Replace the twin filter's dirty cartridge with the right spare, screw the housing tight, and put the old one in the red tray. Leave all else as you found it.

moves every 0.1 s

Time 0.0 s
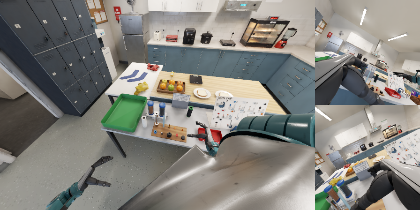C545 R560651344430537561563494577096t515488623i521606624m504606625e597594242 L439659287597518516509535407096t515512623i521394624m504394625e420605226 E464545

hold
hold
L500501501500499501500
L499503504500499503500
L498506506500498506500
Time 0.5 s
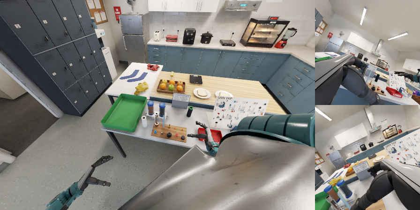C545 R560651345430537561563494577096t515488623i521606624m504606625e597594243 L439660288596521517509535407096t515512623i521394624m504394625e420605225 E464545

L497507508501497508500
L496509509501495510500
L494509512501494512500
L492509513502493515500
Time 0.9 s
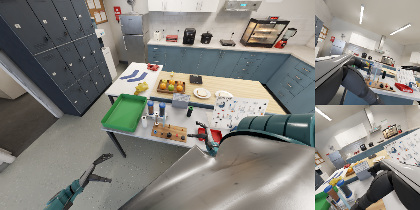C545 R560651345430537561563494577096t515488623i521606624m504606625e597594243 L437664292590535524510538408096t515512623i521394624m504394625e417606221 E464545

L489507515502492517500
L486504516502492519500
L483501516503491521500
L480497515504490522500e491500474
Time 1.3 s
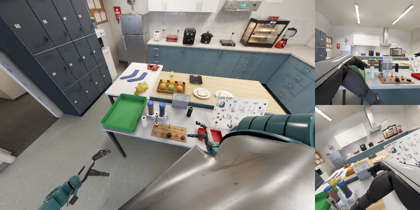C545 R560651344430537561563494577096t515488623i521606624m504606625e597594242 L430666299574558536509544411096t515512623i521394624m504394625e412605212 E464545

L478491515505488523500e492499472
L474484514505487524500e490497472
L473478512506487525500
L472472510506487525500
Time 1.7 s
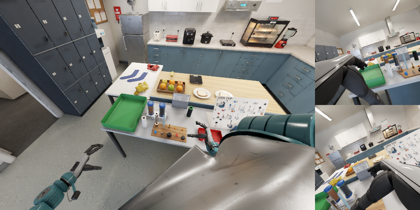C545 R560651344430537561563494577096t515488623i521606624m504606625e597594242 L418659305542575551507554416096t515512623i521394624m504394625e408604201 E464545

L472466507506486524500
L472460504507486523500
L475456500507486522500
L477453497507486520500
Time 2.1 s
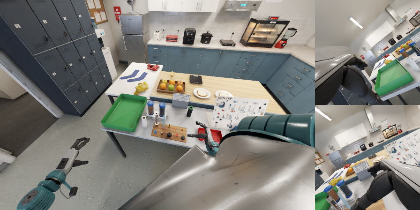C545 R560651345430537561563494577096t515488623i521606624m504606625e597594242 L405643306505578563504563422096t515512623i521394624m504394625e404600190 E464545

L481452494507487518500
L484453492507488517500
L486455491506488515500
L489459489506489512500
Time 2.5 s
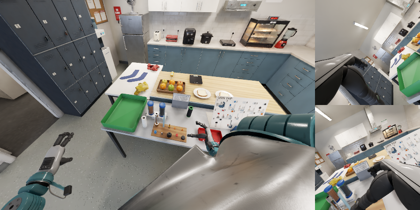C545 R560651345430537561563494577096t515488623i521606624m504606625e597594242 L397623303476570568502570429096t515512623i521394624m504394625e401596183 E464545

L492463489505491510500
L495470490504493508500e495492491
L496476492503495506500
L497483494503496504500
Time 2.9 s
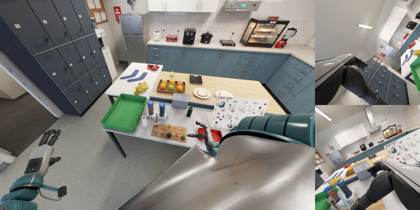C545 R560651345430537561563494577096t515488623i521606624m504606625e597594242 L395611299463563568501574433096t515512623i521394624m504394625e399593178 E464545

L499491497
L500497499
hold
hold
hold
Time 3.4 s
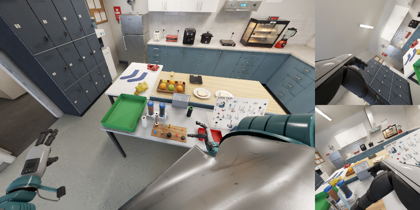C545 R560651345430537561563494577096t515488623i521606624m504606625e597594242 L394609298461561569501575434096t515512623i521394624m504394625e399592178 E464545

B501501498
B504504492
B508507484
B513510476
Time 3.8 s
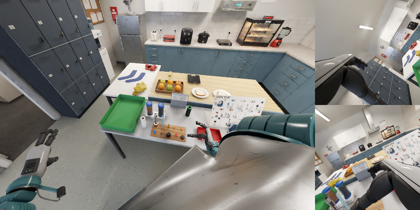C545 R560651345430537561563494577096t515488623i521606624m504606625e597594243 L394609298461561569501575434096t515512623i521394624m504394625e400592177 E464545

B517514468
B521517460
B525520453
B529523447
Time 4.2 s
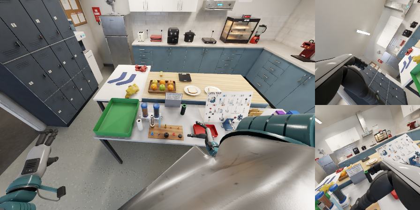C545 R560651345430537561563494577096t515488623i521606624m504606625e598594244 L394609299461561569501575434096t515512623i521394624m504394625e402592175 E464545

B532525441
B535527436
B537529431
B540530427
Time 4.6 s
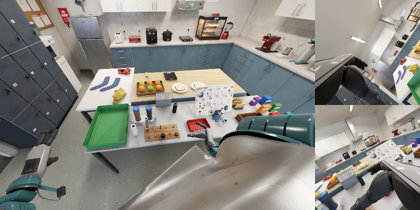C545 R560651345430537561563494577096t515488623i521606624m504606625e599594245 L394609299461561569501575434096t515512623i521394624m504394625e403592174 E464545

B542531423
B543533421
B544533419
B545534418
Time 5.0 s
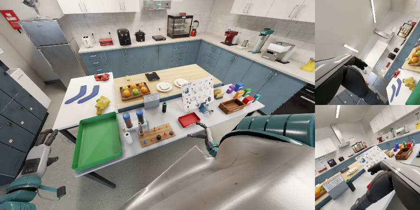C545 R560650345430537561563494577096t515488623i521606624m504606625e600594245 L394609299461561569501575434096t515512623i521394624m504394625e404592174 E464545

B546534417
B545534417
L500500501 B544533419
B543532421
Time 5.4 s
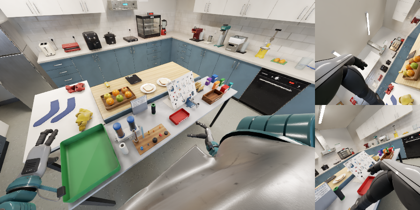C545 R560651345430537561563494577096t515488623i521606624m504606625e600594245 L395609299461562569501575434096t515512623i521394624m504394625e404592174 E464545

B542531424
B540530428
B537528432
B534526437
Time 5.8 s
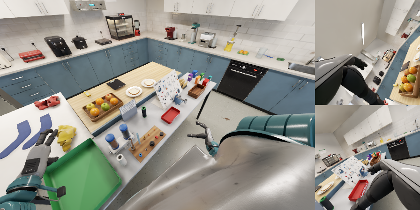C545 R560651344430537561563494577096t515488623i521606624m504606625e599594244 L395609299461562569501575434096t515512623i521394624m504394625e403592175 E464545

B531524442
B527522449
B523519455
B520516462
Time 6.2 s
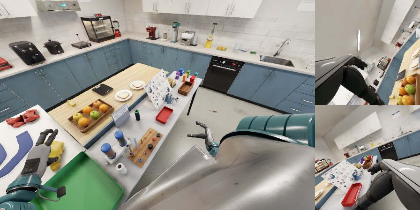C545 R560651344430537561563494577096t515488623i521606624m504606625e598594243 L395609299461562569501575434096t515512623i521394624m504394625e402592176 E464545

B516513470
B512510478
B507506485
B503503493
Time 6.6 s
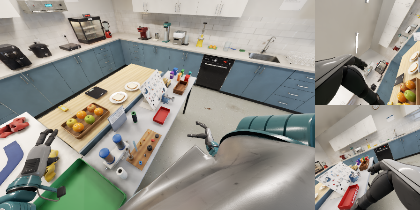C545 R560651344430537561563494577096t515488623i521606624m504606625e597594242 L395609298461562569501575434096t515512623i521394624m504394625e400592177 E464545

hold
hold
hold
hold
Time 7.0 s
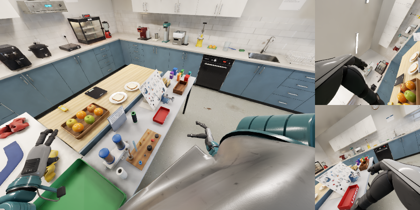C545 R560651345430537561563494577096t515488623i521606624m504606625e597594242 L394609298461562569501575434096t515512623i521394624m504394625e399592178 E464545

hold
R500503500 L500503500e504507499
R500508500e498509499 L501508500e511518498
R500515500e497516498 L500515500e514528498
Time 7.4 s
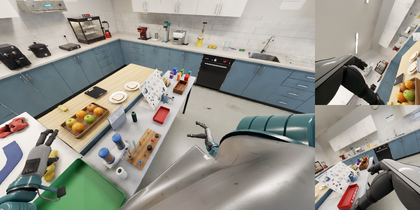C545 R560651345430537561563494577096t515488623i521606624m504606625e596594242 L395610298461562569501575434096t515512623i521394624m504394625e401594177 E464545

R500521500e497521498 L500521500e516533498
R500526500e498524501 L500526500e518536498
R500526500e498523501 L500525500e516534499
R500523500e499522500 L500523500e511530500
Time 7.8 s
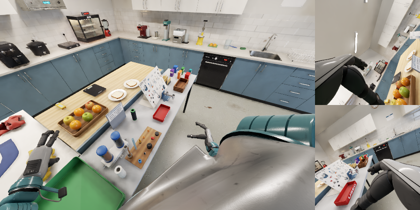C545 R560652344430537561563494577096t515488623i521606624m504606625e596594242 L395611298461562569501575434096t515512623i521394624m504394625e408599176 E464545

R500522500e499522500 L500523500e509528500
R500522500e499522500 L500522500e508527500
R500521500e499521499 L500520500e506525500
R500520500e499521499 L500520500e505525501
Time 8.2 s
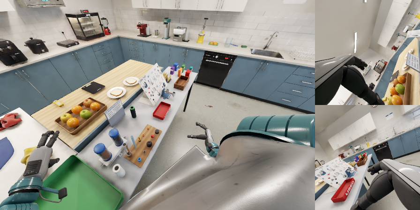C545 R560652344430537561563494577096t515488623i521606624m504606625e595594242 L395611298461562569501575434096t515512623i521394624m504394625e412601176 E464545

R500521500e499521499 L500522500e506526501
R500521500e499521499 L500521500e506526501
R500522500e499521500 L500522500e507526501
R500522500e499521500 L500522500e507526501
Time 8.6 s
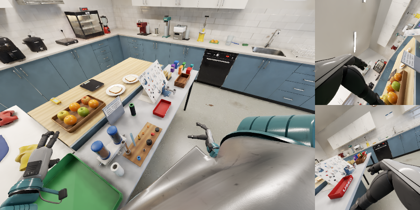C545 R561652343430537561563494577096t515488623i521606624m504606625e596594241 L395611297461562569501575434096t515512623i521394624m504394625e415603175 E464545

R500521500e498521499 L500521500e507526501
R500518500e498520497 L500517500e505525501
R500512500e498517496 L500512500e502521501
Le503512501
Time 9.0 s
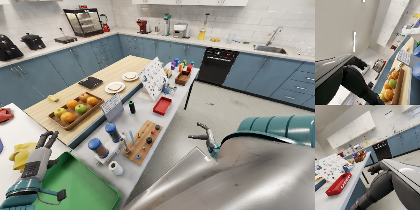C545 R561650342430537561563494577096t515488623i521606624m504606625e595594239 L396609296461562569501575434096t515512623i521394624m504394625e417605175 E464545

hold
hold
hold
hold
hold
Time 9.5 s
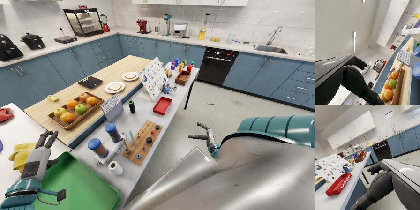C545 R561651342430537561563494577096t515488623i521606624m504606625e595594239 L396609296461561569501575434096t515512623i521394624m504394625e418606175 E464545

E508501
E532502
E564505
E594507
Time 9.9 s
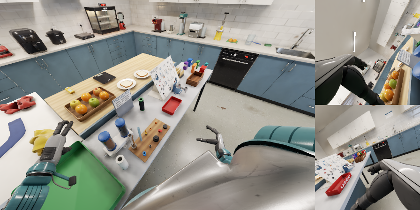C546 R578650332440537571575494566096t515488623i521606624m504606625e595594224 L408609313473561574490575434096t515512623i521394624m504394625e410605190 E474546

E608508
E604507
E580506
hold
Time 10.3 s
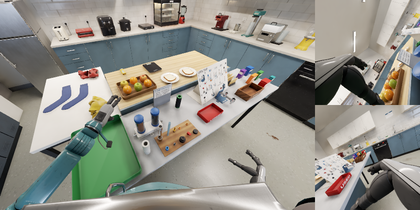C548 R612650292474537589595494530096t515488623i521606624m504606625e584593187 L448608344505561579465575444096t515512623i521394624m504394625e401605231 E497548

hold
hold
hold
hold
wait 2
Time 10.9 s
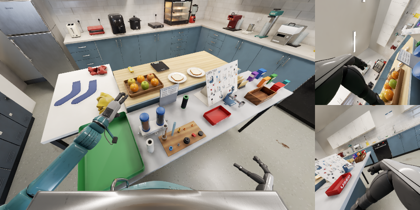C548 R615650288478537590596494526096t515488623i521606624m504606625e582593184 L453608346508561578462575445096t515512623i521394624m504394625e401605235 E500548

R496497505499499500500t500504501i500496501m500496500 L503500501497502501500t500496501i500504501m500504500
R492492512499498500500t500510501i500490501m500490500 L508502501493504502500t500490501i500510501m500510500
R486484521498495499500t500511501i500488501m500488500 L513503502488507505500t500489501i500512501m500512500
R480477529497493499500t500513500i500488500m500488500 L518505502484509507500t500494500i500505500m500505500
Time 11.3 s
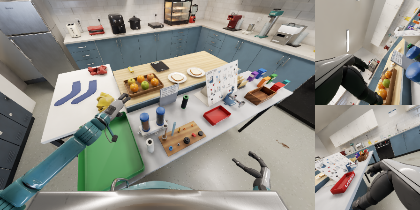C548 R610645294474540588595494531082t515498624i521594626m504596625e579595184 L458610347510571570455566440082t515502624i521406626m504404625e395600242 E500548

R476473535496492499500t500503500i500501500m500499500 L521506502480511508500t500495500i500504500m500505500
R475472537496492499500t500511501i500494501m500496500 L523508502478512508500t500492501i500505500
R475471537496492499500t500503500i500498500e468523527 L523508503477513508500t500498500i500501500m500502500
R475471537496492499500t500504500i500497500m500495500e485519527 L524508503478513508500t500494500i500503500m500502500
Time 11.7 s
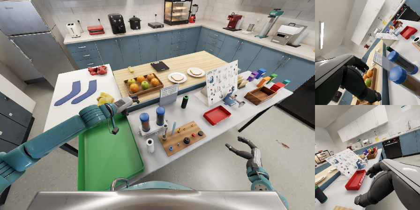C548 R599633309465545582591495541069t515507625i521589626m504591625e564604193 L467614347510590543437539433074t515497625i521409626m504407625e389587263 E500548

R475472537495492499500i500499499m500496500e501515526 L525507503478513508500t500502500i500499500m500501500
R475472537495492499500t500504500i500499500m500498500e513513526 L526506503478512508500t500502500i500499500
R475472537496492499500t501517499i500490500m500494500e523512528 L525506503479512508500
R475472538496492499500t500499500i500499500m500499500e532511531 L523506502480511507500
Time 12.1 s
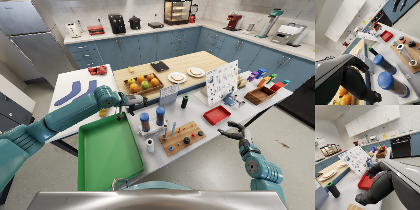C548 R588622324457551575586497552055t516515625i521584626m504586625e567610204 L477617347503599513423511437075t515498625i521408626m504408625e397579281 E500548

R475471538496491499500e539508536 L518505501485508505500
R475471537496491499500e537505542 L512503501490505503500
R476473535496492499500e526505547 L506501500495503501500
R477475532496493499500e515504548 L502500500
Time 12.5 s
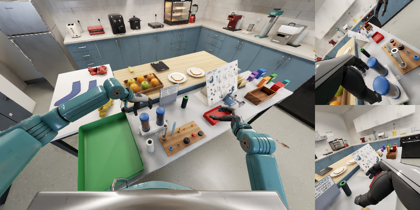C548 R578611339450556566579499561066t515507625i521587626m504587625e580613222 L481618346500600500418500442075t515498625i521408626m504408625e405577289 E500548

R482481525497495500500e508502539
R489487516498496500500e505500526
R495494507e503500513
hold
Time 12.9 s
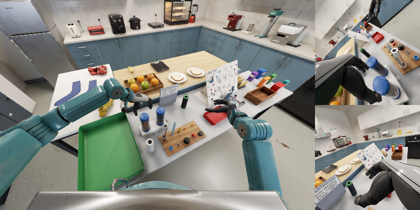C548 R573606344447558562576500565066t515507625i521588626m504587625e583614234 L481618346500600500418500442075t515498625i521408626m504408625e405577289 E500548

R500500500
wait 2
L500502500500507500500
L500506500500517500500
L500511500500530500500
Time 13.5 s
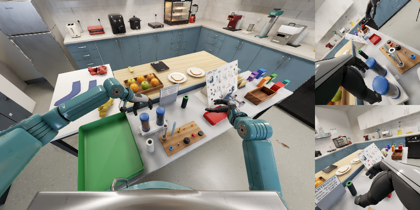C548 R574606344447557562576500565066t515507625i521588626m504587625e583614234 L481619347500600500413500451075t515498625i521408626m504408625e405577290 E500548

L500515500500539500500
L500516500500545500500
L500516500500547500500t500499500i500502500m500503500
L501516499500546500500t500497500i500504500m500505500
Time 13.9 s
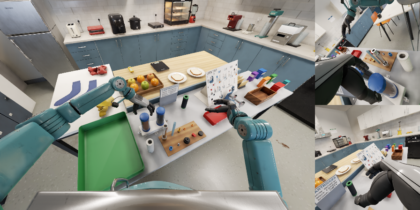C548 R574606344447557562576500565066t515507625i521588626m504587625e583614234 L481626346500600499400500510075t515498625i521408626m504408625e415576296 E500548

L501516499500543500500
L500516500501537500500t500497500i500503500
L499515500501532500500t500493500i500504500m500502500
L499512500500524500500t500499500i500501500m500501500
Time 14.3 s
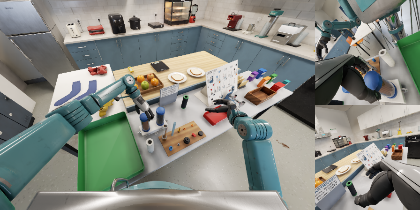C548 R574606344447557562576500565066t515507625i521588626m504587625e583614234 L481632346500600500420500560067t515494625i521413626m504413625e433572302 E500548

L500508501500515500500t500496500i500503500m500502500
L499504501500507501500t500502500i500499500m500499500
Lm500499500
L499501500
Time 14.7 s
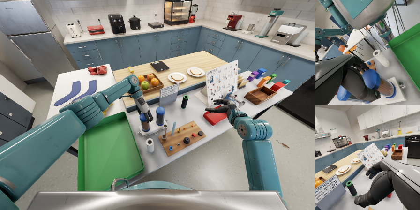C548 R574606344447557562576500565066t515507625i521588626m504587625e583614234 L481634346500600499430501571065t515493625i521413626m504413625e442570304 E500548

L500501500501500500500
hold
L500500500500500500500
Lt500497500i500504500m500505500
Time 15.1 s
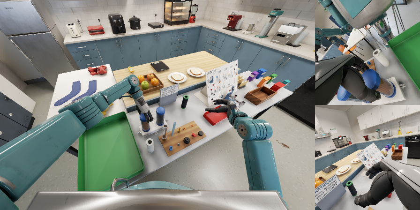C548 R574606344447557562576500565066t515507625i521588626m504587625e583614234 L481635346500600500430500571066t515494625i521413626m504413625e441570304 E500548

hold
Lt500497500i500504500m500505500
Lt500497500i500504500m500505500
Lt500497500i500505500m500505500
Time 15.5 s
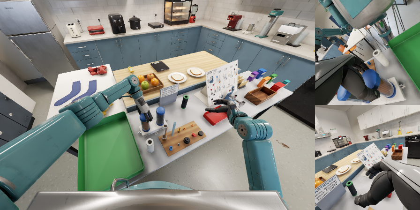C548 R574606344447557562576500565066t515507625i521588626m504587625e583614234 L481635346500600500430500571058t515491625i521417626m504418625e441570304 E500548

Lt500497500m500505500
Lt500497500i500505500m499500500
Lt499500500i500501500m500501500
Lt500485499i500509499m500505499
Lt502470494i499518496m501511497
Lt503461489i499526494m500514496
hold
L500500501500498500500t503461488i499528493m501517496
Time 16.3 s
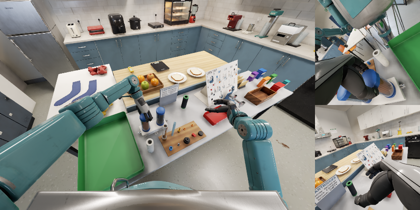C548 R574606344447557562576500565066t515507625i521588626m504587625e583614234 L481635346500600500430500571050t516486624i521421625m503421625e441570304 E500548

L500500501500494500500
L500500501500488500500
L500500501500480500500
L501500502501471500500
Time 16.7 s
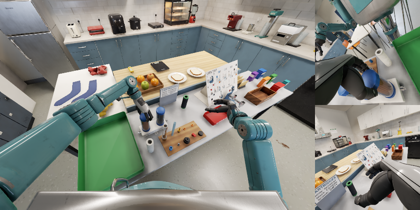C548 R574606344447557562576500565066t515507625i521588626m504587625e583614234 L481635346500600499420500559049t511486624i522422625m505421625e434573302 E500548

L501500502501464500500
L500500503501456500500t509461488i498526493e452514479
L500501503500448500500
L499501502500445500500
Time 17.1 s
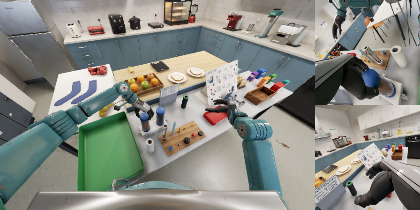C548 R574606344447557562576500565066t515507625i521588626m504587625e583614234 L481635346499600500400499504049t516486624i522422625m505422625e416579294 E500548

L499500501500447500500e470514475
L499501500501449500500
L499501500501449500500
L499501500500449500500
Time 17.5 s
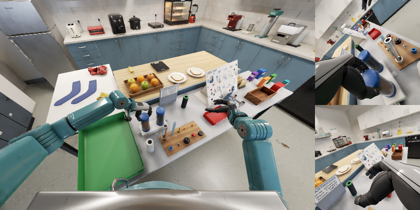C548 R574606344447557562576500565066t515507625i521588626m504587625e583614234 L481634347500600500423500436049t517486624i522422625m504422625e407585285 E500548

L500501500500447500500
L500500500500443500500
L500500500500441500500
L500500500500441500500
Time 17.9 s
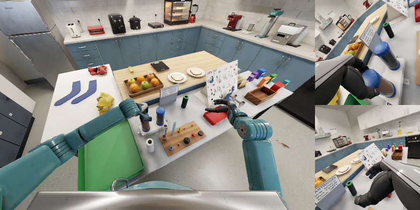C548 R574606344447557562576500565066t515507625i521588626m504587625e583614234 L481634347501600500492500400049t517487624i521422625m504423625e418595281 E500548

L500500500500441501500
L500500500500441501500t502464491i499524494m500513496
L501500500500446501500t501483498i499511499m500506499
L501500499500453500500t501500500i500499500m500499500e546492510
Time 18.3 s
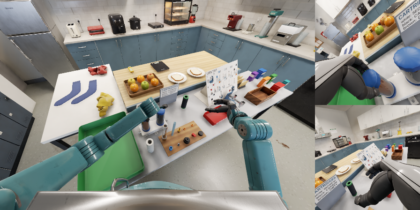C548 R574606344447557562576500565066t515507625i521588626m504587625e583614234 L481634347501600500567500426050t516487624i521423625m504423625e441599282 E500548

L501500499500469500500t501501500
L501500499499486501500t501501500i500498500m500498500
Lt501501500i500498500m500498500
Lt501503500i500496500m500497500
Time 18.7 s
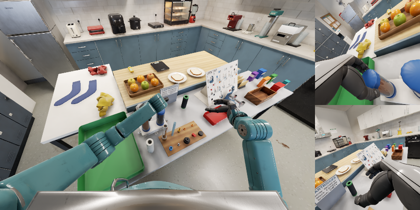C548 R574606344447557562576500565066t515507625i521588626m504587625e583614234 L481634346500600500585500448055t517490624i522420625m504420626e449597285 E500548

Lt500506500i500491500m500492500
Lt499504500i500493500m500494500
L500500500500501500500t499501500i500498500m500497500
L500500501500514500500t499499500
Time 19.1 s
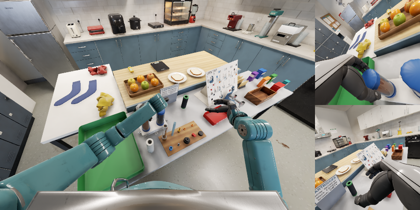C548 R574606344447557562576500565066t515507625i521588626m504587625e583614234 L481634346500600500585500448066t516494624i522412626m504414626e449597285 E500548

L500500501500533500500e464505496
R499500500 L499501500500549499500t499499500
L499501499500558499500
L500500499500562500500e439491495
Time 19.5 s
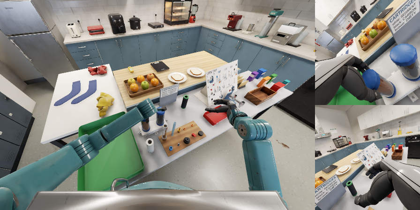C548 R573606344447557562576500565066t515507625i521588626m504587625e583614234 L481634347500600500539500408064t515493624i522414626m504414626e431598282 E500548

L500500500500563500500
L500500500499562499500
L500500500499562499500
L500498501500559499500
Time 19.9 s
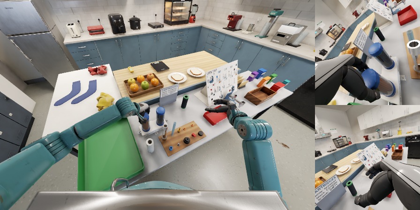C548 R573606344447557562576500565066t515507625i521588626m504587625e583614234 L481635346499600499452499412064t515493624i522414626m504414626e411590283 E500548

L500498501500554498500
L500499501500550498500e497473519
L499499502500548499500
L499498502500548499500
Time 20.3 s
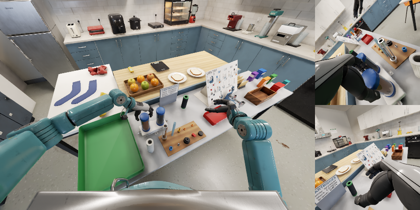C548 R573606345447557562576500565066t515507625i521588626m504587625e583614234 L481635346499600500406499467064t515493624i522414626m504414626e408580290 E500548

L501499501499551500500
L501499501500557500500m500501500
L502499500500556499500t500495500i499505500m500505500
L501499500500551499500
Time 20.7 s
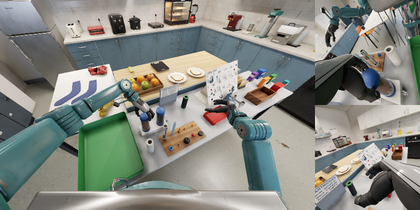C548 R573606344447557562576500565066t515507625i521588626m504587625e583614234 L481635347500600500409500542062t515492624i521415626m504415626e426575300 E500548

L501499500500539500500i500505500m500505500
L500499500500522501500t500496500i500505500m500504500
Lt500501500
Lt500489499i500507499m500503499
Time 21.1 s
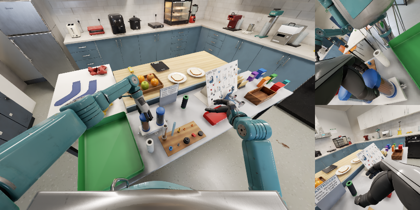C548 R573606345447557562576500565066t515507625i521588626m504587625e583614234 L481634346501600499430501572054t516489625i521419626m504421626e442569304 E500548

Lt501474496i500516498m500507498
L499501500500499501500t502466492i500521496m500510497
L500501500500486501500t502471494i499519497m500509498
L500500500500469500500t502474495m501510498
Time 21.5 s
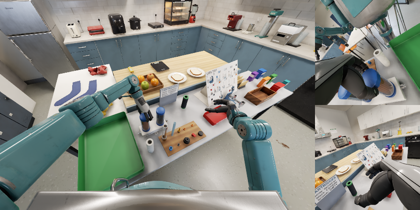C548 R573606344447557562576500565066t515507625i521588626m504587625e583614234 L481634347499600500425500566050t515485624i522420625m504422625e439570304 E500548

L499501500501455500500t501479497i499515498m501508499e436520481
L499501500501445500500t501483497i499512498m500506499
L499501500500443500500t501487498i499510499m500505499
L500501499500446499500t501490499i499508500m500504500
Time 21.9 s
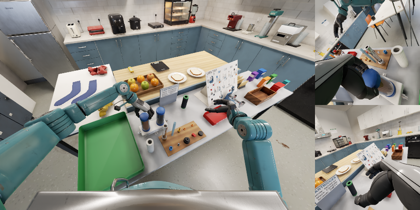C548 R573606344447557562576500565066t515507625i521588626m504587625e583614234 L481634347499600500400499501050t515486624i521420625m504422625e415577295 E500548

L500501499500450499500t501492499i500506499e471510478
L500501499500452499500t501491499i500507499
L500501500500452500500t502490499
L500501499500450500500t502488499i499508499m500504499
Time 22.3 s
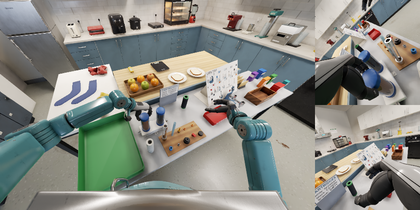C548 R573606345447557562576500565066t515507625i521588626m504587625e583614234 L481634347500600499423499437051t514487624i521420625m504422626e406582287 E500548

L500501499500446500500t503487499i499509499
L501501500500442500500
L501500500501439501500m500505499
L501500500501437501500t503486498
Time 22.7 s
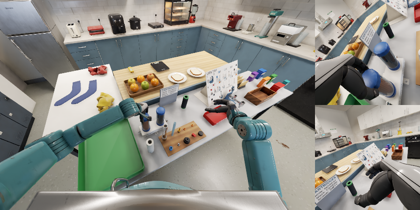C548 R573606345447557562576500565066t515507625i521588626m504587625e583614234 L481634347500600500492500400051t515487624i521421625m504422625e416592284 E500548

L501500500500437500500
L501500500500439500500t502490499i500506499m500503499e561508506
L501500500500443501500t500498500i500501500m500501500
L502500500500453501500t500501500i500499500m500499500
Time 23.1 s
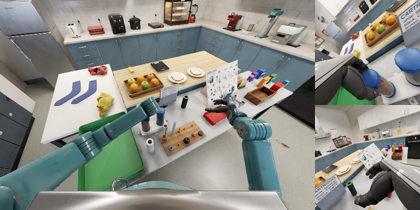C548 R573606345447557562576500565066t515507625i521588626m504587625e583614234 L481634347501600500570499429052t514488624i521421625m503422625e440597285 E500548

L502500500500473501500t501501500i500498500m500498500
L501500499500497501500t501502500i500498500m500498500
L500500499500522501500t501502500i500497500m500498500
L500501499500542500500t500504500i500495500m500494500e457503497
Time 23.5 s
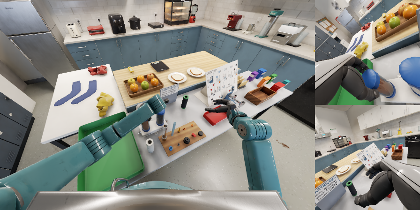C548 R573606344447557562576500565066t515507625i521588626m504587625e583614234 L481634347500600501577500436057t514490624i521418625m503419625e443596285 E500548

L499501500499554500500i500496500m501494500
L499500500499560500500t501502500i500498500m501496500
L500500500499562500500t501500500e441486496
L500499500500562500500
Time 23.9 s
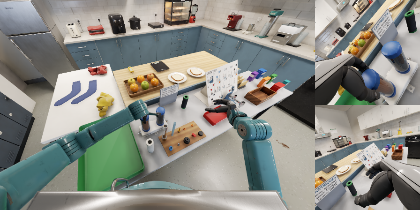C548 R573606344447557562576500565066t515507625i521588626m504587625e583614234 L481634346499600500506500400064t515493624i521414625m504414625e420594284 E500548

L500500500500561499500
L500499500499559499500
L499499501499553499500
L500498502500548498500e491473515
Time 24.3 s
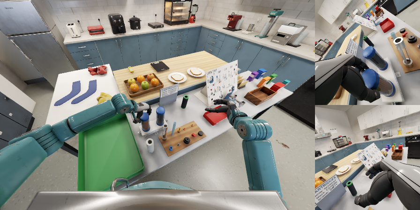C548 R573606344447557562576500565066t515507625i521588626m504587625e583614234 L481634346499600499430499428063t515492624i521414625m504414625e407584286 E500548

L500499502500546498500
L500499502500546499500
L500499501500546500500
L500499501500550500500
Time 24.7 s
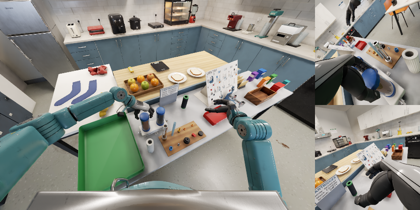C548 R573606344447557562576500565066t515507625i521588626m504587625e583614234 L481634346499600500401499486063t515492624i521414625m504414625e411577293 E500548

L501499501500555500500t500499500i500501500
L501499500500554499500t500494500i500506500m500505500
L501499500500548500500
L500500500500538501500t500495500i500505500m500505500
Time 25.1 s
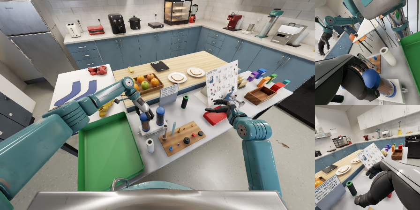C548 R573606344447557562576500565066t515507625i521588626m504587625e583614234 L481634346501600500417501556056t515488624i521418625m504417625e432572302 E500548

L500499500500522501500t500501500i500500501m500505500
Lt500490500i500507500m500503500
Lt501475496i500516498m500506499
Lt502463491i500524495m500510497
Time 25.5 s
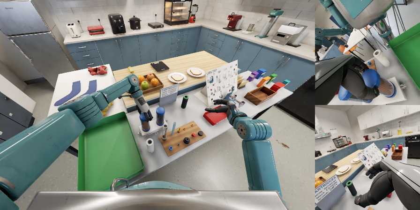C548 R573606344447557562576500565066t515507625i521588626m504587625e583614234 L481634346500600500430500571051t516486625i521420626m504421625e441569304 E500548

Lt502468493i499521496m500509498
L500501500500488500500t502473494i499519496m500510498
L500501500500471500500t501477496i499516498m500507499
L500501500500457500500t500483497i499512498m500504499e440517484
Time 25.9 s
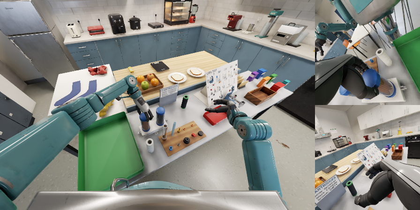C548 R573606345447557562576500565066t515507625i521588626m504587625e583614234 L481634347500600500418500557050t516486625i521421625m504422625e433572302 E500548

L500501500500448500500t500487498i499509499m500503499
L500501500500445500500t500491499i499507499m500502500
L500500500500447499500t501491499
L500500500501451499500t501489499i500508499m501503500
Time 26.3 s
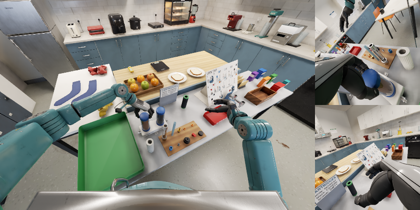C548 R573606344447557562576500565066t515507625i521588626m504587625e583614234 L481633346499600500401499486051t515487624i521420625m504421625e411576293 E500548

L500501500500454499500t501486498i500509499m501504499e480508483
L500501500500454500500t501485498i499510499
L500501500500453500500t502485498m500504499
L500501500500450500500
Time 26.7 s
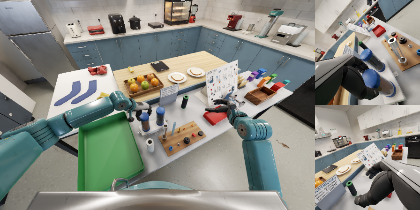C548 R573606344447557562576500565066t515507625i521588626m504587625e583614234 L481634346500600500430500429051t515486624i521420625m504421625e405581287 E500548

L500500500500446500500t503485498
L500500501500442500500m500505499
L500500501500439500500
L501500501500437500500
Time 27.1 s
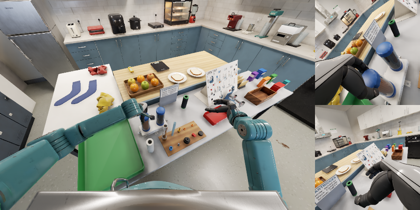C548 R573606344447557562576500565066t515507625i521588626m504587625e583614234 L481633347501600500503500400051t515487624i521421625m504421625e418591285 E500548

L501500501500437501500t502486498i500509499m500503499
L501500500500440501500t501493500i500504500m500501500e561504507
L501500500500446501500t501500500i500499500m500499500
L501500500499463501500t501501500i500498500m500499500
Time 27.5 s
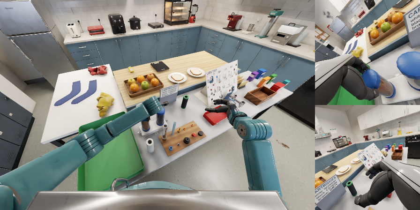C548 R573606345447557562576500565066t515507625i521588626m504587625e583614234 L481633347501600501576500435052t514488624i521421626m504421625e441595287 E500548

Lt502501500i500498500m500498500
L500500499499510501500t501502500i500498500m500498500
L499500499500533501500t501504500i500496500m500496500
L499501499500549500500t500504500i500496500m500495500e449501496
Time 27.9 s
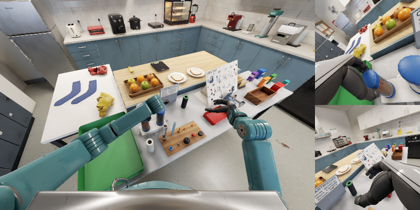C548 R573606344447557562576500565066t515507625i521588626m504587625e583614234 L481633347500600501572500430058t515490624i521418625m504418625e440595287 E500548

L499501499499557500500
L500500500499561500500t500501500
L500500500499563500500e444481496
L500500499500562500500
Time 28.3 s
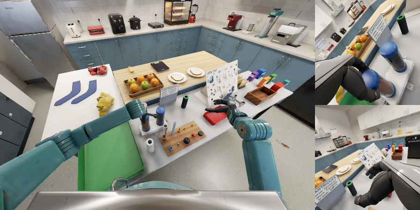C548 R573606344447557562576500565066t515507625i521588626m504587625e583614234 L481634346499600500494500400063t515492624i521415625m504414625e417591285 E500548

L499500500500560499500
L500500500499555499500
L500499501499549499500
L500499502499546499500e497475516
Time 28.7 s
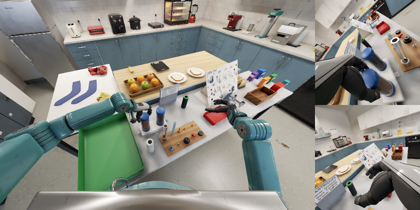C548 R573606344447557562576500565066t515507625i521588626m504587625e583614234 L481634346499600500425499434063t515492624i521415625m504414625e406580287 E500548

L499499502499545499500
L499498502500545499500
L501499501500547499500
L501499501500552499500
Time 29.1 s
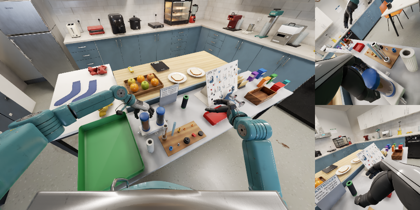C548 R573606344447557562576500565066t515507625i521588626m504587625e583614234 L481634346499600500400499493063t515492624i521415625m504414625e412575294 E500548

L501500500500556500500t500497500i500503500m500503500
L501499500500553500500t500494500i500505500m500505500
L501499500500546500500
L500499500500531500500t500495500i500505500m500505500
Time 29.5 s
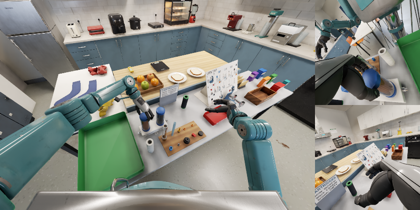C548 R573606344447557562576500565066t515507625i521588626m504587625e583614234 L481633346501600500421501562055t515488624i521418625m504418625e434570303 E500548

L500500500500515501500t500498500i500501500m501500500
Lt500483498i500510499m501504499
Lt501469493i500519496m500508498
Lt502464491i499524495m500511498
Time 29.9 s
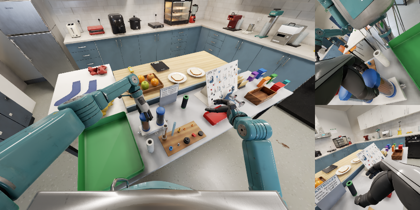C548 R573606344447557562576500565066t515507625i521588626m504587625e583614234 L481633347500600500430500572051t516486624i521420625m504420625e441568304 E500548

L500500500500495501500t502470493i499520496m500508498
L500500500500479500500t502472494m500509499
L500500500500464500500t502478496i500515498m500507499e445514487
L500500500501452500500t501483498i500512499m500505500
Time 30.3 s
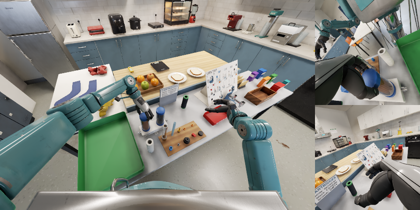C548 R573606344447557562576500565066t515507625i521588626m504587625e583614234 L481633347499600500414500550050t515486624i521420625m504421625e429572302 E500548

L500501500500445500500t501488499i500509500m500503500
L500500500500446499500t500491499i499507499m500502500e450506477
L500500499500451499500t501492499i499506499m500501500
L500501499500455500500e474505483
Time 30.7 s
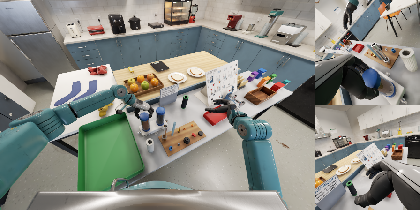C548 R573606345447557562576500565066t515507625i521588626m504587625e583614234 L481633347499600500402499479051t515487624i521420625m504421625e409575293 E500548

L500501500500456500500t502488499i499508500m501502500
L500501500500455500500t502484498i499511499m501504499
L500501499500453500500t502481498i499512499m500505499
L501501500500448500500t502482497m500505499
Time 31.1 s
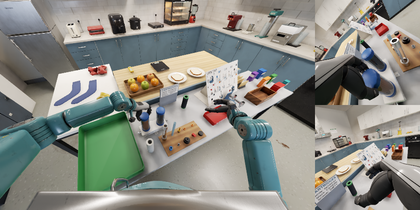C548 R573606344447557562576500565066t515507625i521588626m504587625e583614234 L481633346500600500434500425051t514486624i521420626m504421625e405579288 E500548

L501500500500443500500t503483498
L501500501500439500500t503484498i500511498
L501500501500437500500
L500500501500437500500t504485498i500510499m500504499
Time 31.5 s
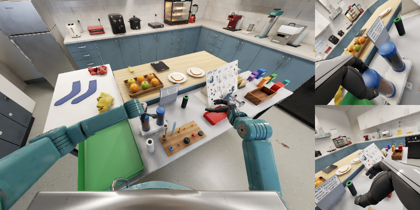C548 R573606344447557562576500565066t515507625i521588626m504587625e583614234 L481633347501600500512500401051t514487624i521421625m504421625e419590287 E500548

L501500501500438501500t503489499i499506500m500502500e561510507
L501500500500442501500t501497500i500502500m500501500
L501500500500451501500t500500501i500499500m500499500
L501500499499471501500t501501500i500498500m500498500
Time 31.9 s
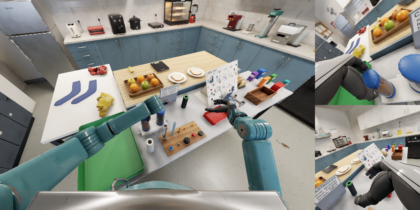C548 R573606344447557562576500565066t515507625i521588626m504587625e583614234 L481633347501600501580500440053t513489625i521420625m504421625e441593289 E500548

L501500499499494501500t501501500i500498500m500498500
L499501499499520501500t501502500i500497500m500498500
L499501499499540500500t500504500i500495500m500495500e458500498
L499501499499553500500t501503500i500496500
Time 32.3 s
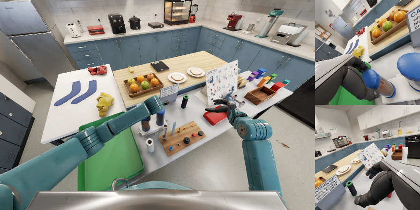C548 R573606344447557562576500565066t515507625i521588626m504587625e583614234 L481633347500600500566500425058t514490625i521417626m504417625e436593289 E500548

L500500500500560500500
L500500500500562500500e442484495
L500500499499562500500
L500500499499561500500
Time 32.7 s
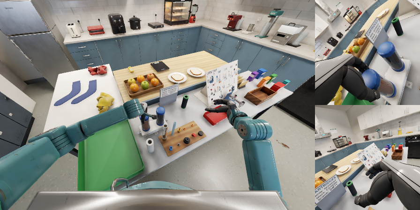C548 R573606344447557562576500565066t515507625i521588626m504587625e583614234 L481633346499600500486500401063t515492625i521414626m504414625e413587287 E500548

L500499500499559499500e468469505
L500499501499554499500
L499499502500548499500
L499499502500544499500
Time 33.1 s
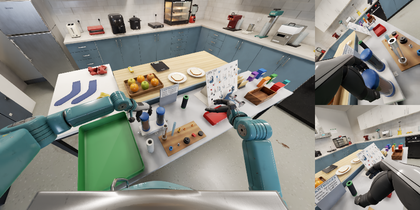C548 R573606344447557562576500565066t515507625i521588626m504587625e583614234 L481634346499600500420499439063t515492625i521414626m504414625e405576290 E500548

L499499502499544499500
L501499502499544499500
L501499501500547499500
L501499500500553499500
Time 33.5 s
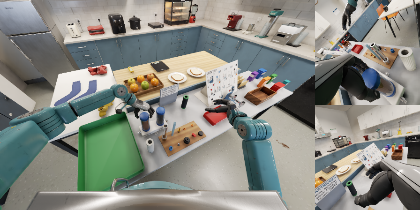C548 R573606344447557562576500565066t515507625i521588626m504587625e583614234 L481633347499600500400499498063t515492625i521414626m504414625e413574296 E500548

L501499500500555499500t500496500i500504500m501504500
L502499500500551500500t500495500i500505500m501505500
L501499500500544500500m500505500
L500499499500527501500t500496500i500505500m500505500
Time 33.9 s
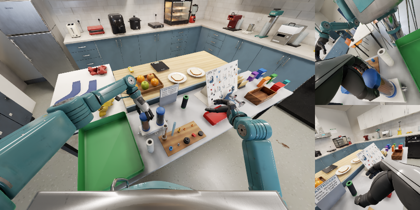C548 R573606344447557562576500565066t515507625i521588626m504587625e583614234 L481633347501600500424501565055t515489625i521418626m504418625e436569304 E500548

Lt500494500m500502500
Lt501479497i500513498m500506499
Lt503465492i499521496m500509498
Lt503466491i499522495m500510497
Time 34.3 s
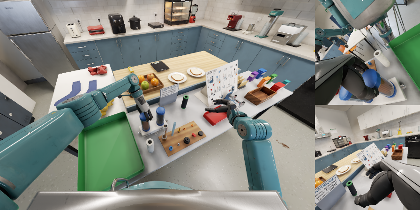C548 R573606344447557562576500565066t515507625i521588626m504587625e583614234 L481633346500600500430500571050t515486625i521420625m504421625e440568305 E500548

L500501500500491500500t503470493i499521496m500511498
L500501500500474500500t502476495i500517497m500509498e458509492
L499501500501458500500t501482497i500513498m500506499
L499501500500447500500t501487498i500510499m500504499
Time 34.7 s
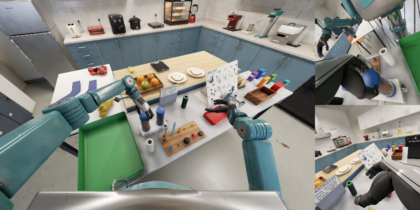C548 R573606344447557562576500565066t515507625i521588626m504587625e583614234 L481633347499600500411499545050t515486624i521421625m504422625e426571302 E500548

L499501500500444500500t501491499i499506500m500502500e442508476
L499501500500448500500t501494500i499505500
L500501499500454499500t501493500
L500501500500456499500t501490499i500508499e478504485
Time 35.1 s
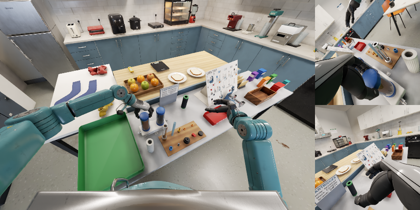C548 R573606344447557562576500565066t515507625i521588626m504587625e583614234 L481633347499600500404499474052t514487625i521420626m504421625e407573294 E500548

L500501499500457500500t502486498i500510499m501504499
L500501499500457500500t502484498i500511499m501505499
L500501499500455500500t503484498
L500501500500449500500t503485498
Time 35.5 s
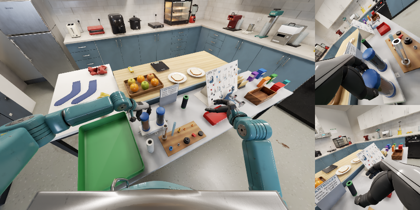C548 R573606344447557562576500565066t515507625i521588626m504587625e583614234 L481633346500600499437499423051t514487624i522421626m504421625e404577289 E500548

L501501500501444501500t503486498i499510498
L501501500501440501500i499509499
L501501500500438500500t503486499m500504500
L501500500500437500500e556518506
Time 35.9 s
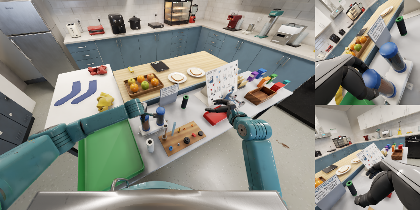C548 R573606345447557562576500565066t515507625i521588626m504587625e583614234 L481633347501600500514499401051t514487624i521421625m504422625e419588288 E500548

L501500500500439501500t503491500i500506500m500502500
L501500500500443501500t501498500i500501500m500501500
L501500500500453501500t500500499i500499500m500499500
L502501499500473501500t500501500i500498500m500498500
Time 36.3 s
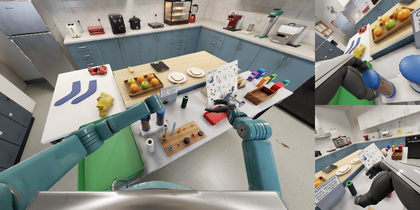C548 R573606344447557562576500565066t515507625i521588626m504587625e583614234 L481633347501600500580499441053t513489624i521420626m504421625e441591290 E500548

L501501500500497501500t501502500i500498500m500498500
L500501500500522501500t501503500i500498500m500498500e477499501
L500500500500542500500t501504500i500495500m500495500
L499500500499554500500t501503500
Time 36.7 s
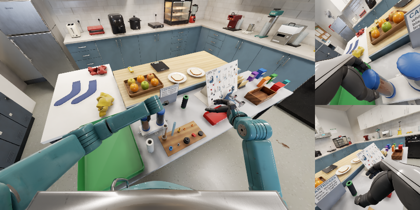C548 R573606344447557562576500565066t515507625i521588626m504587625e583614234 L481633347500600500565500424059t514491624i521417626m504418625e434591290 E500548

L499500500499560500500t501501500i500497500e441489494
L500500500500562500500
L500499499500562499500
L500500499500560499500e459473499
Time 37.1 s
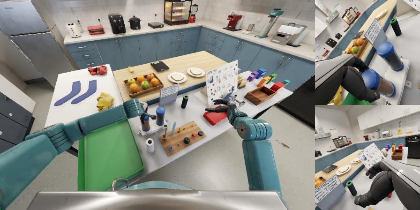C548 R573606344447557562576500565066t515507625i521588626m504587625e583614234 L481633346499600500484499401063t515492624i521414626m504414625e412585288 E500548

L500499501500557499500
L499499502499550499500e483469510
L499498502499544499500
L500498502500542499500
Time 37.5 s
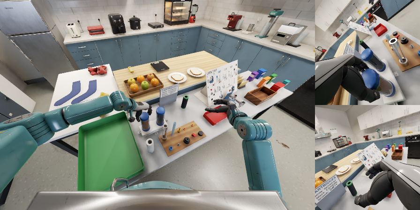C548 R573606344447557562576500565066t515507625i521588626m504587625e583614234 L481633346499600499422499438063t515492624i521414626m504414625e404573291 E500548

L500499502500542499500
L500500501500542499500
L501499500500544499500
L501499500500550500500
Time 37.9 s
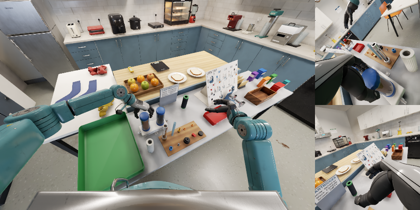C548 R573606344447557562576500565066t515507625i521588626m504587625e583614234 L481633346500600500400500493063t515492624i521414626m504414625e411572296 E500548

L501499500500555500500t501496500i500502500m500503500
L501499500500553499500t501494500i500504500m500505500
L501500500500547500500i500504500m500505500
L500500500500532501500t500495500i500504500m500505500
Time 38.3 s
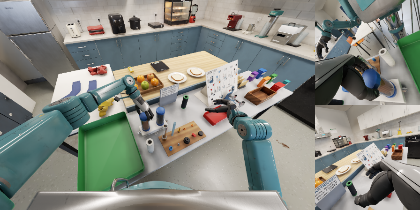C548 R573606344447557562576500565066t515507625i521588626m504587625e583614234 L481633346501600500421501562055t515488624i521417626m504418625e434569304 E500548

L500499500500515501500t500501500i500505500
Lt500490499i500506499m500503499
Lt501475496i499514498m500506498
Lt502464491i499520496m500510497
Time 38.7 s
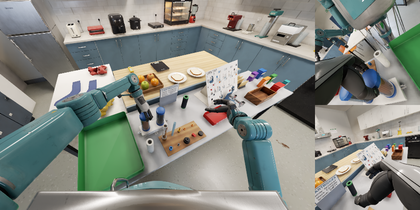C548 R573606344447557562576500565066t515507625i521588626m504587625e583614234 L481633346500600499430501571051t516486624i521420625m504421625e440567305 E500548

L500500500500495501500t501470493i499519497m500509498
L500500500501478500500t501470493i499520496m501511498
L500500500501462500500t501473494i499518497m501510498e442510488
L500501500500450500500t501476496i499516498m501509499
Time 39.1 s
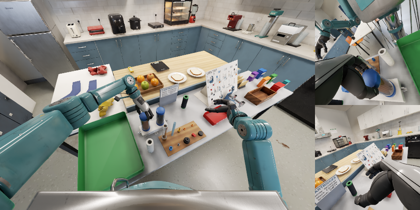C548 R573606345447557562576500565066t515507625i521588626m504587625e583614234 L481633347499600500413499549050t516485624i521420625m504421625e427570302 E500548

L500501500500445500500t501481497i500512499m500507499
L500500500500447499500t501484498i500511499m500506499e450502480
L500501500500452499500t501486498i499509499m500505499
L500501500500456500500t501486498i499508499e476501486
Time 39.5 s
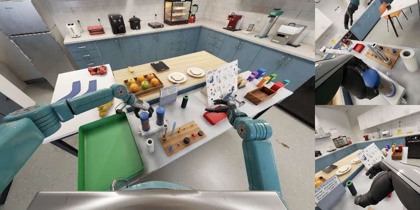C548 R573606344447557562576500565066t515507625i521588626m504587625e583614234 L481632347500600500402500478050t515486624i522420625m504422625e408570295 E500548

L500501499500457500500e486513484
L500501500500456500500t501483498i499510499
L500501500500454500500t502481497i499512499m500506499
L500501500500449500500
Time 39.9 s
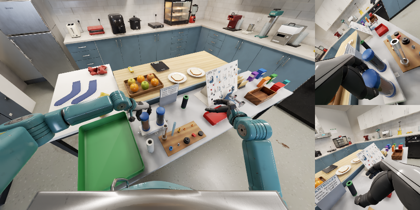C548 R573606344447557562576500565066t515507625i521588626m504587625e583614234 L481632346500600500434500425050t515486624i521420625m504421625e404576289 E500548

L500501501500444500500t503480497
L500501501500440500500t503481497
L500500501500438500500
L500499501500437501500
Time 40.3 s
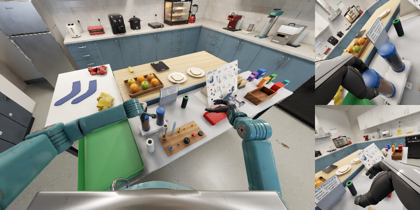C548 R573606345447557562576500565066t515507625i521588626m504587625e583614234 L481632347501600500510500400050t515486624i521421626m504422625e417587289 E500548

L501498501500440501500e559512508
L501498500499453501500
L500498499499467501500
L499498498499474501500t501482497i500511498
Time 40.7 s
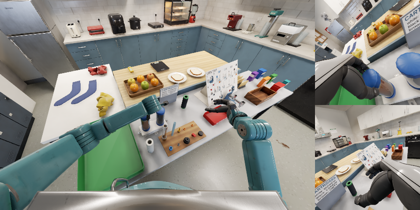C548 R573606344447557562576500565066t515507625i521588626m504587625e583614234 L481631347501600500570500429050t516486624i521420626m504422625e436591291 E500548

L501498498499477501500e518486512
L501499499500484501500e506478517
L499499501500492501500
hold
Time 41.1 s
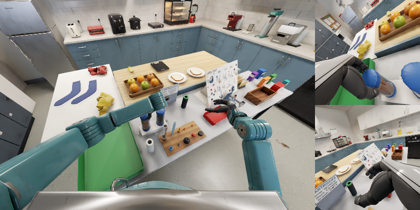C548 R573606344447557562576500565066t515507625i521588626m504587625e583614233 L481631346500600501585501448050t516486624i521420625m504422625e440585295 E500548

hold
hold
hold
L500498500t500481497m501506499
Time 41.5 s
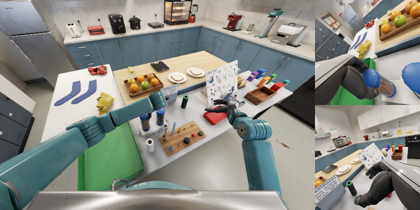C548 R573606344447557562576500565066t515507625i521588626m504587625e583614234 L481631346500600500585500448050t516486624i521420625m504422625e441585295 E500548

L500494500500501500500
L500487500500505500500e491491506
L500481500500510500500e485484510
L500474500500516500500e478477513
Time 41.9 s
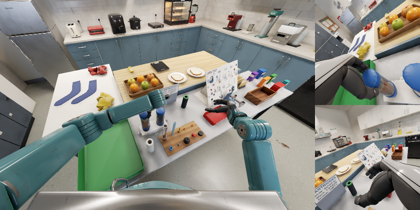C548 R573606344447557562576500565066t515507625i521588626m504587625e583614234 L481626346500600500581500442050t515486624i522420625m504421625e437582297 E500548

R499500500 L500469500500522500500e475476512
R492502499 L499467500500525500500e474478508
R482505498 L500466500499526500500e475480505
R467509497500501500500e487503495 L500466500499526500500e476480504
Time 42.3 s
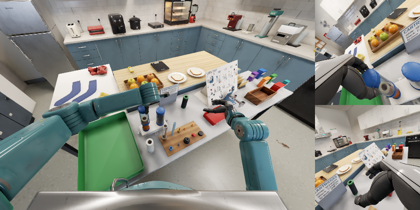C548 R570607344447557562576500565066t515507625i521588626m504587625e580614233 L481613346500600500557500418050t515486624i522420625m504421625e427573301 E500548

R455513495e491502494 L499466500500526500500e476481502
R448515495501501500500e492502495 L497467500500525500500e475481500
R446516494501501500500e491502499 L493470500499523500500e474482498
R445516494500501500500e490502504 L482476500499517499500t502482498i499511499e469486494
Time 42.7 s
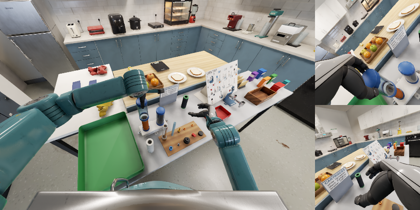C548 R550613342448557564577499563066t515507625i521588626m504587625e576615231 L480600346500600500524500403050t515486624i522420625m504421625e417565301 E500548

R445515495500501501500e490502508 L469483500500511499500e464489488
R445514495e489502513 L457489500e459492482
R444513494500501500500e488502517 L450493500e458493477
R444510494500501500500e486501523 L447495500e458493473
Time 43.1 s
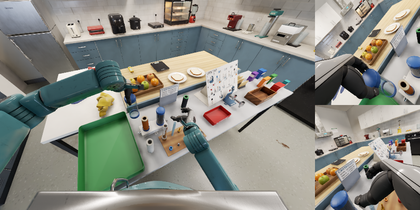C548 R527619340449557565578500562066t515507625i521588626m504587625e571616236 L464594346500600500515500401050t516486625i521420626m504421625e400561294 E500548

R444509494500501500500e485499527 L447495500e461493470
R445510494500501500500e482498528 L448496499e465496469
R447512494e473498519 L452496500
R451517495500501501500e467499509 L464497500
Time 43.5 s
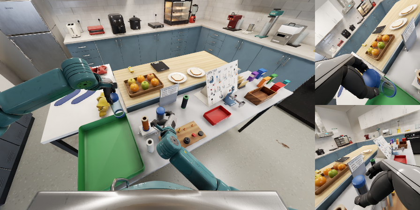C548 R504623337450556566580499561066t515507625i521588626m504587625e563616246 L442593346501600500515500401050t516486625i521420626m504421625e385559281 E500548

R457520495e468498504 L477497500
R469518496e480498507 L489499499
R481513498500500500500e491497511 Lt501483498m500506499
R491507500e498498509
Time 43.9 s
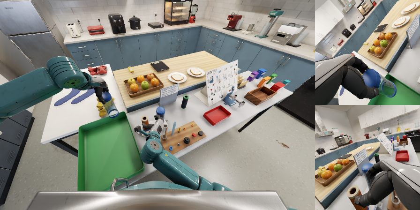C548 R490630336451556567580500560066t515507625i521588626m504587625e553615249 L436592346501600500515500401050t516486625i521420626m504421625e382557277 E500548

R497502500
Lt500483497i499511499
hold
hold
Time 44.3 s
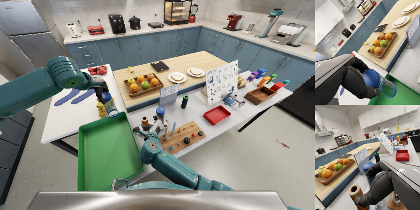C548 R489631336450556567580500560066t515507625i521588626m504587625e553615250 L436592346500600500515500401050t516486625i521420626m504421626e382557277 E500548

R497506504e500498508
R493513509t500507500i500496500m500497500e500496518
R490520515t500501500i500499500m500498500e498492526
R488523518t500505500i500497500m500497500e494490529
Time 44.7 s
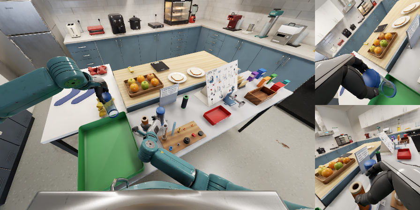C548 R487636339450556567580500560061t515510625i521585626m504585625e553613256 L436592346500600500515500401050t516486624i521420626m504421626e382557278 E500548

R488521516t501517498i500488499m500493499e492489527
R490517513t500503500i500496500m500495500e492491522 L500500500
R494512509m500499500e494492515
R496508506t499495500i500501500m500499500e495494510
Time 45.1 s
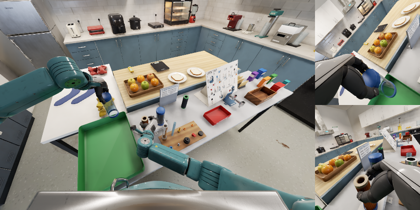C548 R482643345450556567580500560050t515516625i521580625m504581625e550609266 L436592346500600500515500401050t516486624i521420626m504421626e382557277 E500548

R498504503m500499500e498497506
hold
hold
R500500500
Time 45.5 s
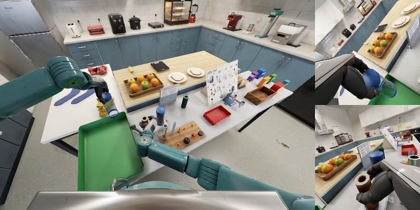C548 R482644346450556566580500560050t515514624i521579625m504580625e549608267 L436592346500600500515500401050t516486624i521420626m504421626e382557278 E500548

hold
Rt500505500i500495500m500495500
hold
Rt500505500i500495500m500495500
Rt500504500i500495500m500495500
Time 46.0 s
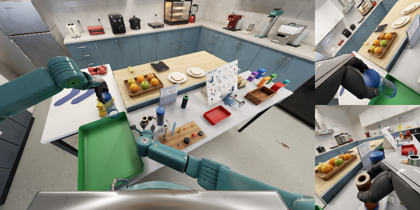C548 R482644346450556566580500560041t515519624i521574625m504574625e549608267 L436592346500600500515500401050t516486624i521420626m504421626e382557278 E500548

Rt500504500i500495500m500495500
Ri500496500m500495500
Rt500501500i500499500m499500500
Rt500505499i500498499m500500499
Rt501509498i500496499m500499499
Rt501511498i500494499m500497499
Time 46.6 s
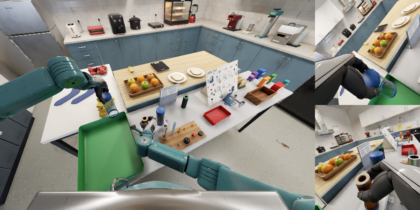C548 R482644346450556566580500560037t515521624i521571625m504572625e549608267 L436592346500600500515500401050t516486624i521420626m504421626e382557278 E500548

hold
Ri500493499m500496500
hold
hold
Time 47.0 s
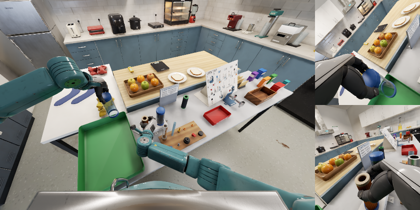C548 R482644346450556566580500560036t515521624i521571625m504572626e549608267 L436592346500600500515500401050t516486624i521420626m504421626e382557278 E500548

hold
R500497500
R500492500e503498506
R500483500e506496510
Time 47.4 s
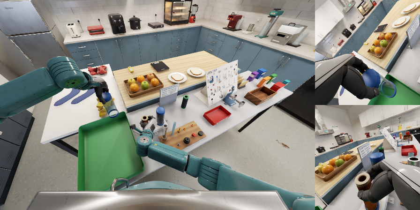C548 R482642346450556566580500560036t515521624i521571625m504572626e549608268 L436592346500600500515500401050t516486624i521420626m504421626e382557278 E500548

R500475500e505497506
R500465500e504499503
R501457500e503498505
R504452501e504496509
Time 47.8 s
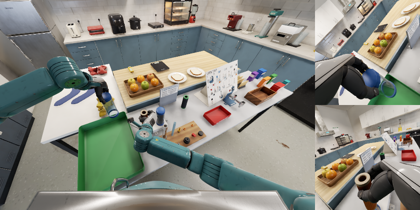C548 R482627346450556566580500560036t515521624i521571625m504572626e552607270 L436592346500600500515500401050t516486624i521420626m504421626e382557278 E500548

R508451502500501500500e504495510
R514450503500502500500e506494511
R520450505501503500500e507493513
R524453506501503500500e508492513
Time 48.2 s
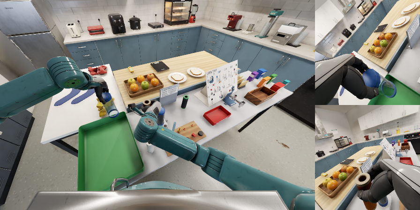C548 R489606347452556568582500558036t515521624i521571625m504572626e554604275 L436592346500600500515500401050t516486624i521420626m504421626e382557278 E500548

R528458506500504500500e510493513
R535468508500505500500e515494510
R542480510500505500500e523497506
R549489511500506500500e529499501
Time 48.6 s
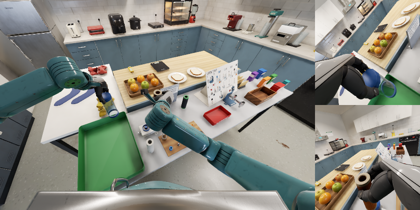C548 R504594351457556571585500552036t515521624i521571625m504572626e561602279 L436592346501600500515500401050t516486624i521420626m504421626e382557277 E500548

R553495512500507500500m501496499e532500498
R554497512500507500500e534499496
R554497512501507500500e534498495
R554497512501507500500e533497494
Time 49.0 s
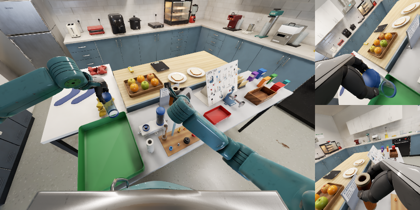C548 R527592356464555575590500544035t515521624i522571625m505572626e575602278 L436592346501600500515500401050t516486624i521420626m504421626e382557277 E500548

R554497512500507500500e532495493
R554497512500507500500e530494493
R554498512500507499500e530493492
R554500512500507499500e529493491
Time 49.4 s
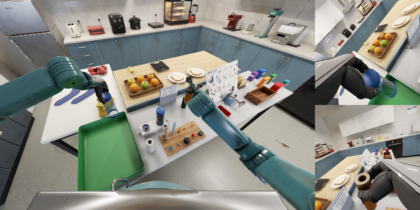C548 R550592362471556578594500535035t515521624i522571625m505572626e588600275 L436592346501600500515500401050t516486624i521420626m504421626e382557277 E500548

R554500512500507500500e528492491
R554502512500508500500e526492490
R554502512500508500500e524491490 Lt499483497
R554502512500507500500e523490490
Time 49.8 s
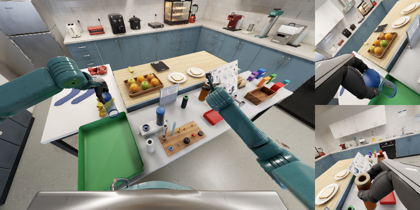C548 R573592367479556580597500525035t515521624i522571625m505572626e599596271 L436592346501600500515500401050t515486624i521420626m504421626e382557277 E500548

R554503511500507500500e521490491
R554503511500507500500e519490492
R553503512500507500500e517490494
R552504512500507500500
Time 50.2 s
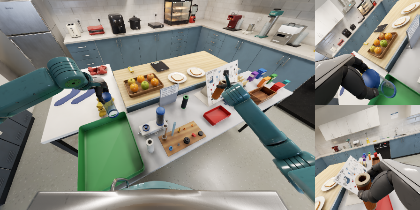C548 R596594372487556582599500515035t515521624i522571625m505572626e607592268 L436592346500600500515500401050t514486624i521420626m504421626e382557277 E500548

R550507511500506499500
R542517509500505499500
R531528507500504500500
R522539504500504500500e498506494 Lt502483497
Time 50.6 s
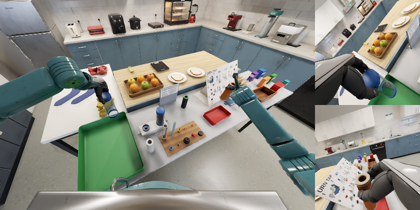C548 R612602376493556582600500509035t515521624i522571625m505572626e610591266 L436592346500600500515500401050t514486624i521420626m504421626e382557277 E500548

R516546503e495508494
R514549503501502500500e492510496
R514548503501502500500
R513546502500502500500
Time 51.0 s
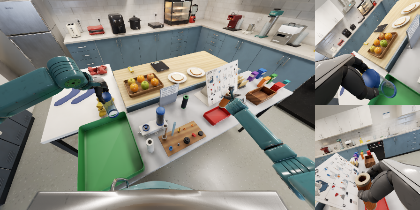C548 R618622377495555583600500506035t515521624i522571625m505572626e607594264 L436592346500600500515500401050t515486624i521420626m504421626e382557278 E500548

R512543502
R509534502500501500500
R506522501
R503510500500501500500
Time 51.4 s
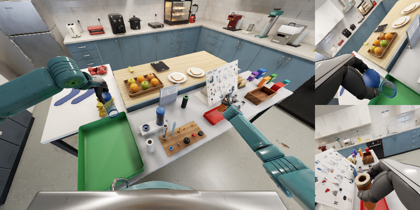C548 R622635378496556583600500505035t515521624i522571625m505572626e602597266 L436592346500600500515500401050t515486624i521420626m504421626e382557277 E500548

Ri499494499m500495498
R500500500
hold
hold
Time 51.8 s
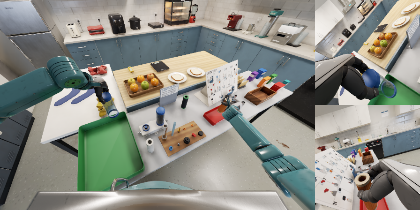C548 R622635378497556583600500504035t515521624i521571625m505571625e601597266 L436592346500600500515500401050t515486624i521420626m504421626e382557277 E500548

R500504500
R500509500
R500518500
R500524500e491502506
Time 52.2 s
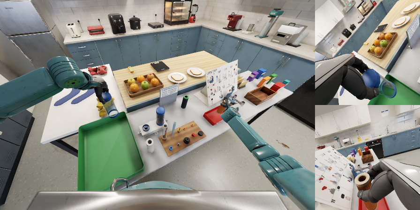C548 R622641378497556583600500504035t515521624i521571625m505571625e600598267 L436592346500600500515500401050t515486624i521420626m504421626e382557278 E500548

R499527500e490502507
R499524500
R499519499
R500513500
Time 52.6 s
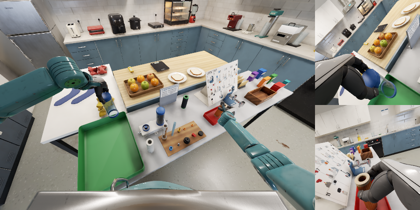C548 R622650378497556583600500504035t515521624i521571625m505571625e595599270 L436592346500600500515500401050t515486624i521420626m504421626e382557277 E500548

R501508500
R500505500
hold
hold
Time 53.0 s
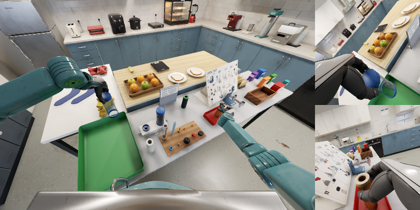C548 R622652378497556583600500504035t516521624i521571625m505571625e594599271 L436592346500600500515500401050t515486624i521420626m504421626e382557278 E500548

hold
Rt500505499i500497499m500498499
Rt499500500i500499500m500499500
Rt500499500i500501500m500501500
Rt500499500i500502500m500502500
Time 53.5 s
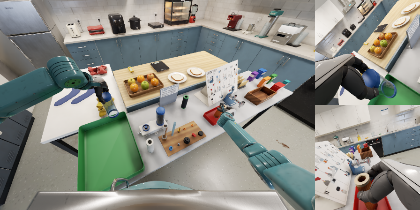C548 R622652378497556583600500504039t515519624i521572625m505572625e594599271 L436592346500600500515500401050t515486624i521420626m504421626e382557278 E500548

Rt500498500i500503500m500503500
Rt500498500i500503500m500503500
Rt500496500i500506500m500505500
hold
Rt500499500
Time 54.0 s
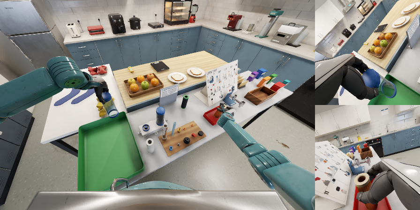C548 R622652378497556583600500504047t515515624i521577625m505577625e594599271 L436592346500600500515500401050t515486624i521420626m504421626e382557278 E500548

hold
R500499498t500496500i500505500m500505500 Lt502483497
R501496496t500491500i500509500m500509500
R501490491
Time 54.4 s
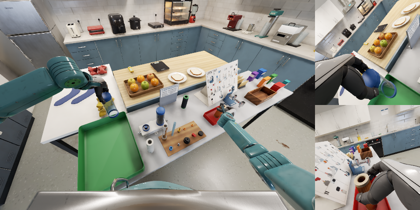C548 R622651377497556583600500504056t515512624i521583625m504582625e595600269 L436592346500600500515500401050t516486624i521420626m504421626e382557277 E500548

R501483485
R500476478
R498469473500499500500e529495466
R491465470500497500500
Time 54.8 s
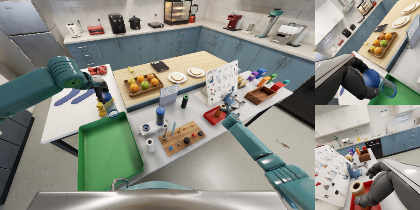C548 R622641369496556583600500504066t515507624i521587625m504587625e604600258 L436592346501600500515500401050t516486624i521420626m504421626e382557277 E500548

R483464469500494500500
R474467469500491500500
R467473470500489500500
R461481470500488500500e518487474
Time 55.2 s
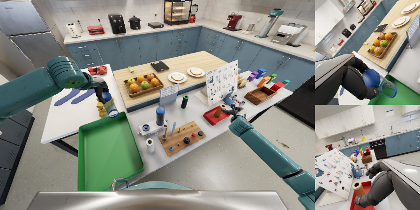C548 R612628356487556582599500515066t515507624i521587625m504587625e614595244 L436592346501600500515500401050t516486624i521420626m504421626e382557278 E500548

R457489470500487500500e514489477
R454494470500486500500e510491478
R453497470500485500500
R453497470500485500500
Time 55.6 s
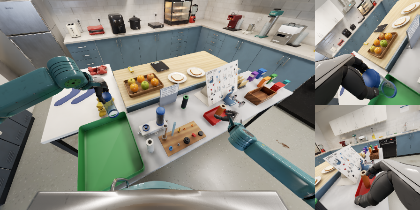C548 R592625343472556578594499534066t515507624i521587625m504587625e618591235 L436592346500600500515500401050t516486624i521420626m504421626e382557277 E500548

R453497470500485500500
R453497471500485500500e503496487
R453498471500485500500e503496490
R452498473500484500500
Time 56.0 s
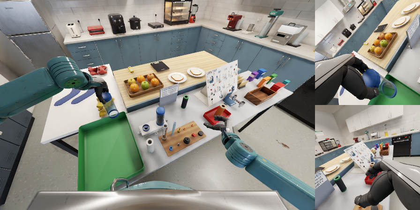C548 R572623330457557570585499553066t515507624i521587625m504587625e619590229 L436592346500600500515500401050t516486624i521420626m504421626e382557278 E500548

R451500475499484500500
R449501479499484500500 Lt500483497i499512498m501506498
R448503482500484501500e490511502
R447503484500484501500
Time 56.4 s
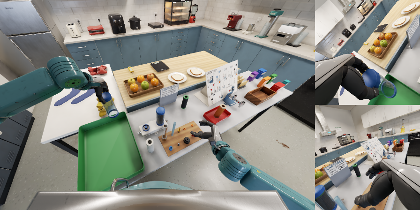C548 R551624320442557558571499571066t515507624i521587625m504587625e616594227 L436592346500600500515500401050t516486624i521420625m504422625e382557278 E500548

R447503484500483500500 Lt500481498m501506499
R447503484499483500500 Lt501480497i499512498
R447503484499483500500e485514512 Lt501479497m501507499
R449506485500484500500e484514514 Lt501480497
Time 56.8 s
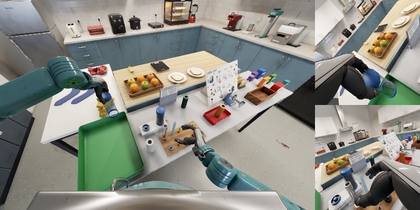C548 R528625313430557543552500585066t515507624i521587625m504587625e609600231 L436592346500600500515500401050t516486624i521420625m504421625e382557278 E500548

R452512488500485500500e482513513
R457520492500486500500
R463528495499488500500
R472528498499491500500 L500500500
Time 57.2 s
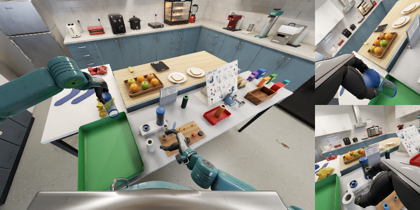C548 R509633309423558528534500594066t515507624i521587625m504587625e600606235 L436592346500600500515500401050t516486624i521420625m504422625e382557278 E500548

R481522500500494500500
R490513500500497500500
hold
R499501500
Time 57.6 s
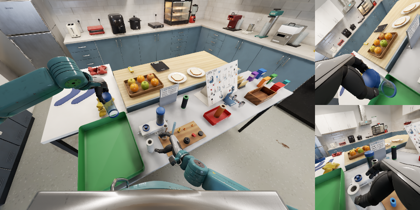C548 R504639308422558524529500596066t515507624i521587625m504587625e596608236 L436592346500600500515500401050t516486624i521420625m504422625e382557278 E500548

hold
hold
R495506502t500502500
R489513504i500498500m500499500
R483519506e482509506
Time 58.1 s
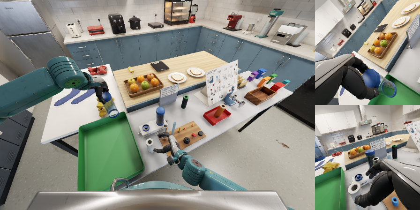C548 R501642309422558524529500596064t515508624i521587625m504587625e593610236 L436592346500600500515500401050t516486624i521420625m504422625e382557278 E500548

R480522507t500503500i500497500m500497500
R481522507t500506500i500495500m500495500
R484518505i500495500
R489513504t499500500i500499500m500499500
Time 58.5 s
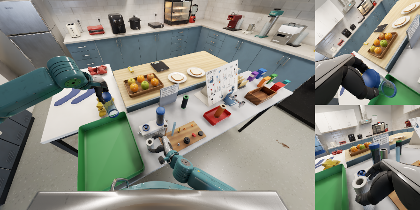C548 R494650312422558524529500596055t515512624i521582625m505582625e585613238 L436592346500600500515500401050t516486624i521420625m504422625e382557278 E500548

R493509502t500504500i500497500m500499500
R496505501t500501500i500498500m500498500
Rt500503500m500499500
Rt500506500i500495500m500497500
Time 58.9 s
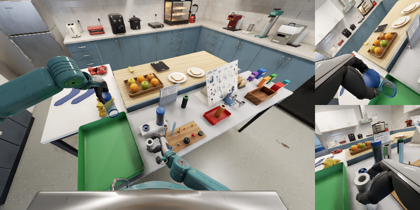C548 R491653312422558524529500596051t515514624i521580625m505581625e582614238 L436592346500600500515500401050t516486624i521420625m504422625e382557278 E500548

Rt500500501i500499500m500499500
Rt500499500i500501500
Rt500503500i500496500m500495500
hold
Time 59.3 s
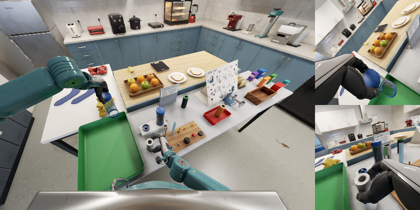C548 R491653312422558524529500596045t515517625i521576625m505577625e582614238 L436592346500600500515500401050t516486624i521420625m504422625e382557278 E500548

Rt500505500
Rt500505500i500495500m500495500
Rt500504500i500495500m500495500
Rt500499500i500499500
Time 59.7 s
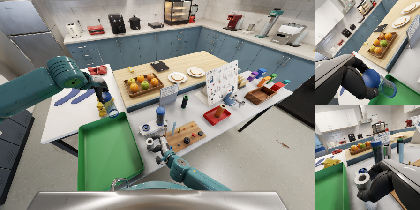C548 R491652312422558524529500596037t515520625i521572626m505572625e582614238 L436592346500600500515500401050t516486624i521420625m504422625e382557278 E500548

Rt500502500i500499500m499500500
Rt500508498i500497499
Rt501512498i500494499m500499500
Rt501512498i500493499m500497499
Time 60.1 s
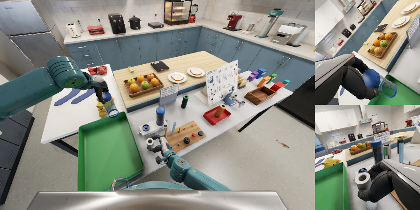C548 R491652312422558524529500596036t515522624i521572626m504573626e582614238 L436592346500600500515500401050t516486624i521420625m504422625e382557278 E500548

Ri500491498m500496499
hold
Rm500496499
hold
Lt502481497i500511499m500506499
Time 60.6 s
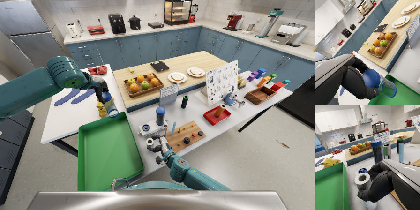C548 R491653312422558524529500596035t515521625i521571625m504572625e582614238 L436592346500600500515500401050t516486624i521420625m504421625e382557278 E500548

hold
Re507497512
Re513494524
R501500501e514492529
Re512491529
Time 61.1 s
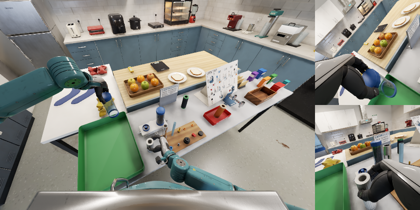C548 R491652312422558524529500596035t515521625i521571625m504572625e585612245 L436592346500600500515500401050t516486624i521420625m504421625e382557278 E500548

Re510490529
Re509489530
R500498500e507490525
R501493500e506493515
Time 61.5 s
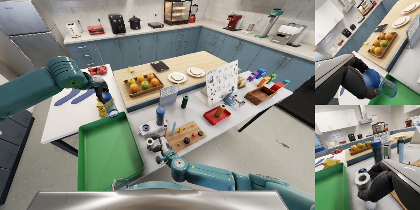C548 R491652312422558524529500596035t515521625i521571625m504572625e589608257 L436592346500600500515500401050t516486624i521420625m504421625e382557278 E500548

R500484500e506495508
R499474500e506495507
R498465503500501500500e504494509
R498459509500504500500e499496511
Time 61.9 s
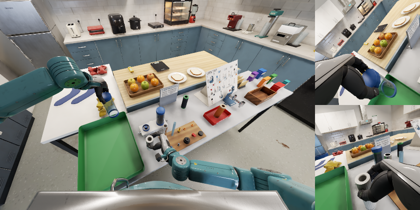C548 R491642313422558524530500596035t515521625i521571625m504572625e591606261 L436592346500600500515500401050t516486624i521420625m504421625e382557278 E500548

R496456513500508500500e491498513
R494454517500510500500e483501515
R492456521500512500500e474502515
R491463526500515500500e466504515
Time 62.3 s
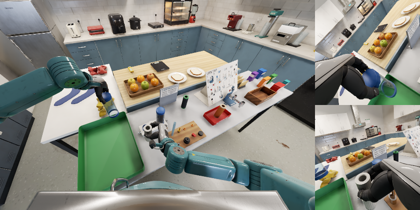C548 R489624320426558534542500591035t515521625i521571625m504572625e585606266 L436592346500600500515500401050t516486624i521420625m504421625e382557278 E500548

R489474531500518500500e458504515
R487489535500521500500e453501517
R487501538501522500500e451498515
R487509537501522500500e451496510
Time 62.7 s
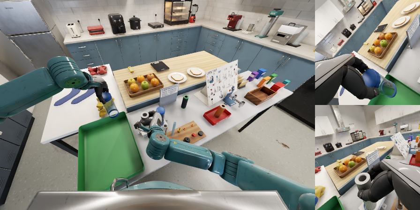C548 R485618335439558554566500575035t515521625i521571625m504572625e566606273 L436592346500600500515500401050t516486624i521420625m504421625e382557278 E500548

R489515531500519500500
R492521521500513500500
R496526512501507500500e485497503
R499529505e496497505
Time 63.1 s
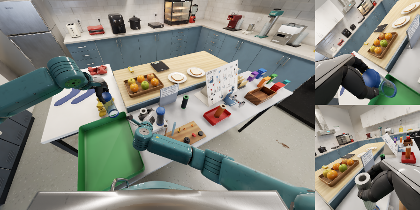C548 R482626345451558565580500560035t515521625i521571625m504572625e553605274 L436592346500600500515500401050t516486624i521420625m504421625e382557278 E500548

R501527501500501500500e500498503
R501520499
R500511499
R499505499
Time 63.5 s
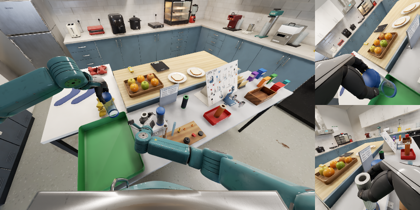C548 R482635346451558566580500560035t515521625i521571625m504572625e552604275 L436592346500600500515500401050t516486624i521420625m504421625e382557278 E500548

hold
hold
hold
R500502500
R500504500e501498504
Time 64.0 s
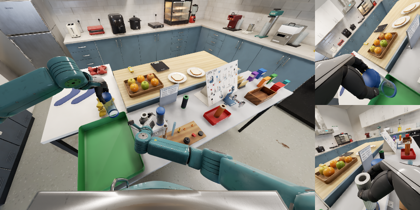C548 R482635346451558566580500560035t515521625i521571625m504572625e552605274 L436592346500600500515500401050t516486624i521420625m504421625e382557278 E500548

R500508499e501497505
R500510500e500497505
R499512500e499497503
R499512499e499497503
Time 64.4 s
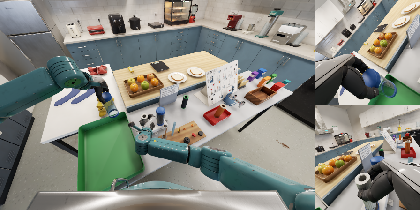C548 R481639345451558566580500560035t515521625i521571625m504572625e552603276 L436592346500600500515500401050t516486624i521420625m504421625e382557278 E500548

R500512499e499497503
R500510500e499498503 Lt500482497
R500507501e499499501
R500505500e499500500
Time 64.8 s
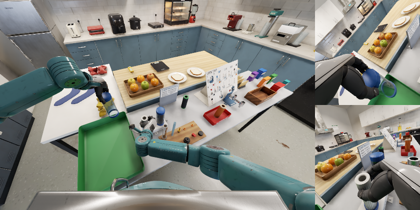C548 R481644345451558566580500560035t515521625i521571625m504572625e551602277 L436592346500600500515500401050t516486624i521420625m504421625e382557278 E500548

hold
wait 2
Rt500506499i499496499m501498499
Rt499500500i500499500m500499500
Rt500499500i500501500m500501500
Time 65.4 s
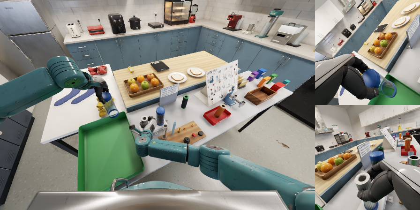C548 R481644345451558566580500560037t515520625i521571625m504572625e551602277 L436592346500600500515500401050t516486624i521420625m504421625e382557278 E500548

Rt500499500i500502500m500502500
Rt500498500i500503500m500503500
Rt500497500i500503500m500503500
Rt500495500i500505500m500505500
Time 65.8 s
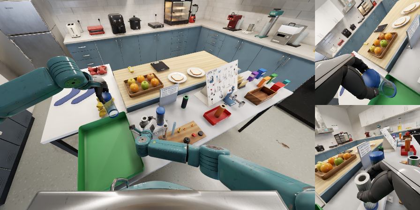C548 R481644345451558566580500560043t515518625i521575625m504575625e551602277 L436592346500600500515500401050t516486624i521420625m504421625e382557278 E500548

Rt500497500
Rm500502500
hold
R501499499t500496500i500505500m500504500
R502496497t500491500i500509500m500509500
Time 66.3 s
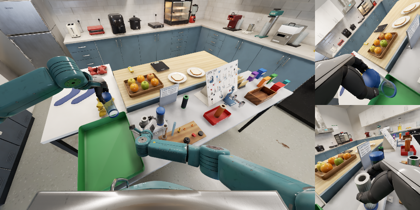C548 R482644345451558566580500560049t515515625i521579625m504579625e551603277 L436592346500600500515500401050t516486624i521420625m504421625e382557278 E500548

R505491494
R508485490
R511478486
R513470482
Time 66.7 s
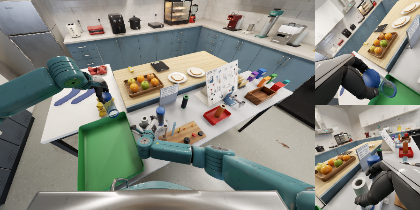C548 R485638341451558565580500560065t515507625i521587625m504587625e556603277 L436592346500600500515500401050t516486624i521420625m504421625e382557278 E500548

R514463483e521498504 L504500500
R513458488e517494508 L510501500
R513457494e515492509 L521502500
R516459499e516492509 L533504500
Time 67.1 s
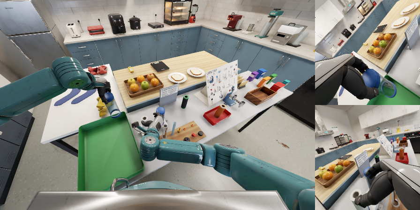C548 R490622336451558565580500560066t515506625i521587625m504587625e564602279 L440592346500600500515500401050t516486624i521420625m504421625e384558280 E500548

R526468502500499500500e524494506 L542506500
R538480504e535501494 L547506501
R547489505 L548506501
R552494506501499500500 L549505500
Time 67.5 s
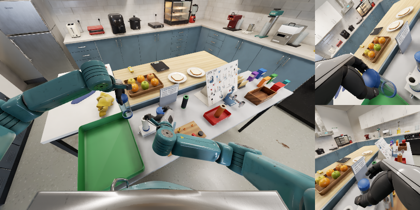C548 R505612337451558565580500561066t515506625i521587625m504587625e577601278 L459595346500600500515500401050t516486624i521420625m504421625e397562291 E500548

R553496506 L547506499t502482497m500507498
R554496505500499500500e555482487 L545505500
R554496505500499500500e554477486 L538505500
R554496506500499500500e552474482 L527503500
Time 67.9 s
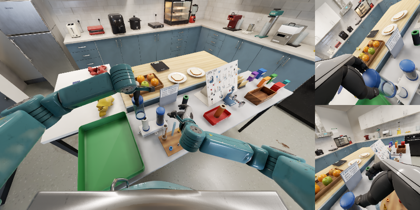C548 R527610339449558564578500562066t515506625i521587625m504587625e600594273 L477597346500600500515500401050t516486624i521420625m504422625e412565299 E500548

R553496505500499500500e550472478 L515502500
R553495505500499500500e547467477
R554496506500499500500e543464475
R554496506500499500500e539461474
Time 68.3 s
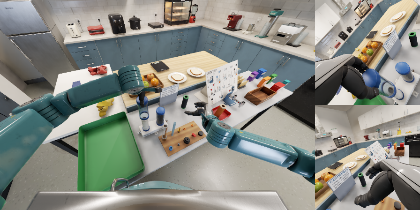C548 R550608342448558563577500564066t515506625i521587625m504587625e619581263 L481598346500600500515500401050t517486624i521420625m504422625e416566301 E500548

R553496505500499500500e533460474
R550495505500499500500
R541495504
R528496503 Lt500481497i499512499
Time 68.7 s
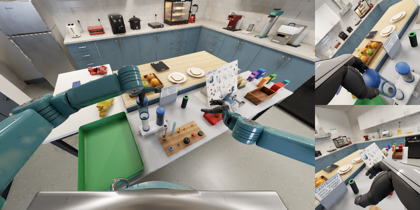C548 R570606344447557562576500565066t515506625i521587625m504587625e631566253 L481598346500600500515500401050t517486624i521420625m504422625e416566301 E500548

R515498502500500500500 L500500500
hold
R501500500
hold
hold
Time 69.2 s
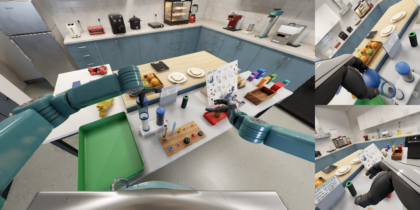C548 R574606344447557562576500565066t515506625i521587625m504587625e632563251 L481598346500600500515500401050t516486624i521420626m504422625e416566301 E500548

L500501500
L500503500
L500508500500498500500
L500513500500494500500
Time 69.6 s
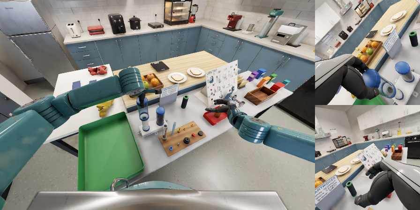C548 R573606344447557562576500565066t515506625i521587625m504587625e632563252 L481600346501600500517500401050t516486624i521420626m504422625e416566300 E500548

L500519500500487500500
L500524500500481500500
L501527499500477500500
L500527500500474500500e523514500
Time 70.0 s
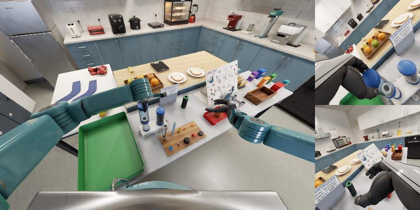C548 R573606344447557562576500565066t515506625i521587625m504587625e632563252 L481611346501600500544500410050t516486624i521420626m504422625e422572300 E500548

L500528500500473500500e524514499
L500528500500474500500e525514498
L501528499500474500500e523509500
L500527499500475501500t500482497m501506499e521501503
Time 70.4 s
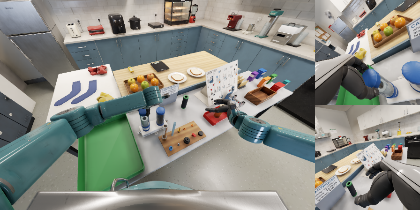C548 R573606344447557562576500565066t515506625i521587625m504587625e632563252 L481622346501600500574499433050t516486624i521420626m504422625e432577300 E500548

L500524500500480501500e517498503
L500520500501486500500e512498502
L500516500501492500500e507498501
L500512500e503499500
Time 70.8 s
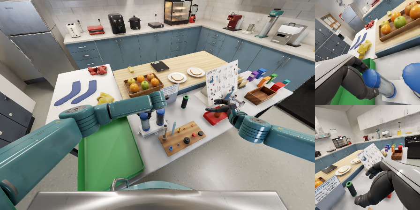C548 R573606344447557562576500565066t515506625i521587625m504587625e632563252 L481631346500600501585500448050t515486624i521420626m504421625e438577301 E500548

L500508500e501500500
L500506500
hold
hold
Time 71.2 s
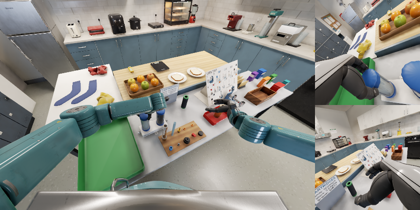C548 R573606344447557562576500565066t515506625i521587625m504587625e632563252 L481632346500600501585501448050t515486624i521420626m504421625e438577301 E500548

hold
L500501501499506499500
L500501501499513499500
L500501501500523500500
L500501500500530500500
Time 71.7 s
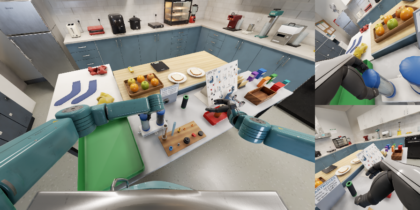C548 R573606344447557562576500565066t515506625i521587625m504587625e632563252 L481632346500600501575500434050t515486624i521420626m504421625e434576301 E500548

L500501500500536499500e467490499
L500502501499540499500
L500502501499547500500
L500502500499554500500e457482493
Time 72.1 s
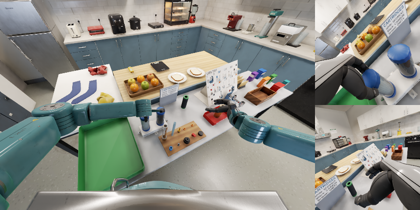C548 R573606345447557562576500565066t515506625i521587625m504587625e632563252 L481632347500600500528500404050t515486624i521421626m504422625e419572300 E500548

L500502500499557500500
L500502500499557499500
L500502500499552499500e477476497
L501502499499547499500e489468504
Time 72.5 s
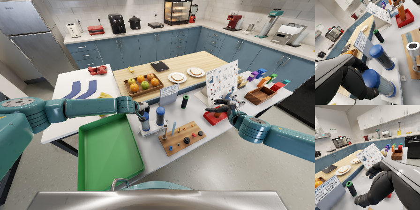C548 R573606344447557562576500565066t515506625i521587625m504587625e632563252 L481632346500600500452500413050t515486624i521421626m504422625e405562297 E500548

L500502499499541500500
L500502500499535500500
L500501500500530500500t503481497i499511498
L500501501500528500500
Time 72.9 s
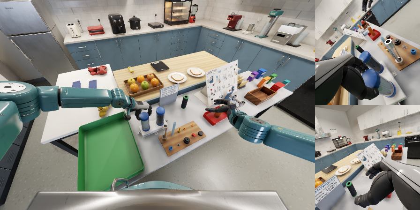C548 R573606344447557562576500565066t515506625i521587625m504587625e632563252 L481632346500600500415500448050t515486624i521420626m504422625e406553300 E500548

L500501501500530500500e506522499
L501501500499535500500e510536496
L500501500499540500500t499480497e520537499
L500501500500546500500
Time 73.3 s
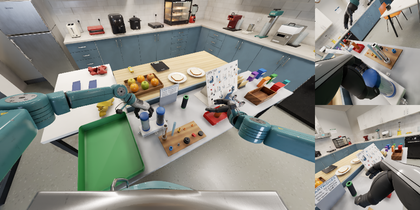C548 R573606344447557562576500565066t515506625i521587625m504587625e632563252 L481632347500600499400500494050t518486624i520420625m504422625e411564299 E500548

L500501499500552500500
L500501500500552500500
L500501500500547501500
L501501500500534501500
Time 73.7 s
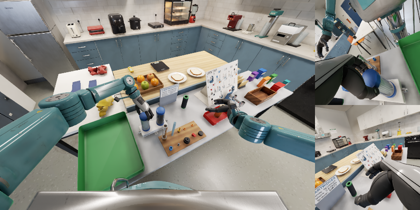C548 R573605344447557562576500565066t515506625i521587625m504587625e632563252 L481632346500600500420500560050t517486624i520420625m504422625e432566305 E500548

L500501500500517501500
hold
Lt498480497i500512499
hold
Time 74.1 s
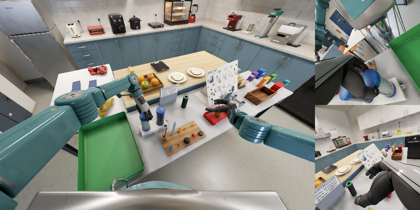C548 R573605344447557562576500565066t515506625i521587625m504587625e632563252 L481632346500600500430500571050t517486624i521420625m504422625e440565306 E500548

Lt499485498i500509499m500505499
L500501500t500495500i500503500m500502500
Lt501500500i499499500m500499500
Lt501501500i499498500
L500501500500497500500t501501500i499498500m500498500
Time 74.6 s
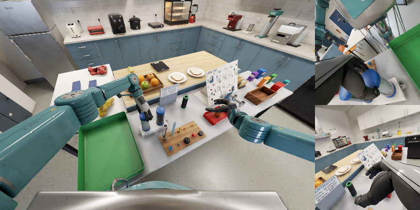C548 R573605344447557562576500565066t515506625i521587625m504587625e632563252 L481632346500600500429500571054t517488624i520418625m504420625e440565306 E500548

L500501500500482500500t500502500i500498500m500497500
L499501500500465500500t500505500i500495500m500494500e447503492
L498500500501452500500t499505500i501496500
L499499500501445500500t499503500i501498500
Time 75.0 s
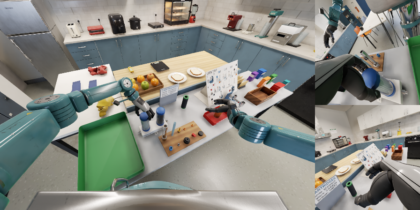C548 R574606344447557562576500565066t515506625i521587625m504587625e632563251 L481633347498600500404498526063t516493624i521414625m504415625e422566302 E500548

L501499499500448499500
L501499499500457498500t499499500e465489488
L500499500500463499500
L500499500500464499500e484490495
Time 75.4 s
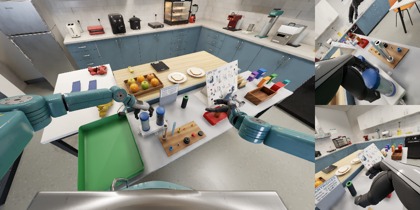C548 R573606344447557562576500565066t515506625i521587625m504587625e632563251 L481633347499600500406499466063t515492624i521414626m504414625e407563297 E500548

L501500499500465499500
L501500499500466499500
L501500500500465500500
L500500501500460500500
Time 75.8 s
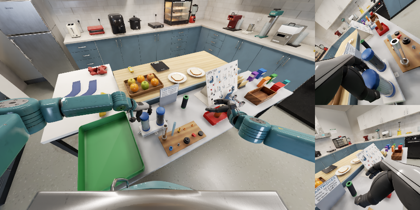C548 R573606344447557562576500565066t515506625i521587625m504587625e632563251 L481633346499600499434499425063t515492624i521414626m504414625e404564295 E500548

L500500501501453500500
L500499501501446500500
L500499502501441500500
L500499501501439500500
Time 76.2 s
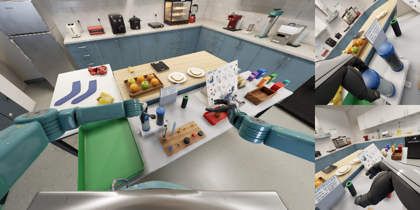C548 R573606344447557562576500565066t515506625i521587625m504587625e632563252 L481633347501600500506500400063t515492624i521414626m504414625e412575295 E500548

L500500501500438501500e553519508
L500500500500439501500t500496500i500504500m500504500
L501500499500444501500t500495500i500505500m500505500
L501501498500455501500t500495500m500505500
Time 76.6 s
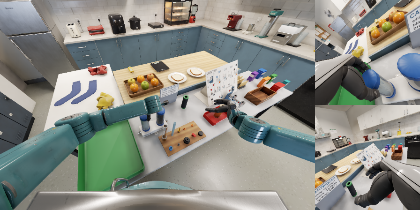C548 R573606344447557562576500565066t515506625i521587625m504587625e632563252 L481633347501600500577500437056t515489624i521418626m504418625e433582297 E500548

L500501499500475501500t500496500i500505500m500505500
Lt500498500i500502500m500501500
Lt501483498i499511499m500506499
L500500499t502469493i499519496m500510497
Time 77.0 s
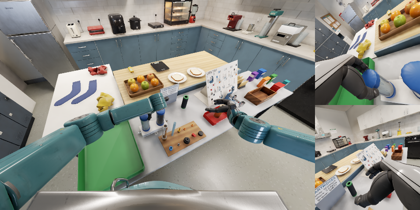C548 R573606344447557562576500565066t515506625i521587625m504587625e632563252 L481633347500600501585500448051t515486624i521420626m504420625e439583297 E500548

L500500499499501500500t502467492i499521496m500511497e498497503
L500500500499516500500t502470493m501512498e484495503
L500500500500536500500t501475495i499517497m501510498
L499500500500551500500t501480497i499514498m501508499
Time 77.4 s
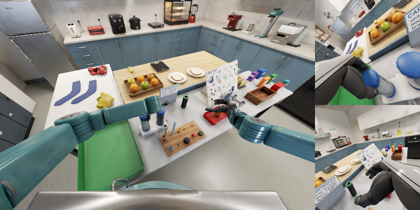C548 R573606344447557562576500565066t515506625i521587625m504587625e632563252 L481633346500600500563500423050t516485624i521421625m504421625e433581297 E500548

L499501500500558500500t500485498i500511499m501506499e446485496
L499501500500561500500t500489498i500508499m500505499
L500501500499562500500t499492499i500506499m500504499
L500501500499561500500i499505499m500503499e459475493
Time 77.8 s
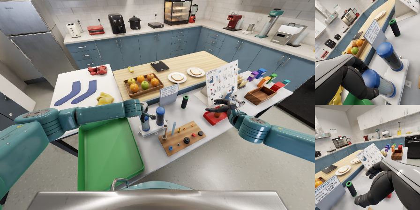C548 R573606344447557562576500565066t515506625i521587625m504587625e632563251 L481633346499600500482499402051t516487624i521421625m504421625e412575295 E500548

L500501499499560499500t499489499i499506499m501504499e470469499
L499501500499552499500t500485498i499509499m501505499e482467504
L499501501500541499500t500483498i500512499m501507499
L499501501500534499500t501482498
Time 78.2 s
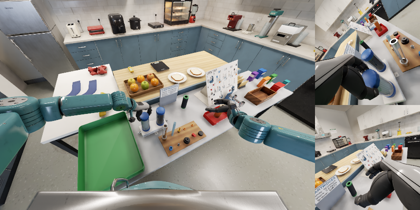C548 R573606344447557562576500565066t515506625i521587625m504587625e632563252 L481633346500600500423500436051t515486624i521421625m504421625e403562296 E500548

L499500501500532500500
L499501502500533500500t501483498i499511499
L500501502500534500500t500485498
L500500501500534500500i499510499m500506499e516522501
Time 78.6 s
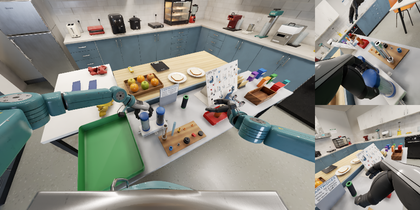C548 R573605344447557562576500565066t515506625i521587625m504587625e632563252 L481633346500600500403500478051t517486625i521421625m504421625e406561298 E500548

L500500501500537500500t498486498i499509499m500505499e524528502
L500501501499546500500
L500501501500553500500t499490499i500506500m500504500
L501501501500553500500t500497500i500502500m500501500
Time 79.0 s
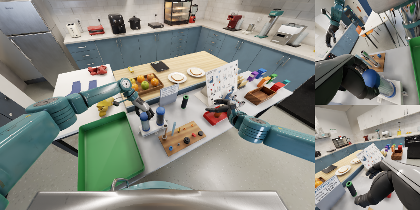C548 R573606344447557562576500565066t515506625i521587625m504587625e632563252 L481633346500600500409500542051t517486624i522420626m504420625e421568302 E500548

L501501501500547500500t500501500i500499500m500499500
L501500500500530501500t499501500i500499500m500499500
L501500500500510501500t498502500i500498500m500498500
L500501500499486501500t499502500i500498500m500497500
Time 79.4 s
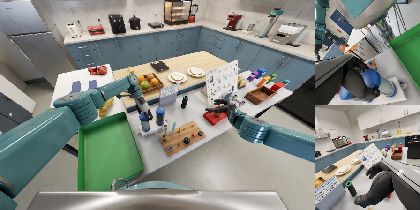C548 R573606344447557562576500565066t515506625i521587625m504587625e632563251 L481633347500600500427500569056t517489625i522418626m504419625e438566305 E500548

L499501500500467501500t499505500i500495500m500495500
L498500499500453501500t499505500i500497500e436506485
L499499499500445500500t499503500
L500500499500446499500t499500500
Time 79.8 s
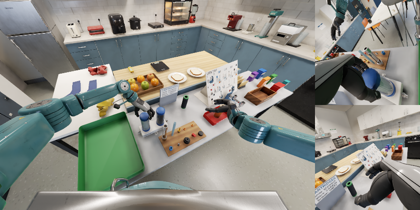C548 R574606344447557562576500565066t515506625i521587625m504587625e632563251 L481633347499600500400499508064t516493625i522415626m504415625e417569300 E500548

L500500499500453499500
L500500499500458499500
L500500499500460499500
L501499500500462499500
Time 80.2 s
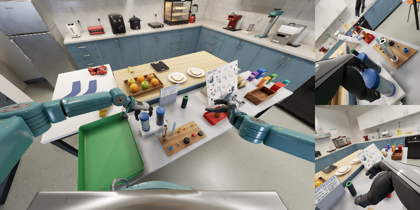C548 R573606344447557562576500565066t515506625i521587625m504587625e632563251 L481633346499600500413499450063t515493625i522415626m504415625e404567294 E500548

L501499500500462499500
L501500500500460500500
L500500501500453500500
L500500501501446500500
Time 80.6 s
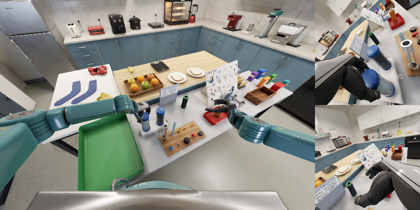C548 R573606344447557562576500565066t515506625i521587625m504587625e632563252 L481633346500600499458499409063t515492625i522415626m504414625e405573292 E500548

L500500501501441500500
L500499501501438500500e544524506
L500500501500437501500
L500500501500438501500t500498500i499502500m500503500
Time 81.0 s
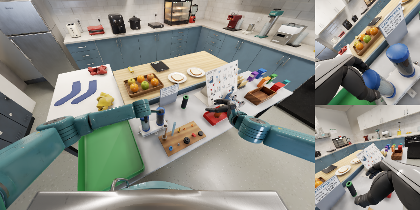C548 R573606344447557562576500565066t515506625i521587625m504587625e632563252 L481633347501600500543499410063t515492625i522415626m504415625e421583293 E500548

L501501499500443501500t500496500i499504500m500505500e557511505
L500501498500451501500i500504500
L500500499500469501500t500496500i500504500m500505500
L500500499499488501500t500496500i500504500
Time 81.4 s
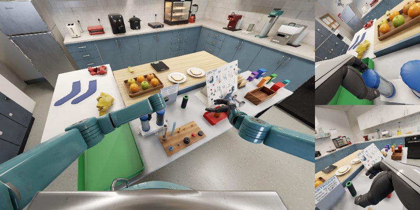C548 R573606344447557562576500565066t515506625i521587625m504587625e632563251 L481633346501600501585500448054t516488625i521419626m504420625e440586295 E500548

Lt499496500i500500499m500501500
Lt500495499i500504499m500502499
Lt501481497i499513498m500507498
L500500500500511500500t502469493i499521496m500512497
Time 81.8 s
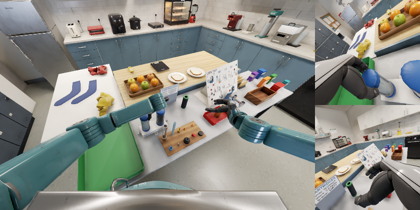C548 R573606344447557562576500565066t515506625i521587625m504587625e632563251 L481633346500600500585500447051t516486624i521420625m504421625e441586295 E500548

L500500500500530500500
L500500500500546500500t501473494i500520497m501512498e454494499
L500500500500556500500t500477496i500517498m501510499
L500500500500561500500t500481497i500514499m501508499e443483495
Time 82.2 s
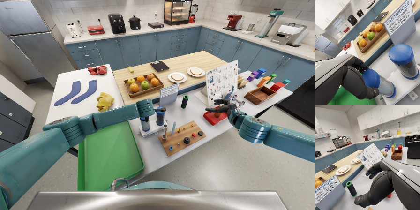C548 R573606344447557562576500565066t515506625i521587625m504587625e632563251 L481633346500600500532500405050t516486624i522421625m504422625e425584294 E500548

L500501500499562500500t500485498i499510499m501506499
L500501500499561499500t500489499i499508499m501505499
L500501499499560499500t499492499i499506499m501504499e465472497
L500501499499556499500t499494499i500504499m500503499e477466505
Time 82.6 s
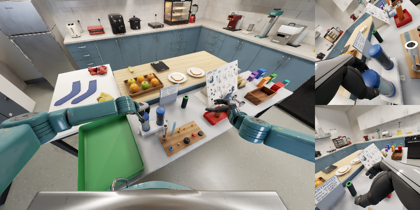C548 R573606344447557562576500565066t515506625i521587625m504587625e632563251 L481633346499600500448499414051t515487624i521420625m504421625e406574292 E500548

L499501500499547499500t500493499
L499501500499539499500t500490499i500507499m500505499
L499501501500536500500t501485498i500510499m501506499
L499501501500536500500t501482498i499512499m501507499
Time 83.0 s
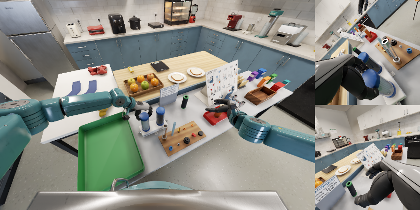C548 R573606344447557562576500565066t515506625i521587625m504587625e632563252 L481633346500600500410500456051t516487624i522421625m504421625e404565295 E500548

L499500501500536500500
L500500501500537500500t500484498i499511499
L500501501500543500500t499485498e532516509
L500501501500551500500t498487498i500510499m500506499
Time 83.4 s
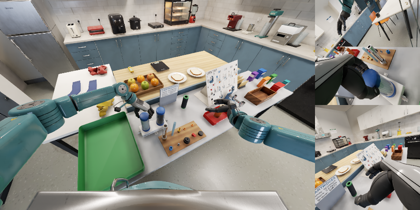C548 R573605344447557562576500565066t515506625i521587625m504587625e632563252 L481633347500600500401500512050t517486624i521421625m504422625e412568298 E500548

L500501500499554500500t499493500i500505500m500503500
L500501501499551501500t499500500i499500500m501500500
L500500500500541501500t500501500i500499500m500499500
L500500500500523501500t499502500i500499500m500498500
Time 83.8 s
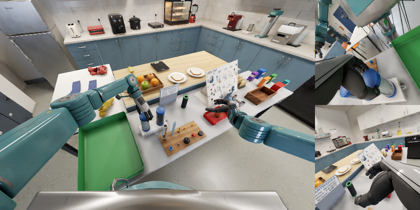C548 R573606344447557562576500565066t515506625i521587625m504587625e632563252 L481633346501600500428500569054t518488624i521419625m504420626e436567305 E500548

L500501500500501501500t499502500i500498500m500498500
L500501500500478501500t499502500i500498500m500497500
L499501499500461501500t499505500i500495500m500495500
L499500499500449500500t498503500i500497500e435507482
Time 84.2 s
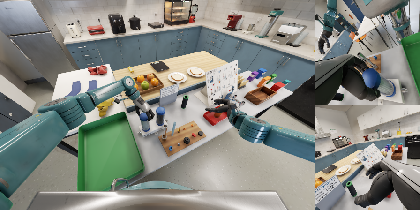C548 R573605344447557562576500565066t515506625i521587625m504587625e632563251 L481634347499600500408499540061t517492625i521415626m504416626e428569303 E500548

L499499499500444499500
L500499499500448499500
L501500499500454499500
L501500500500458499500
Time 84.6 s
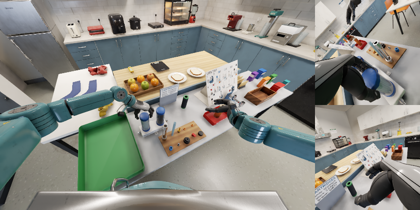C548 R573606344447557562576500565066t515506625i521587625m504587625e632563252 L481634346499600500405499469063t515492625i521414625m504415626e408569295 E500548

L501499500500460499500
L501499499500461499500
L501500499500461500500
L500500501500455500500
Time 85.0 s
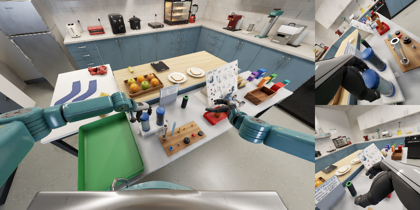C548 R573606344447557562576500565066t515506625i521587625m504587625e632563252 L481634346499600499436499423063t515492625i521414625m504415626e404571292 E500548

L500500501501448500500
L500499501501442500500
L500499501501439500500
L500500501501438500500
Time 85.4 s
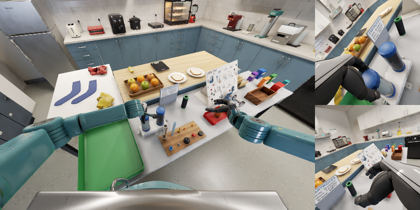C548 R573606344447557562576500565066t515506625i521587625m504587625e632563252 L481633346501600500513500401063t515492625i521414625m504415626e414582291 E500548

L500500501500438501500t500499500m500501500
L500500500500441501500t500495500i500505500m500505500e559511507
L501501499500445501500
L500500499500461501500t500495500i500505500m500505500
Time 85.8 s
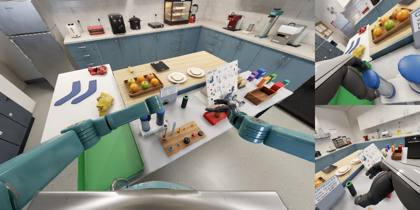C548 R573606344447557562576500565066t515506625i521587625m504587625e632563252 L481633347501600501581500441055t515489625i521419626m504419626e436587293 E500548

L500501498499482501500t500496500i500504500m500504500
Lt500501500i499500500m500501500
Lt501485498i499509499m500505499
Lt502471494i499518497m500509497
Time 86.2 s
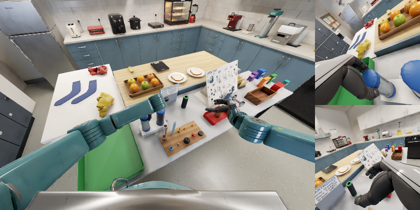C548 R573606344447557562576500565066t515506625i521587625m504587625e632563252 L481633346500600500585500448052t516487624i521420625m504420625e441588293 E500548

L500500500500504500500t502465492i499523496m500512497
L500500500500521500500t502471493i500520496m500510497
L500500500500540500500t501473495i500519497m501511498e460496500
L500501500500554500500t501478496i500516497m501509498
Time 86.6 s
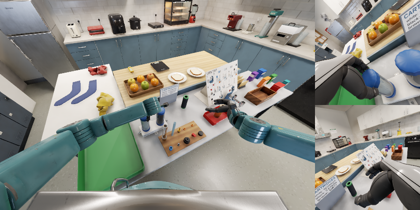C548 R573606344447557562576500565066t515506625i521587625m504587625e632563252 L481633346500600500559500419050t515486624i521421625m504421625e433587293 E500548

L500501501499560500500t501482497i500513498m501507499
L500501500499562500500t501486498i499510499m500505499e445481494
L500501500500562500500t500489499i500507499m500504499
L500501500500561499500t500491499i500506499
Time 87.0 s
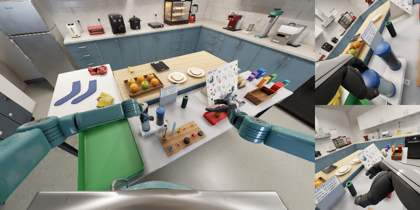C548 R573605344447557562576500565066t515506625i521587625m504587625e632563251 L481634346499600500475500403051t515487624i521421625m504421625e411580291 E500548

L500501499499559499500e471468503
L500501500499551499500t500487499i500508500
L499501500500542499500t501484498i499511499m500506499
L499501500500538499500t501482498i499512499m500507499
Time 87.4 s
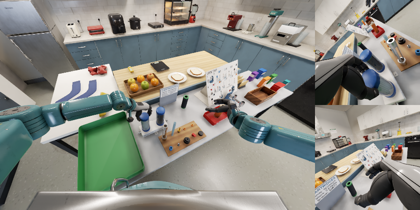C548 R573605344447557562576500565066t515506625i521587625m504587625e632563251 L481633346500600500419500442051t515486624i521420625m504421625e403569293 E500548

L499501501499537500500
L500501502500538500500t501483498
L500501501500539500500t500484498m501506499
L500501501500543500500
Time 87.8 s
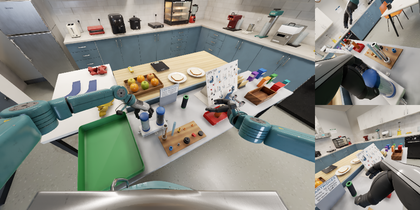C548 R573605344447557562576500565066t515506625i521587625m504587625e632563252 L481633346500600500400500492051t516486624i521420625m504421625e409568297 E500548

L500501501500551500500t499485498i500510499
L500501501500555500500t499492499i500506499m500503499
L500501501500551500500t500499500i500501500m499500500
L500500501500542501500t500501500i500499500m500499500
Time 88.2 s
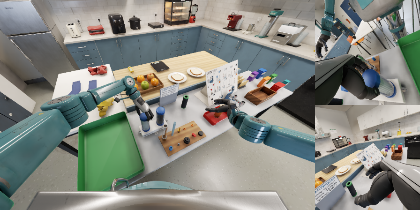C548 R573605344447557562576500565066t515506625i521587625m504587625e632563252 L481634346501600500420501560053t517487624i521419625m504421625e430568304 E500548

L501500500500525501500t499502500i500499500m500499500
L500500500500505501500t499502500i500498500m500498500
L499501500500482501500t499502500i500498500m500497500
L499501500500464501500t499504500i500496500m500495500e447507490
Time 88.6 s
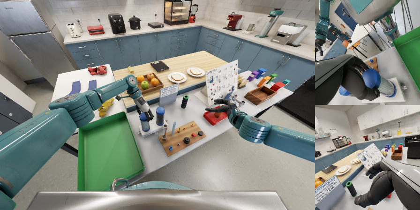C548 R573605344447557562576500565066t515506625i521587625m504587625e632563251 L481634346499600500418500557057t516490624i521417625m504418625e435568304 E500548

L499500500500451500500t499503500
L499500499500444500500m500497500
L500499499500447499500e449498481
L501499499501454499500
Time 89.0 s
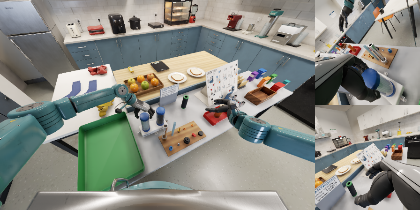C548 R573606344447557562576500565066t515506625i521587625m504587625e632563252 L481634347499600500401499488063t516492624i521415625m504415625e411569297 E500548

L501499500501459499500
L501500499500461499500e483499491
L501500499500462499500
L501500500500462499500
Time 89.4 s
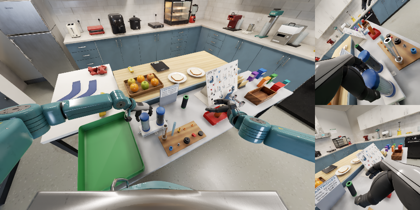C548 R573606344447557562576500565066t515506625i521587625m504587625e632563251 L481634346499600500422499437063t516492624i521415625m504415625e404568294 E500548

L500499501500458500500
L500500501500451500500
L500500501501445500500
L500500501501441500500
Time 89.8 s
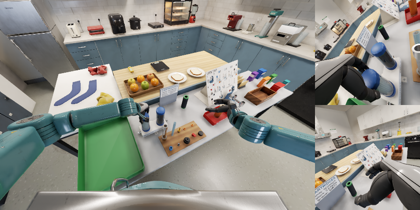C548 R573605344447557562576500565066t515506625i521587625m504587625e632563252 L481634346500600499482499402063t516492624i521415625m504415625e408577291 E500548

L500499501501438500500e546523506
L500500501501437501500
L500500501500439501500t500496500i500504500m500504500
L501501499499444501500t500495500i500505500m500505500e557509504
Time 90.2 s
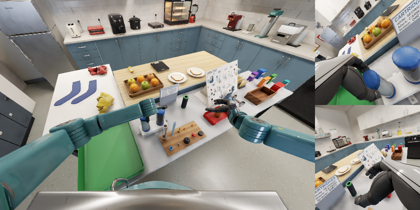C548 R573606344447557562576500565066t515506625i521587625m504587625e632563252 L481634347501600500564499423060t516491625i521416625m504416625e428586293 E500548

L501500498499454501500i500505500m500505500
L500500498500473501500t499495500i500505500m500505500
Li500501500
Lt500491499i500506499
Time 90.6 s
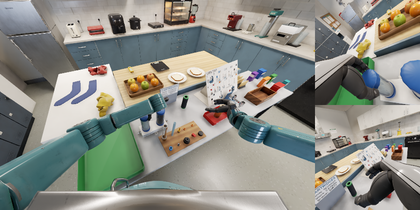C548 R573606344447557562576500565066t515506625i521587625m504587625e632563251 L481634346500600501585500448053t515488625i521420625m504420625e441587294 E500548

Lt502477496i499515498m500507498
Lt502467492i499521496m500510497
L500501500500514500500t502472494i499519497
L500501500500534500500t501474495i499518497m501510498
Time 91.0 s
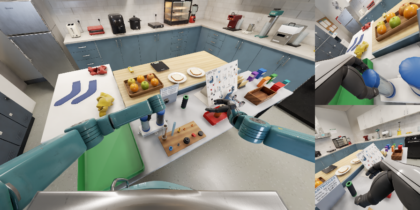C548 R573606344447557562576500565066t515506625i521587625m504587625e632563251 L481634346500600501577500437050t516485624i521421625m503421625e439587294 E500548

L499501500500550500500t501479497i499515498m501509499e451493499
L499501500499558500500t501483497i499513498m501507499
L500501500499561500500t501486498i500510499m501505499
L500501500500562500500t500489499i500508500m501504500e448478494
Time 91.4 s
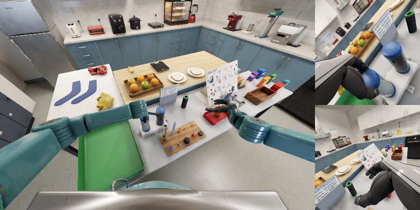C548 R573606344447557562576500565066t515506625i521587625m504587625e632563252 L481634346500600500506500400050t516486624i521421625m504421625e418583292 E500548

L500501500500561500500t499491499i500506499m501503499
L500502499499560500500e467469500
L500502500499554499500
L499501500499545499500t501488499i499508500m500505500e490471508
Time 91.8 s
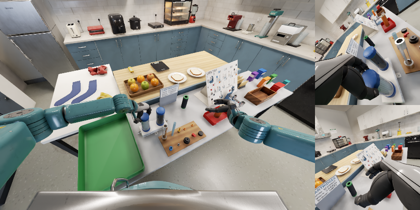C548 R573606344447557562576500565066t515506625i521587625m504587625e632563251 L481634346499600500432499426051t515487624i522421625m504421625e404571292 E500548

L499501500500539499500t501484498i499510499m500506499
L499501501500537499500t501483498i499511499
L499501502500536500500t501484498
L499501502500537500500t501485498
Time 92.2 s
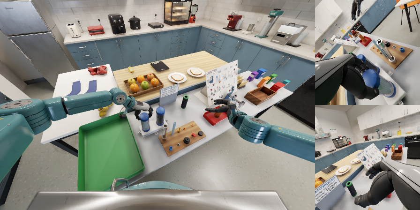C548 R573606344447557562576500565066t515506625i521587625m504587625e632563252 L481634346500600500404500471050t517486624i521421625m504421625e405565296 E500548

L500501502499539500500t499486498i500510499e524513507
L500501501499546500500e537517510
L500501501500553500500t498488498i500508499m500504499
L500501501500553500500t499495500i499504500m500502500
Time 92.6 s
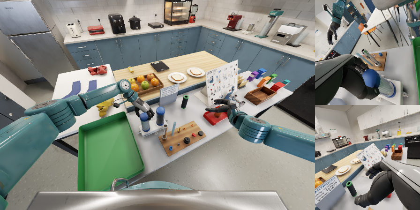C548 R573605344447557562576500565066t515506625i521587625m504587625e632563252 L481634346500600500407500537051t517486624i522421625m504421625e420570300 E500548

L500501501500548500500t500501500i499500500m500499500
L501500500500535501500i499499500m500499500
L501500500500518501500t499502500i500499500m500498500
L500501500499496501500t499502500i500498500m500497500
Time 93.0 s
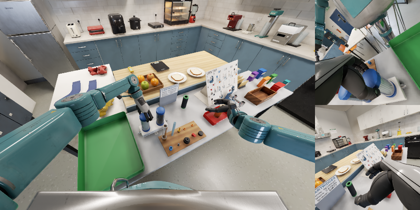C548 R573606344447557562576500565066t515506625i521587625m504587625e632563251 L481634346500600500429500570055t518489624i521419625m504419625e439567305 E500548

L499501500499475501500t499504500i500496500m500495500
L499501500500460501500t498504500i500495500e443508488
L499500500500450500500t498503500i500497500m500497500
L500500499500445499500
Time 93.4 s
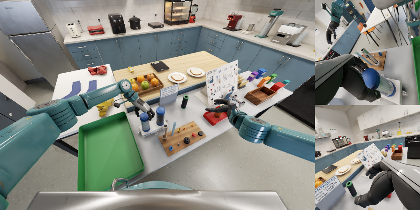C548 R573606344447557562576500565066t515506625i521587625m504587625e632563251 L481635347499600500402499518063t516493624i521414625m504415625e421570300 E500548

L500499499500448499500t499500500
L500499499500454499500
L501500499500458499500
L501500499500460499500
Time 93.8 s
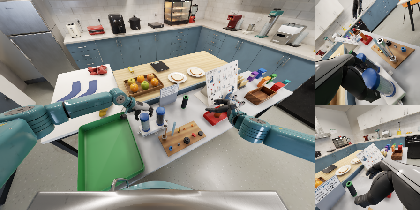C548 R573606344447557562576500565066t515506625i521587625m504587625e632563251 L481635346499600500411499455063t515493624i521414625m504415625e405570294 E500548

L501499499500461500500
L501500500500460500500
L500500501501454500500
L500500502501448500500
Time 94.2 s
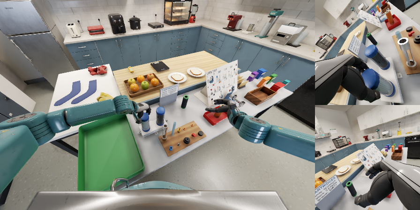C548 R573606344447557562576500565066t515506625i521587625m504587625e632563251 L481635346500600499453499412063t515493624i521414625m504415625e405574291 E500548

L500499502501443500500
L500499501501439500500
L501500500501437500500
L500500500500437501500t500499500i500501500m501501500e558516507
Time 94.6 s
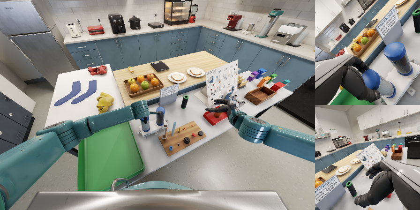C548 R573606344447557562576500565066t515506625i521587625m504587625e632563252 L481634346501600500537500407063t515493624i521414625m504415625e420586291 E500548

L500500500500441501500t500495500i500505500m501505500
L500500500500447501500m500505500
L500501498499463501500t500495500i500505500m500505500
Lt500496500i500505500m500505500
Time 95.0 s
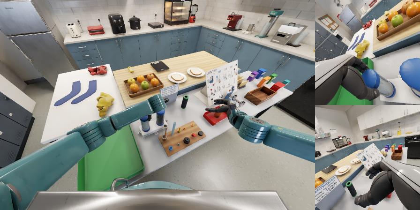C548 R573606344447557562576500565066t515506625i521587625m504587625e632563251 L481634346501600500585500447054t515488624i521419626m504419625e441589292 E500548

Lt500496500i500501500m500500501
L500501500500500500500t500492499i500506499m500503499
Lt501476496i499515498m500507498
Lt503463491i499524495m500513497
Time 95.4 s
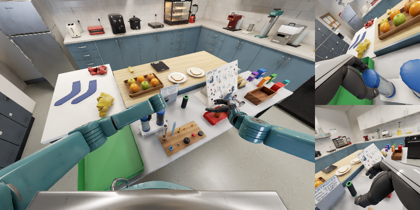C548 R573606344447557562576500565066t515506625i521587625m504587625e632563252 L481634346500600500585500448050t515486624i522420625m504420625e442589293 E500548

L500500499500503500500t503462490i499525495m500513497
L500500500500514500500t504461488i499527493m500515496
L500500500500527500500e472497501
L499500500500542500500
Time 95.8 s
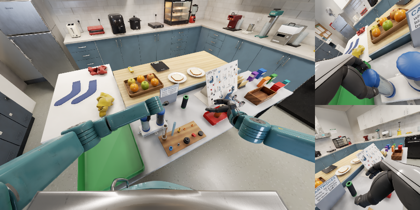C548 R573606344447557562576500565066t515506625i521587625m504587625e632563252 L481634346500600500568500427049t515485624i522421625m503421625e436588293 E500548

L499500501500553500500
L499500501500558500500e445486495
L500500500500559500500
L500500500500559500500
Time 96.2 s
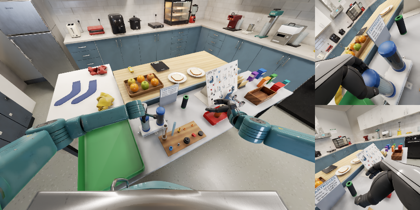C548 R573606344447557562576500565066t515506625i521587625m504587625e632563252 L481634346500600500493500400049t516485624i522421625m503421625e415583291 E500548

L500500501500555500500e464474498
L500500501500546499500
L500500501500538499500
L500500501500535499500
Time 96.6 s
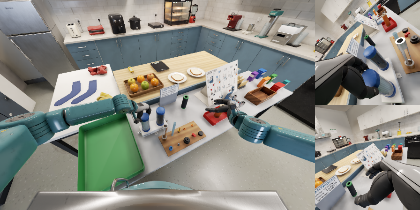C548 R573606344447557562576500565066t515506625i521587625m504587625e632563252 L481634346500600500435500424049t516485624i522421625m503422625e404574291 E500548

L500500501500534500500
L500500501500533500500
L500500501500533500500
L500500501500533500500
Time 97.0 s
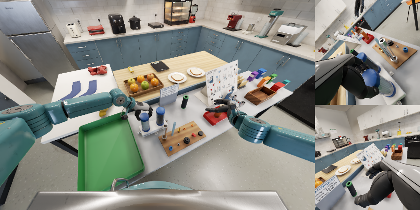C548 R573606344447557562576500565066t515506625i521587625m504587625e632563252 L481634346499600500407499462049t518485624i522421625m503422625e405569294 E500548

L500500501500534500500t500461488m502514497
L501499500500534499500
L501499500500534499500
L501499500500535500500
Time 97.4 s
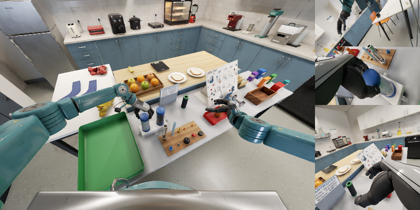C548 R573606344447557562576500565066t515506625i521587625m504587625e632563251 L481634347500600500400500508048t523485624i521421625m503423625e413570297 E500548

L501499499500532500500t495461488i499527494
L500500499500493500500t489461488
Lt483461488m502510497
hold
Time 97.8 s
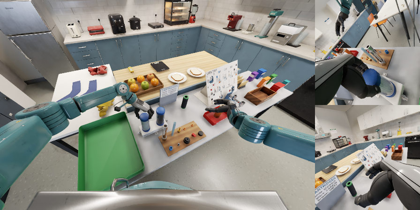C548 R574605345447557562576500565066t515506625i521587625m504587625e633563252 L481634347500600500400500506048t521484625i520420625m503423625e415571298 E500548

hold
Lt490462487m502514496
Lt493472493i501520496m502509497
Lt497492499i500506499m501503499
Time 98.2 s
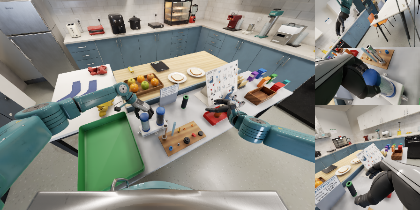C548 R573606344447557562576500565066t515506625i521587625m504587625e632563252 L481634347500600500400500506049t521485624i521420625m503423625e414571298 E500548

Lt500501500i500499500m500499500
Li499498500m500498500
Lt499501500i500498500m500498500
Lt499501500i500498500m500497500
Lt497506499i500494500m500494500
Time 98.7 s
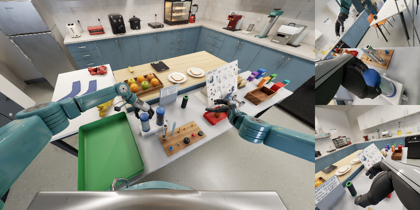C548 R573606344447557562576500565066t515506625i521587625m504587625e632563252 L481634347500600500400500508054t522488625i520418625m503420625e414571298 E500548

Lt495507499i501494500
Lt495504500i501497500m501497500
Lt496500500i501501500
L500499500t497502500i500499500m501496500
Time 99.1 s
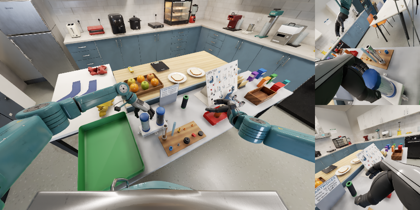C548 R573606344447557562576500565066t515506625i521587625m504587625e632563252 L481634347500600500400500508064t517493624i521413625m504415625e415571298 E500548

L500495500t498507500i500492500m500490500
L500488500t499508500i500492500
L499480499
L496474499502499499500e485485499
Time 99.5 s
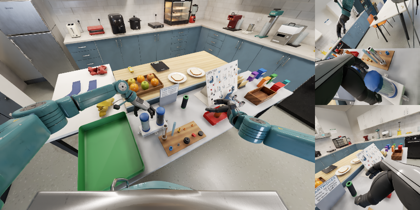C548 R573606344447557562576500565066t515506625i521587625m504587625e632563251 L481630347500600500400500508079t515500624i521406625m504406625e413569298 E500548

L488474497507496498500
L479477495512494497500
L471481493516491496500
L466484492519489495500
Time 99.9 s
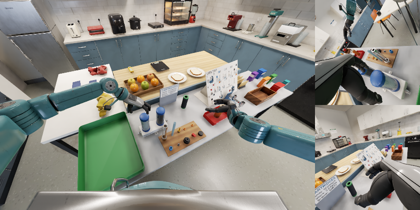C548 R573606344447557562576500565066t515506625i521587625m504587625e632563251 L473620346503599516400503500080t515501624i521406625m504406625e398564291 E500548

L464486491521489495500
L464486491522489495500
L464485492522489494500
L464486492521489494500
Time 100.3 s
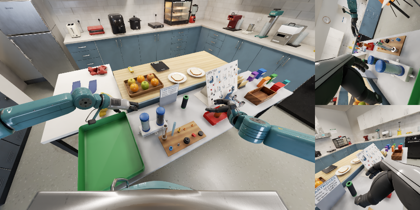C548 R573606344447557562576500565066t515506625i521587625m504587625e632563251 L458613343505589546402513485080t515501624i521406625m504406625e380561273 E500548

L465487492520489495500
L469488493519490495500
L477491495515493497500
L485495497509496498500
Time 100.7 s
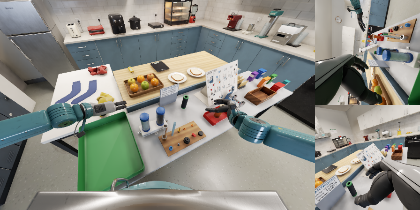C548 R573606344447557562576500565066t515506625i521587625m504587625e632563252 L446608341503574568406525477080t515501624i521406625m504406625e371560256 E500548

L493498499505498499500
L498499500502499500500
hold
L500500501
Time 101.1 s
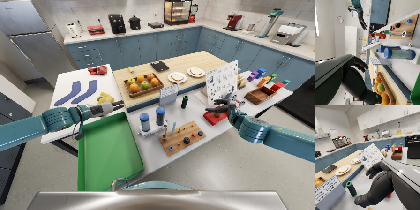C548 R573606344447557562576500565066t515506625i521587625m504587625e632563252 L444607341502571571406526476080t515501624i521406625m504406625e371560253 E500548

hold
hold
hold
hold
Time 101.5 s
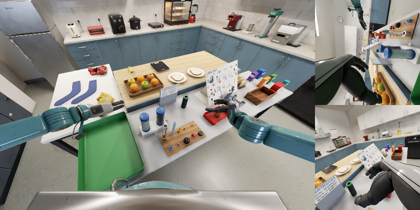C548 R573606344447557562576500565066t515506625i521587625m504587625e632563252 L444607341502571571406526476080t515501624i521406625m504406625e371560253 E500548

hold
hold
hold
hold
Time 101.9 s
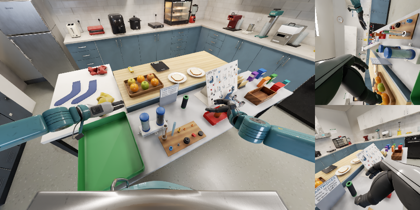C548 R573606344447557562576500565066t515506625i521587625m504587625e632563252 L444607341502571571406526476080t515501624i521406625m504406625e371560253 E500548

done
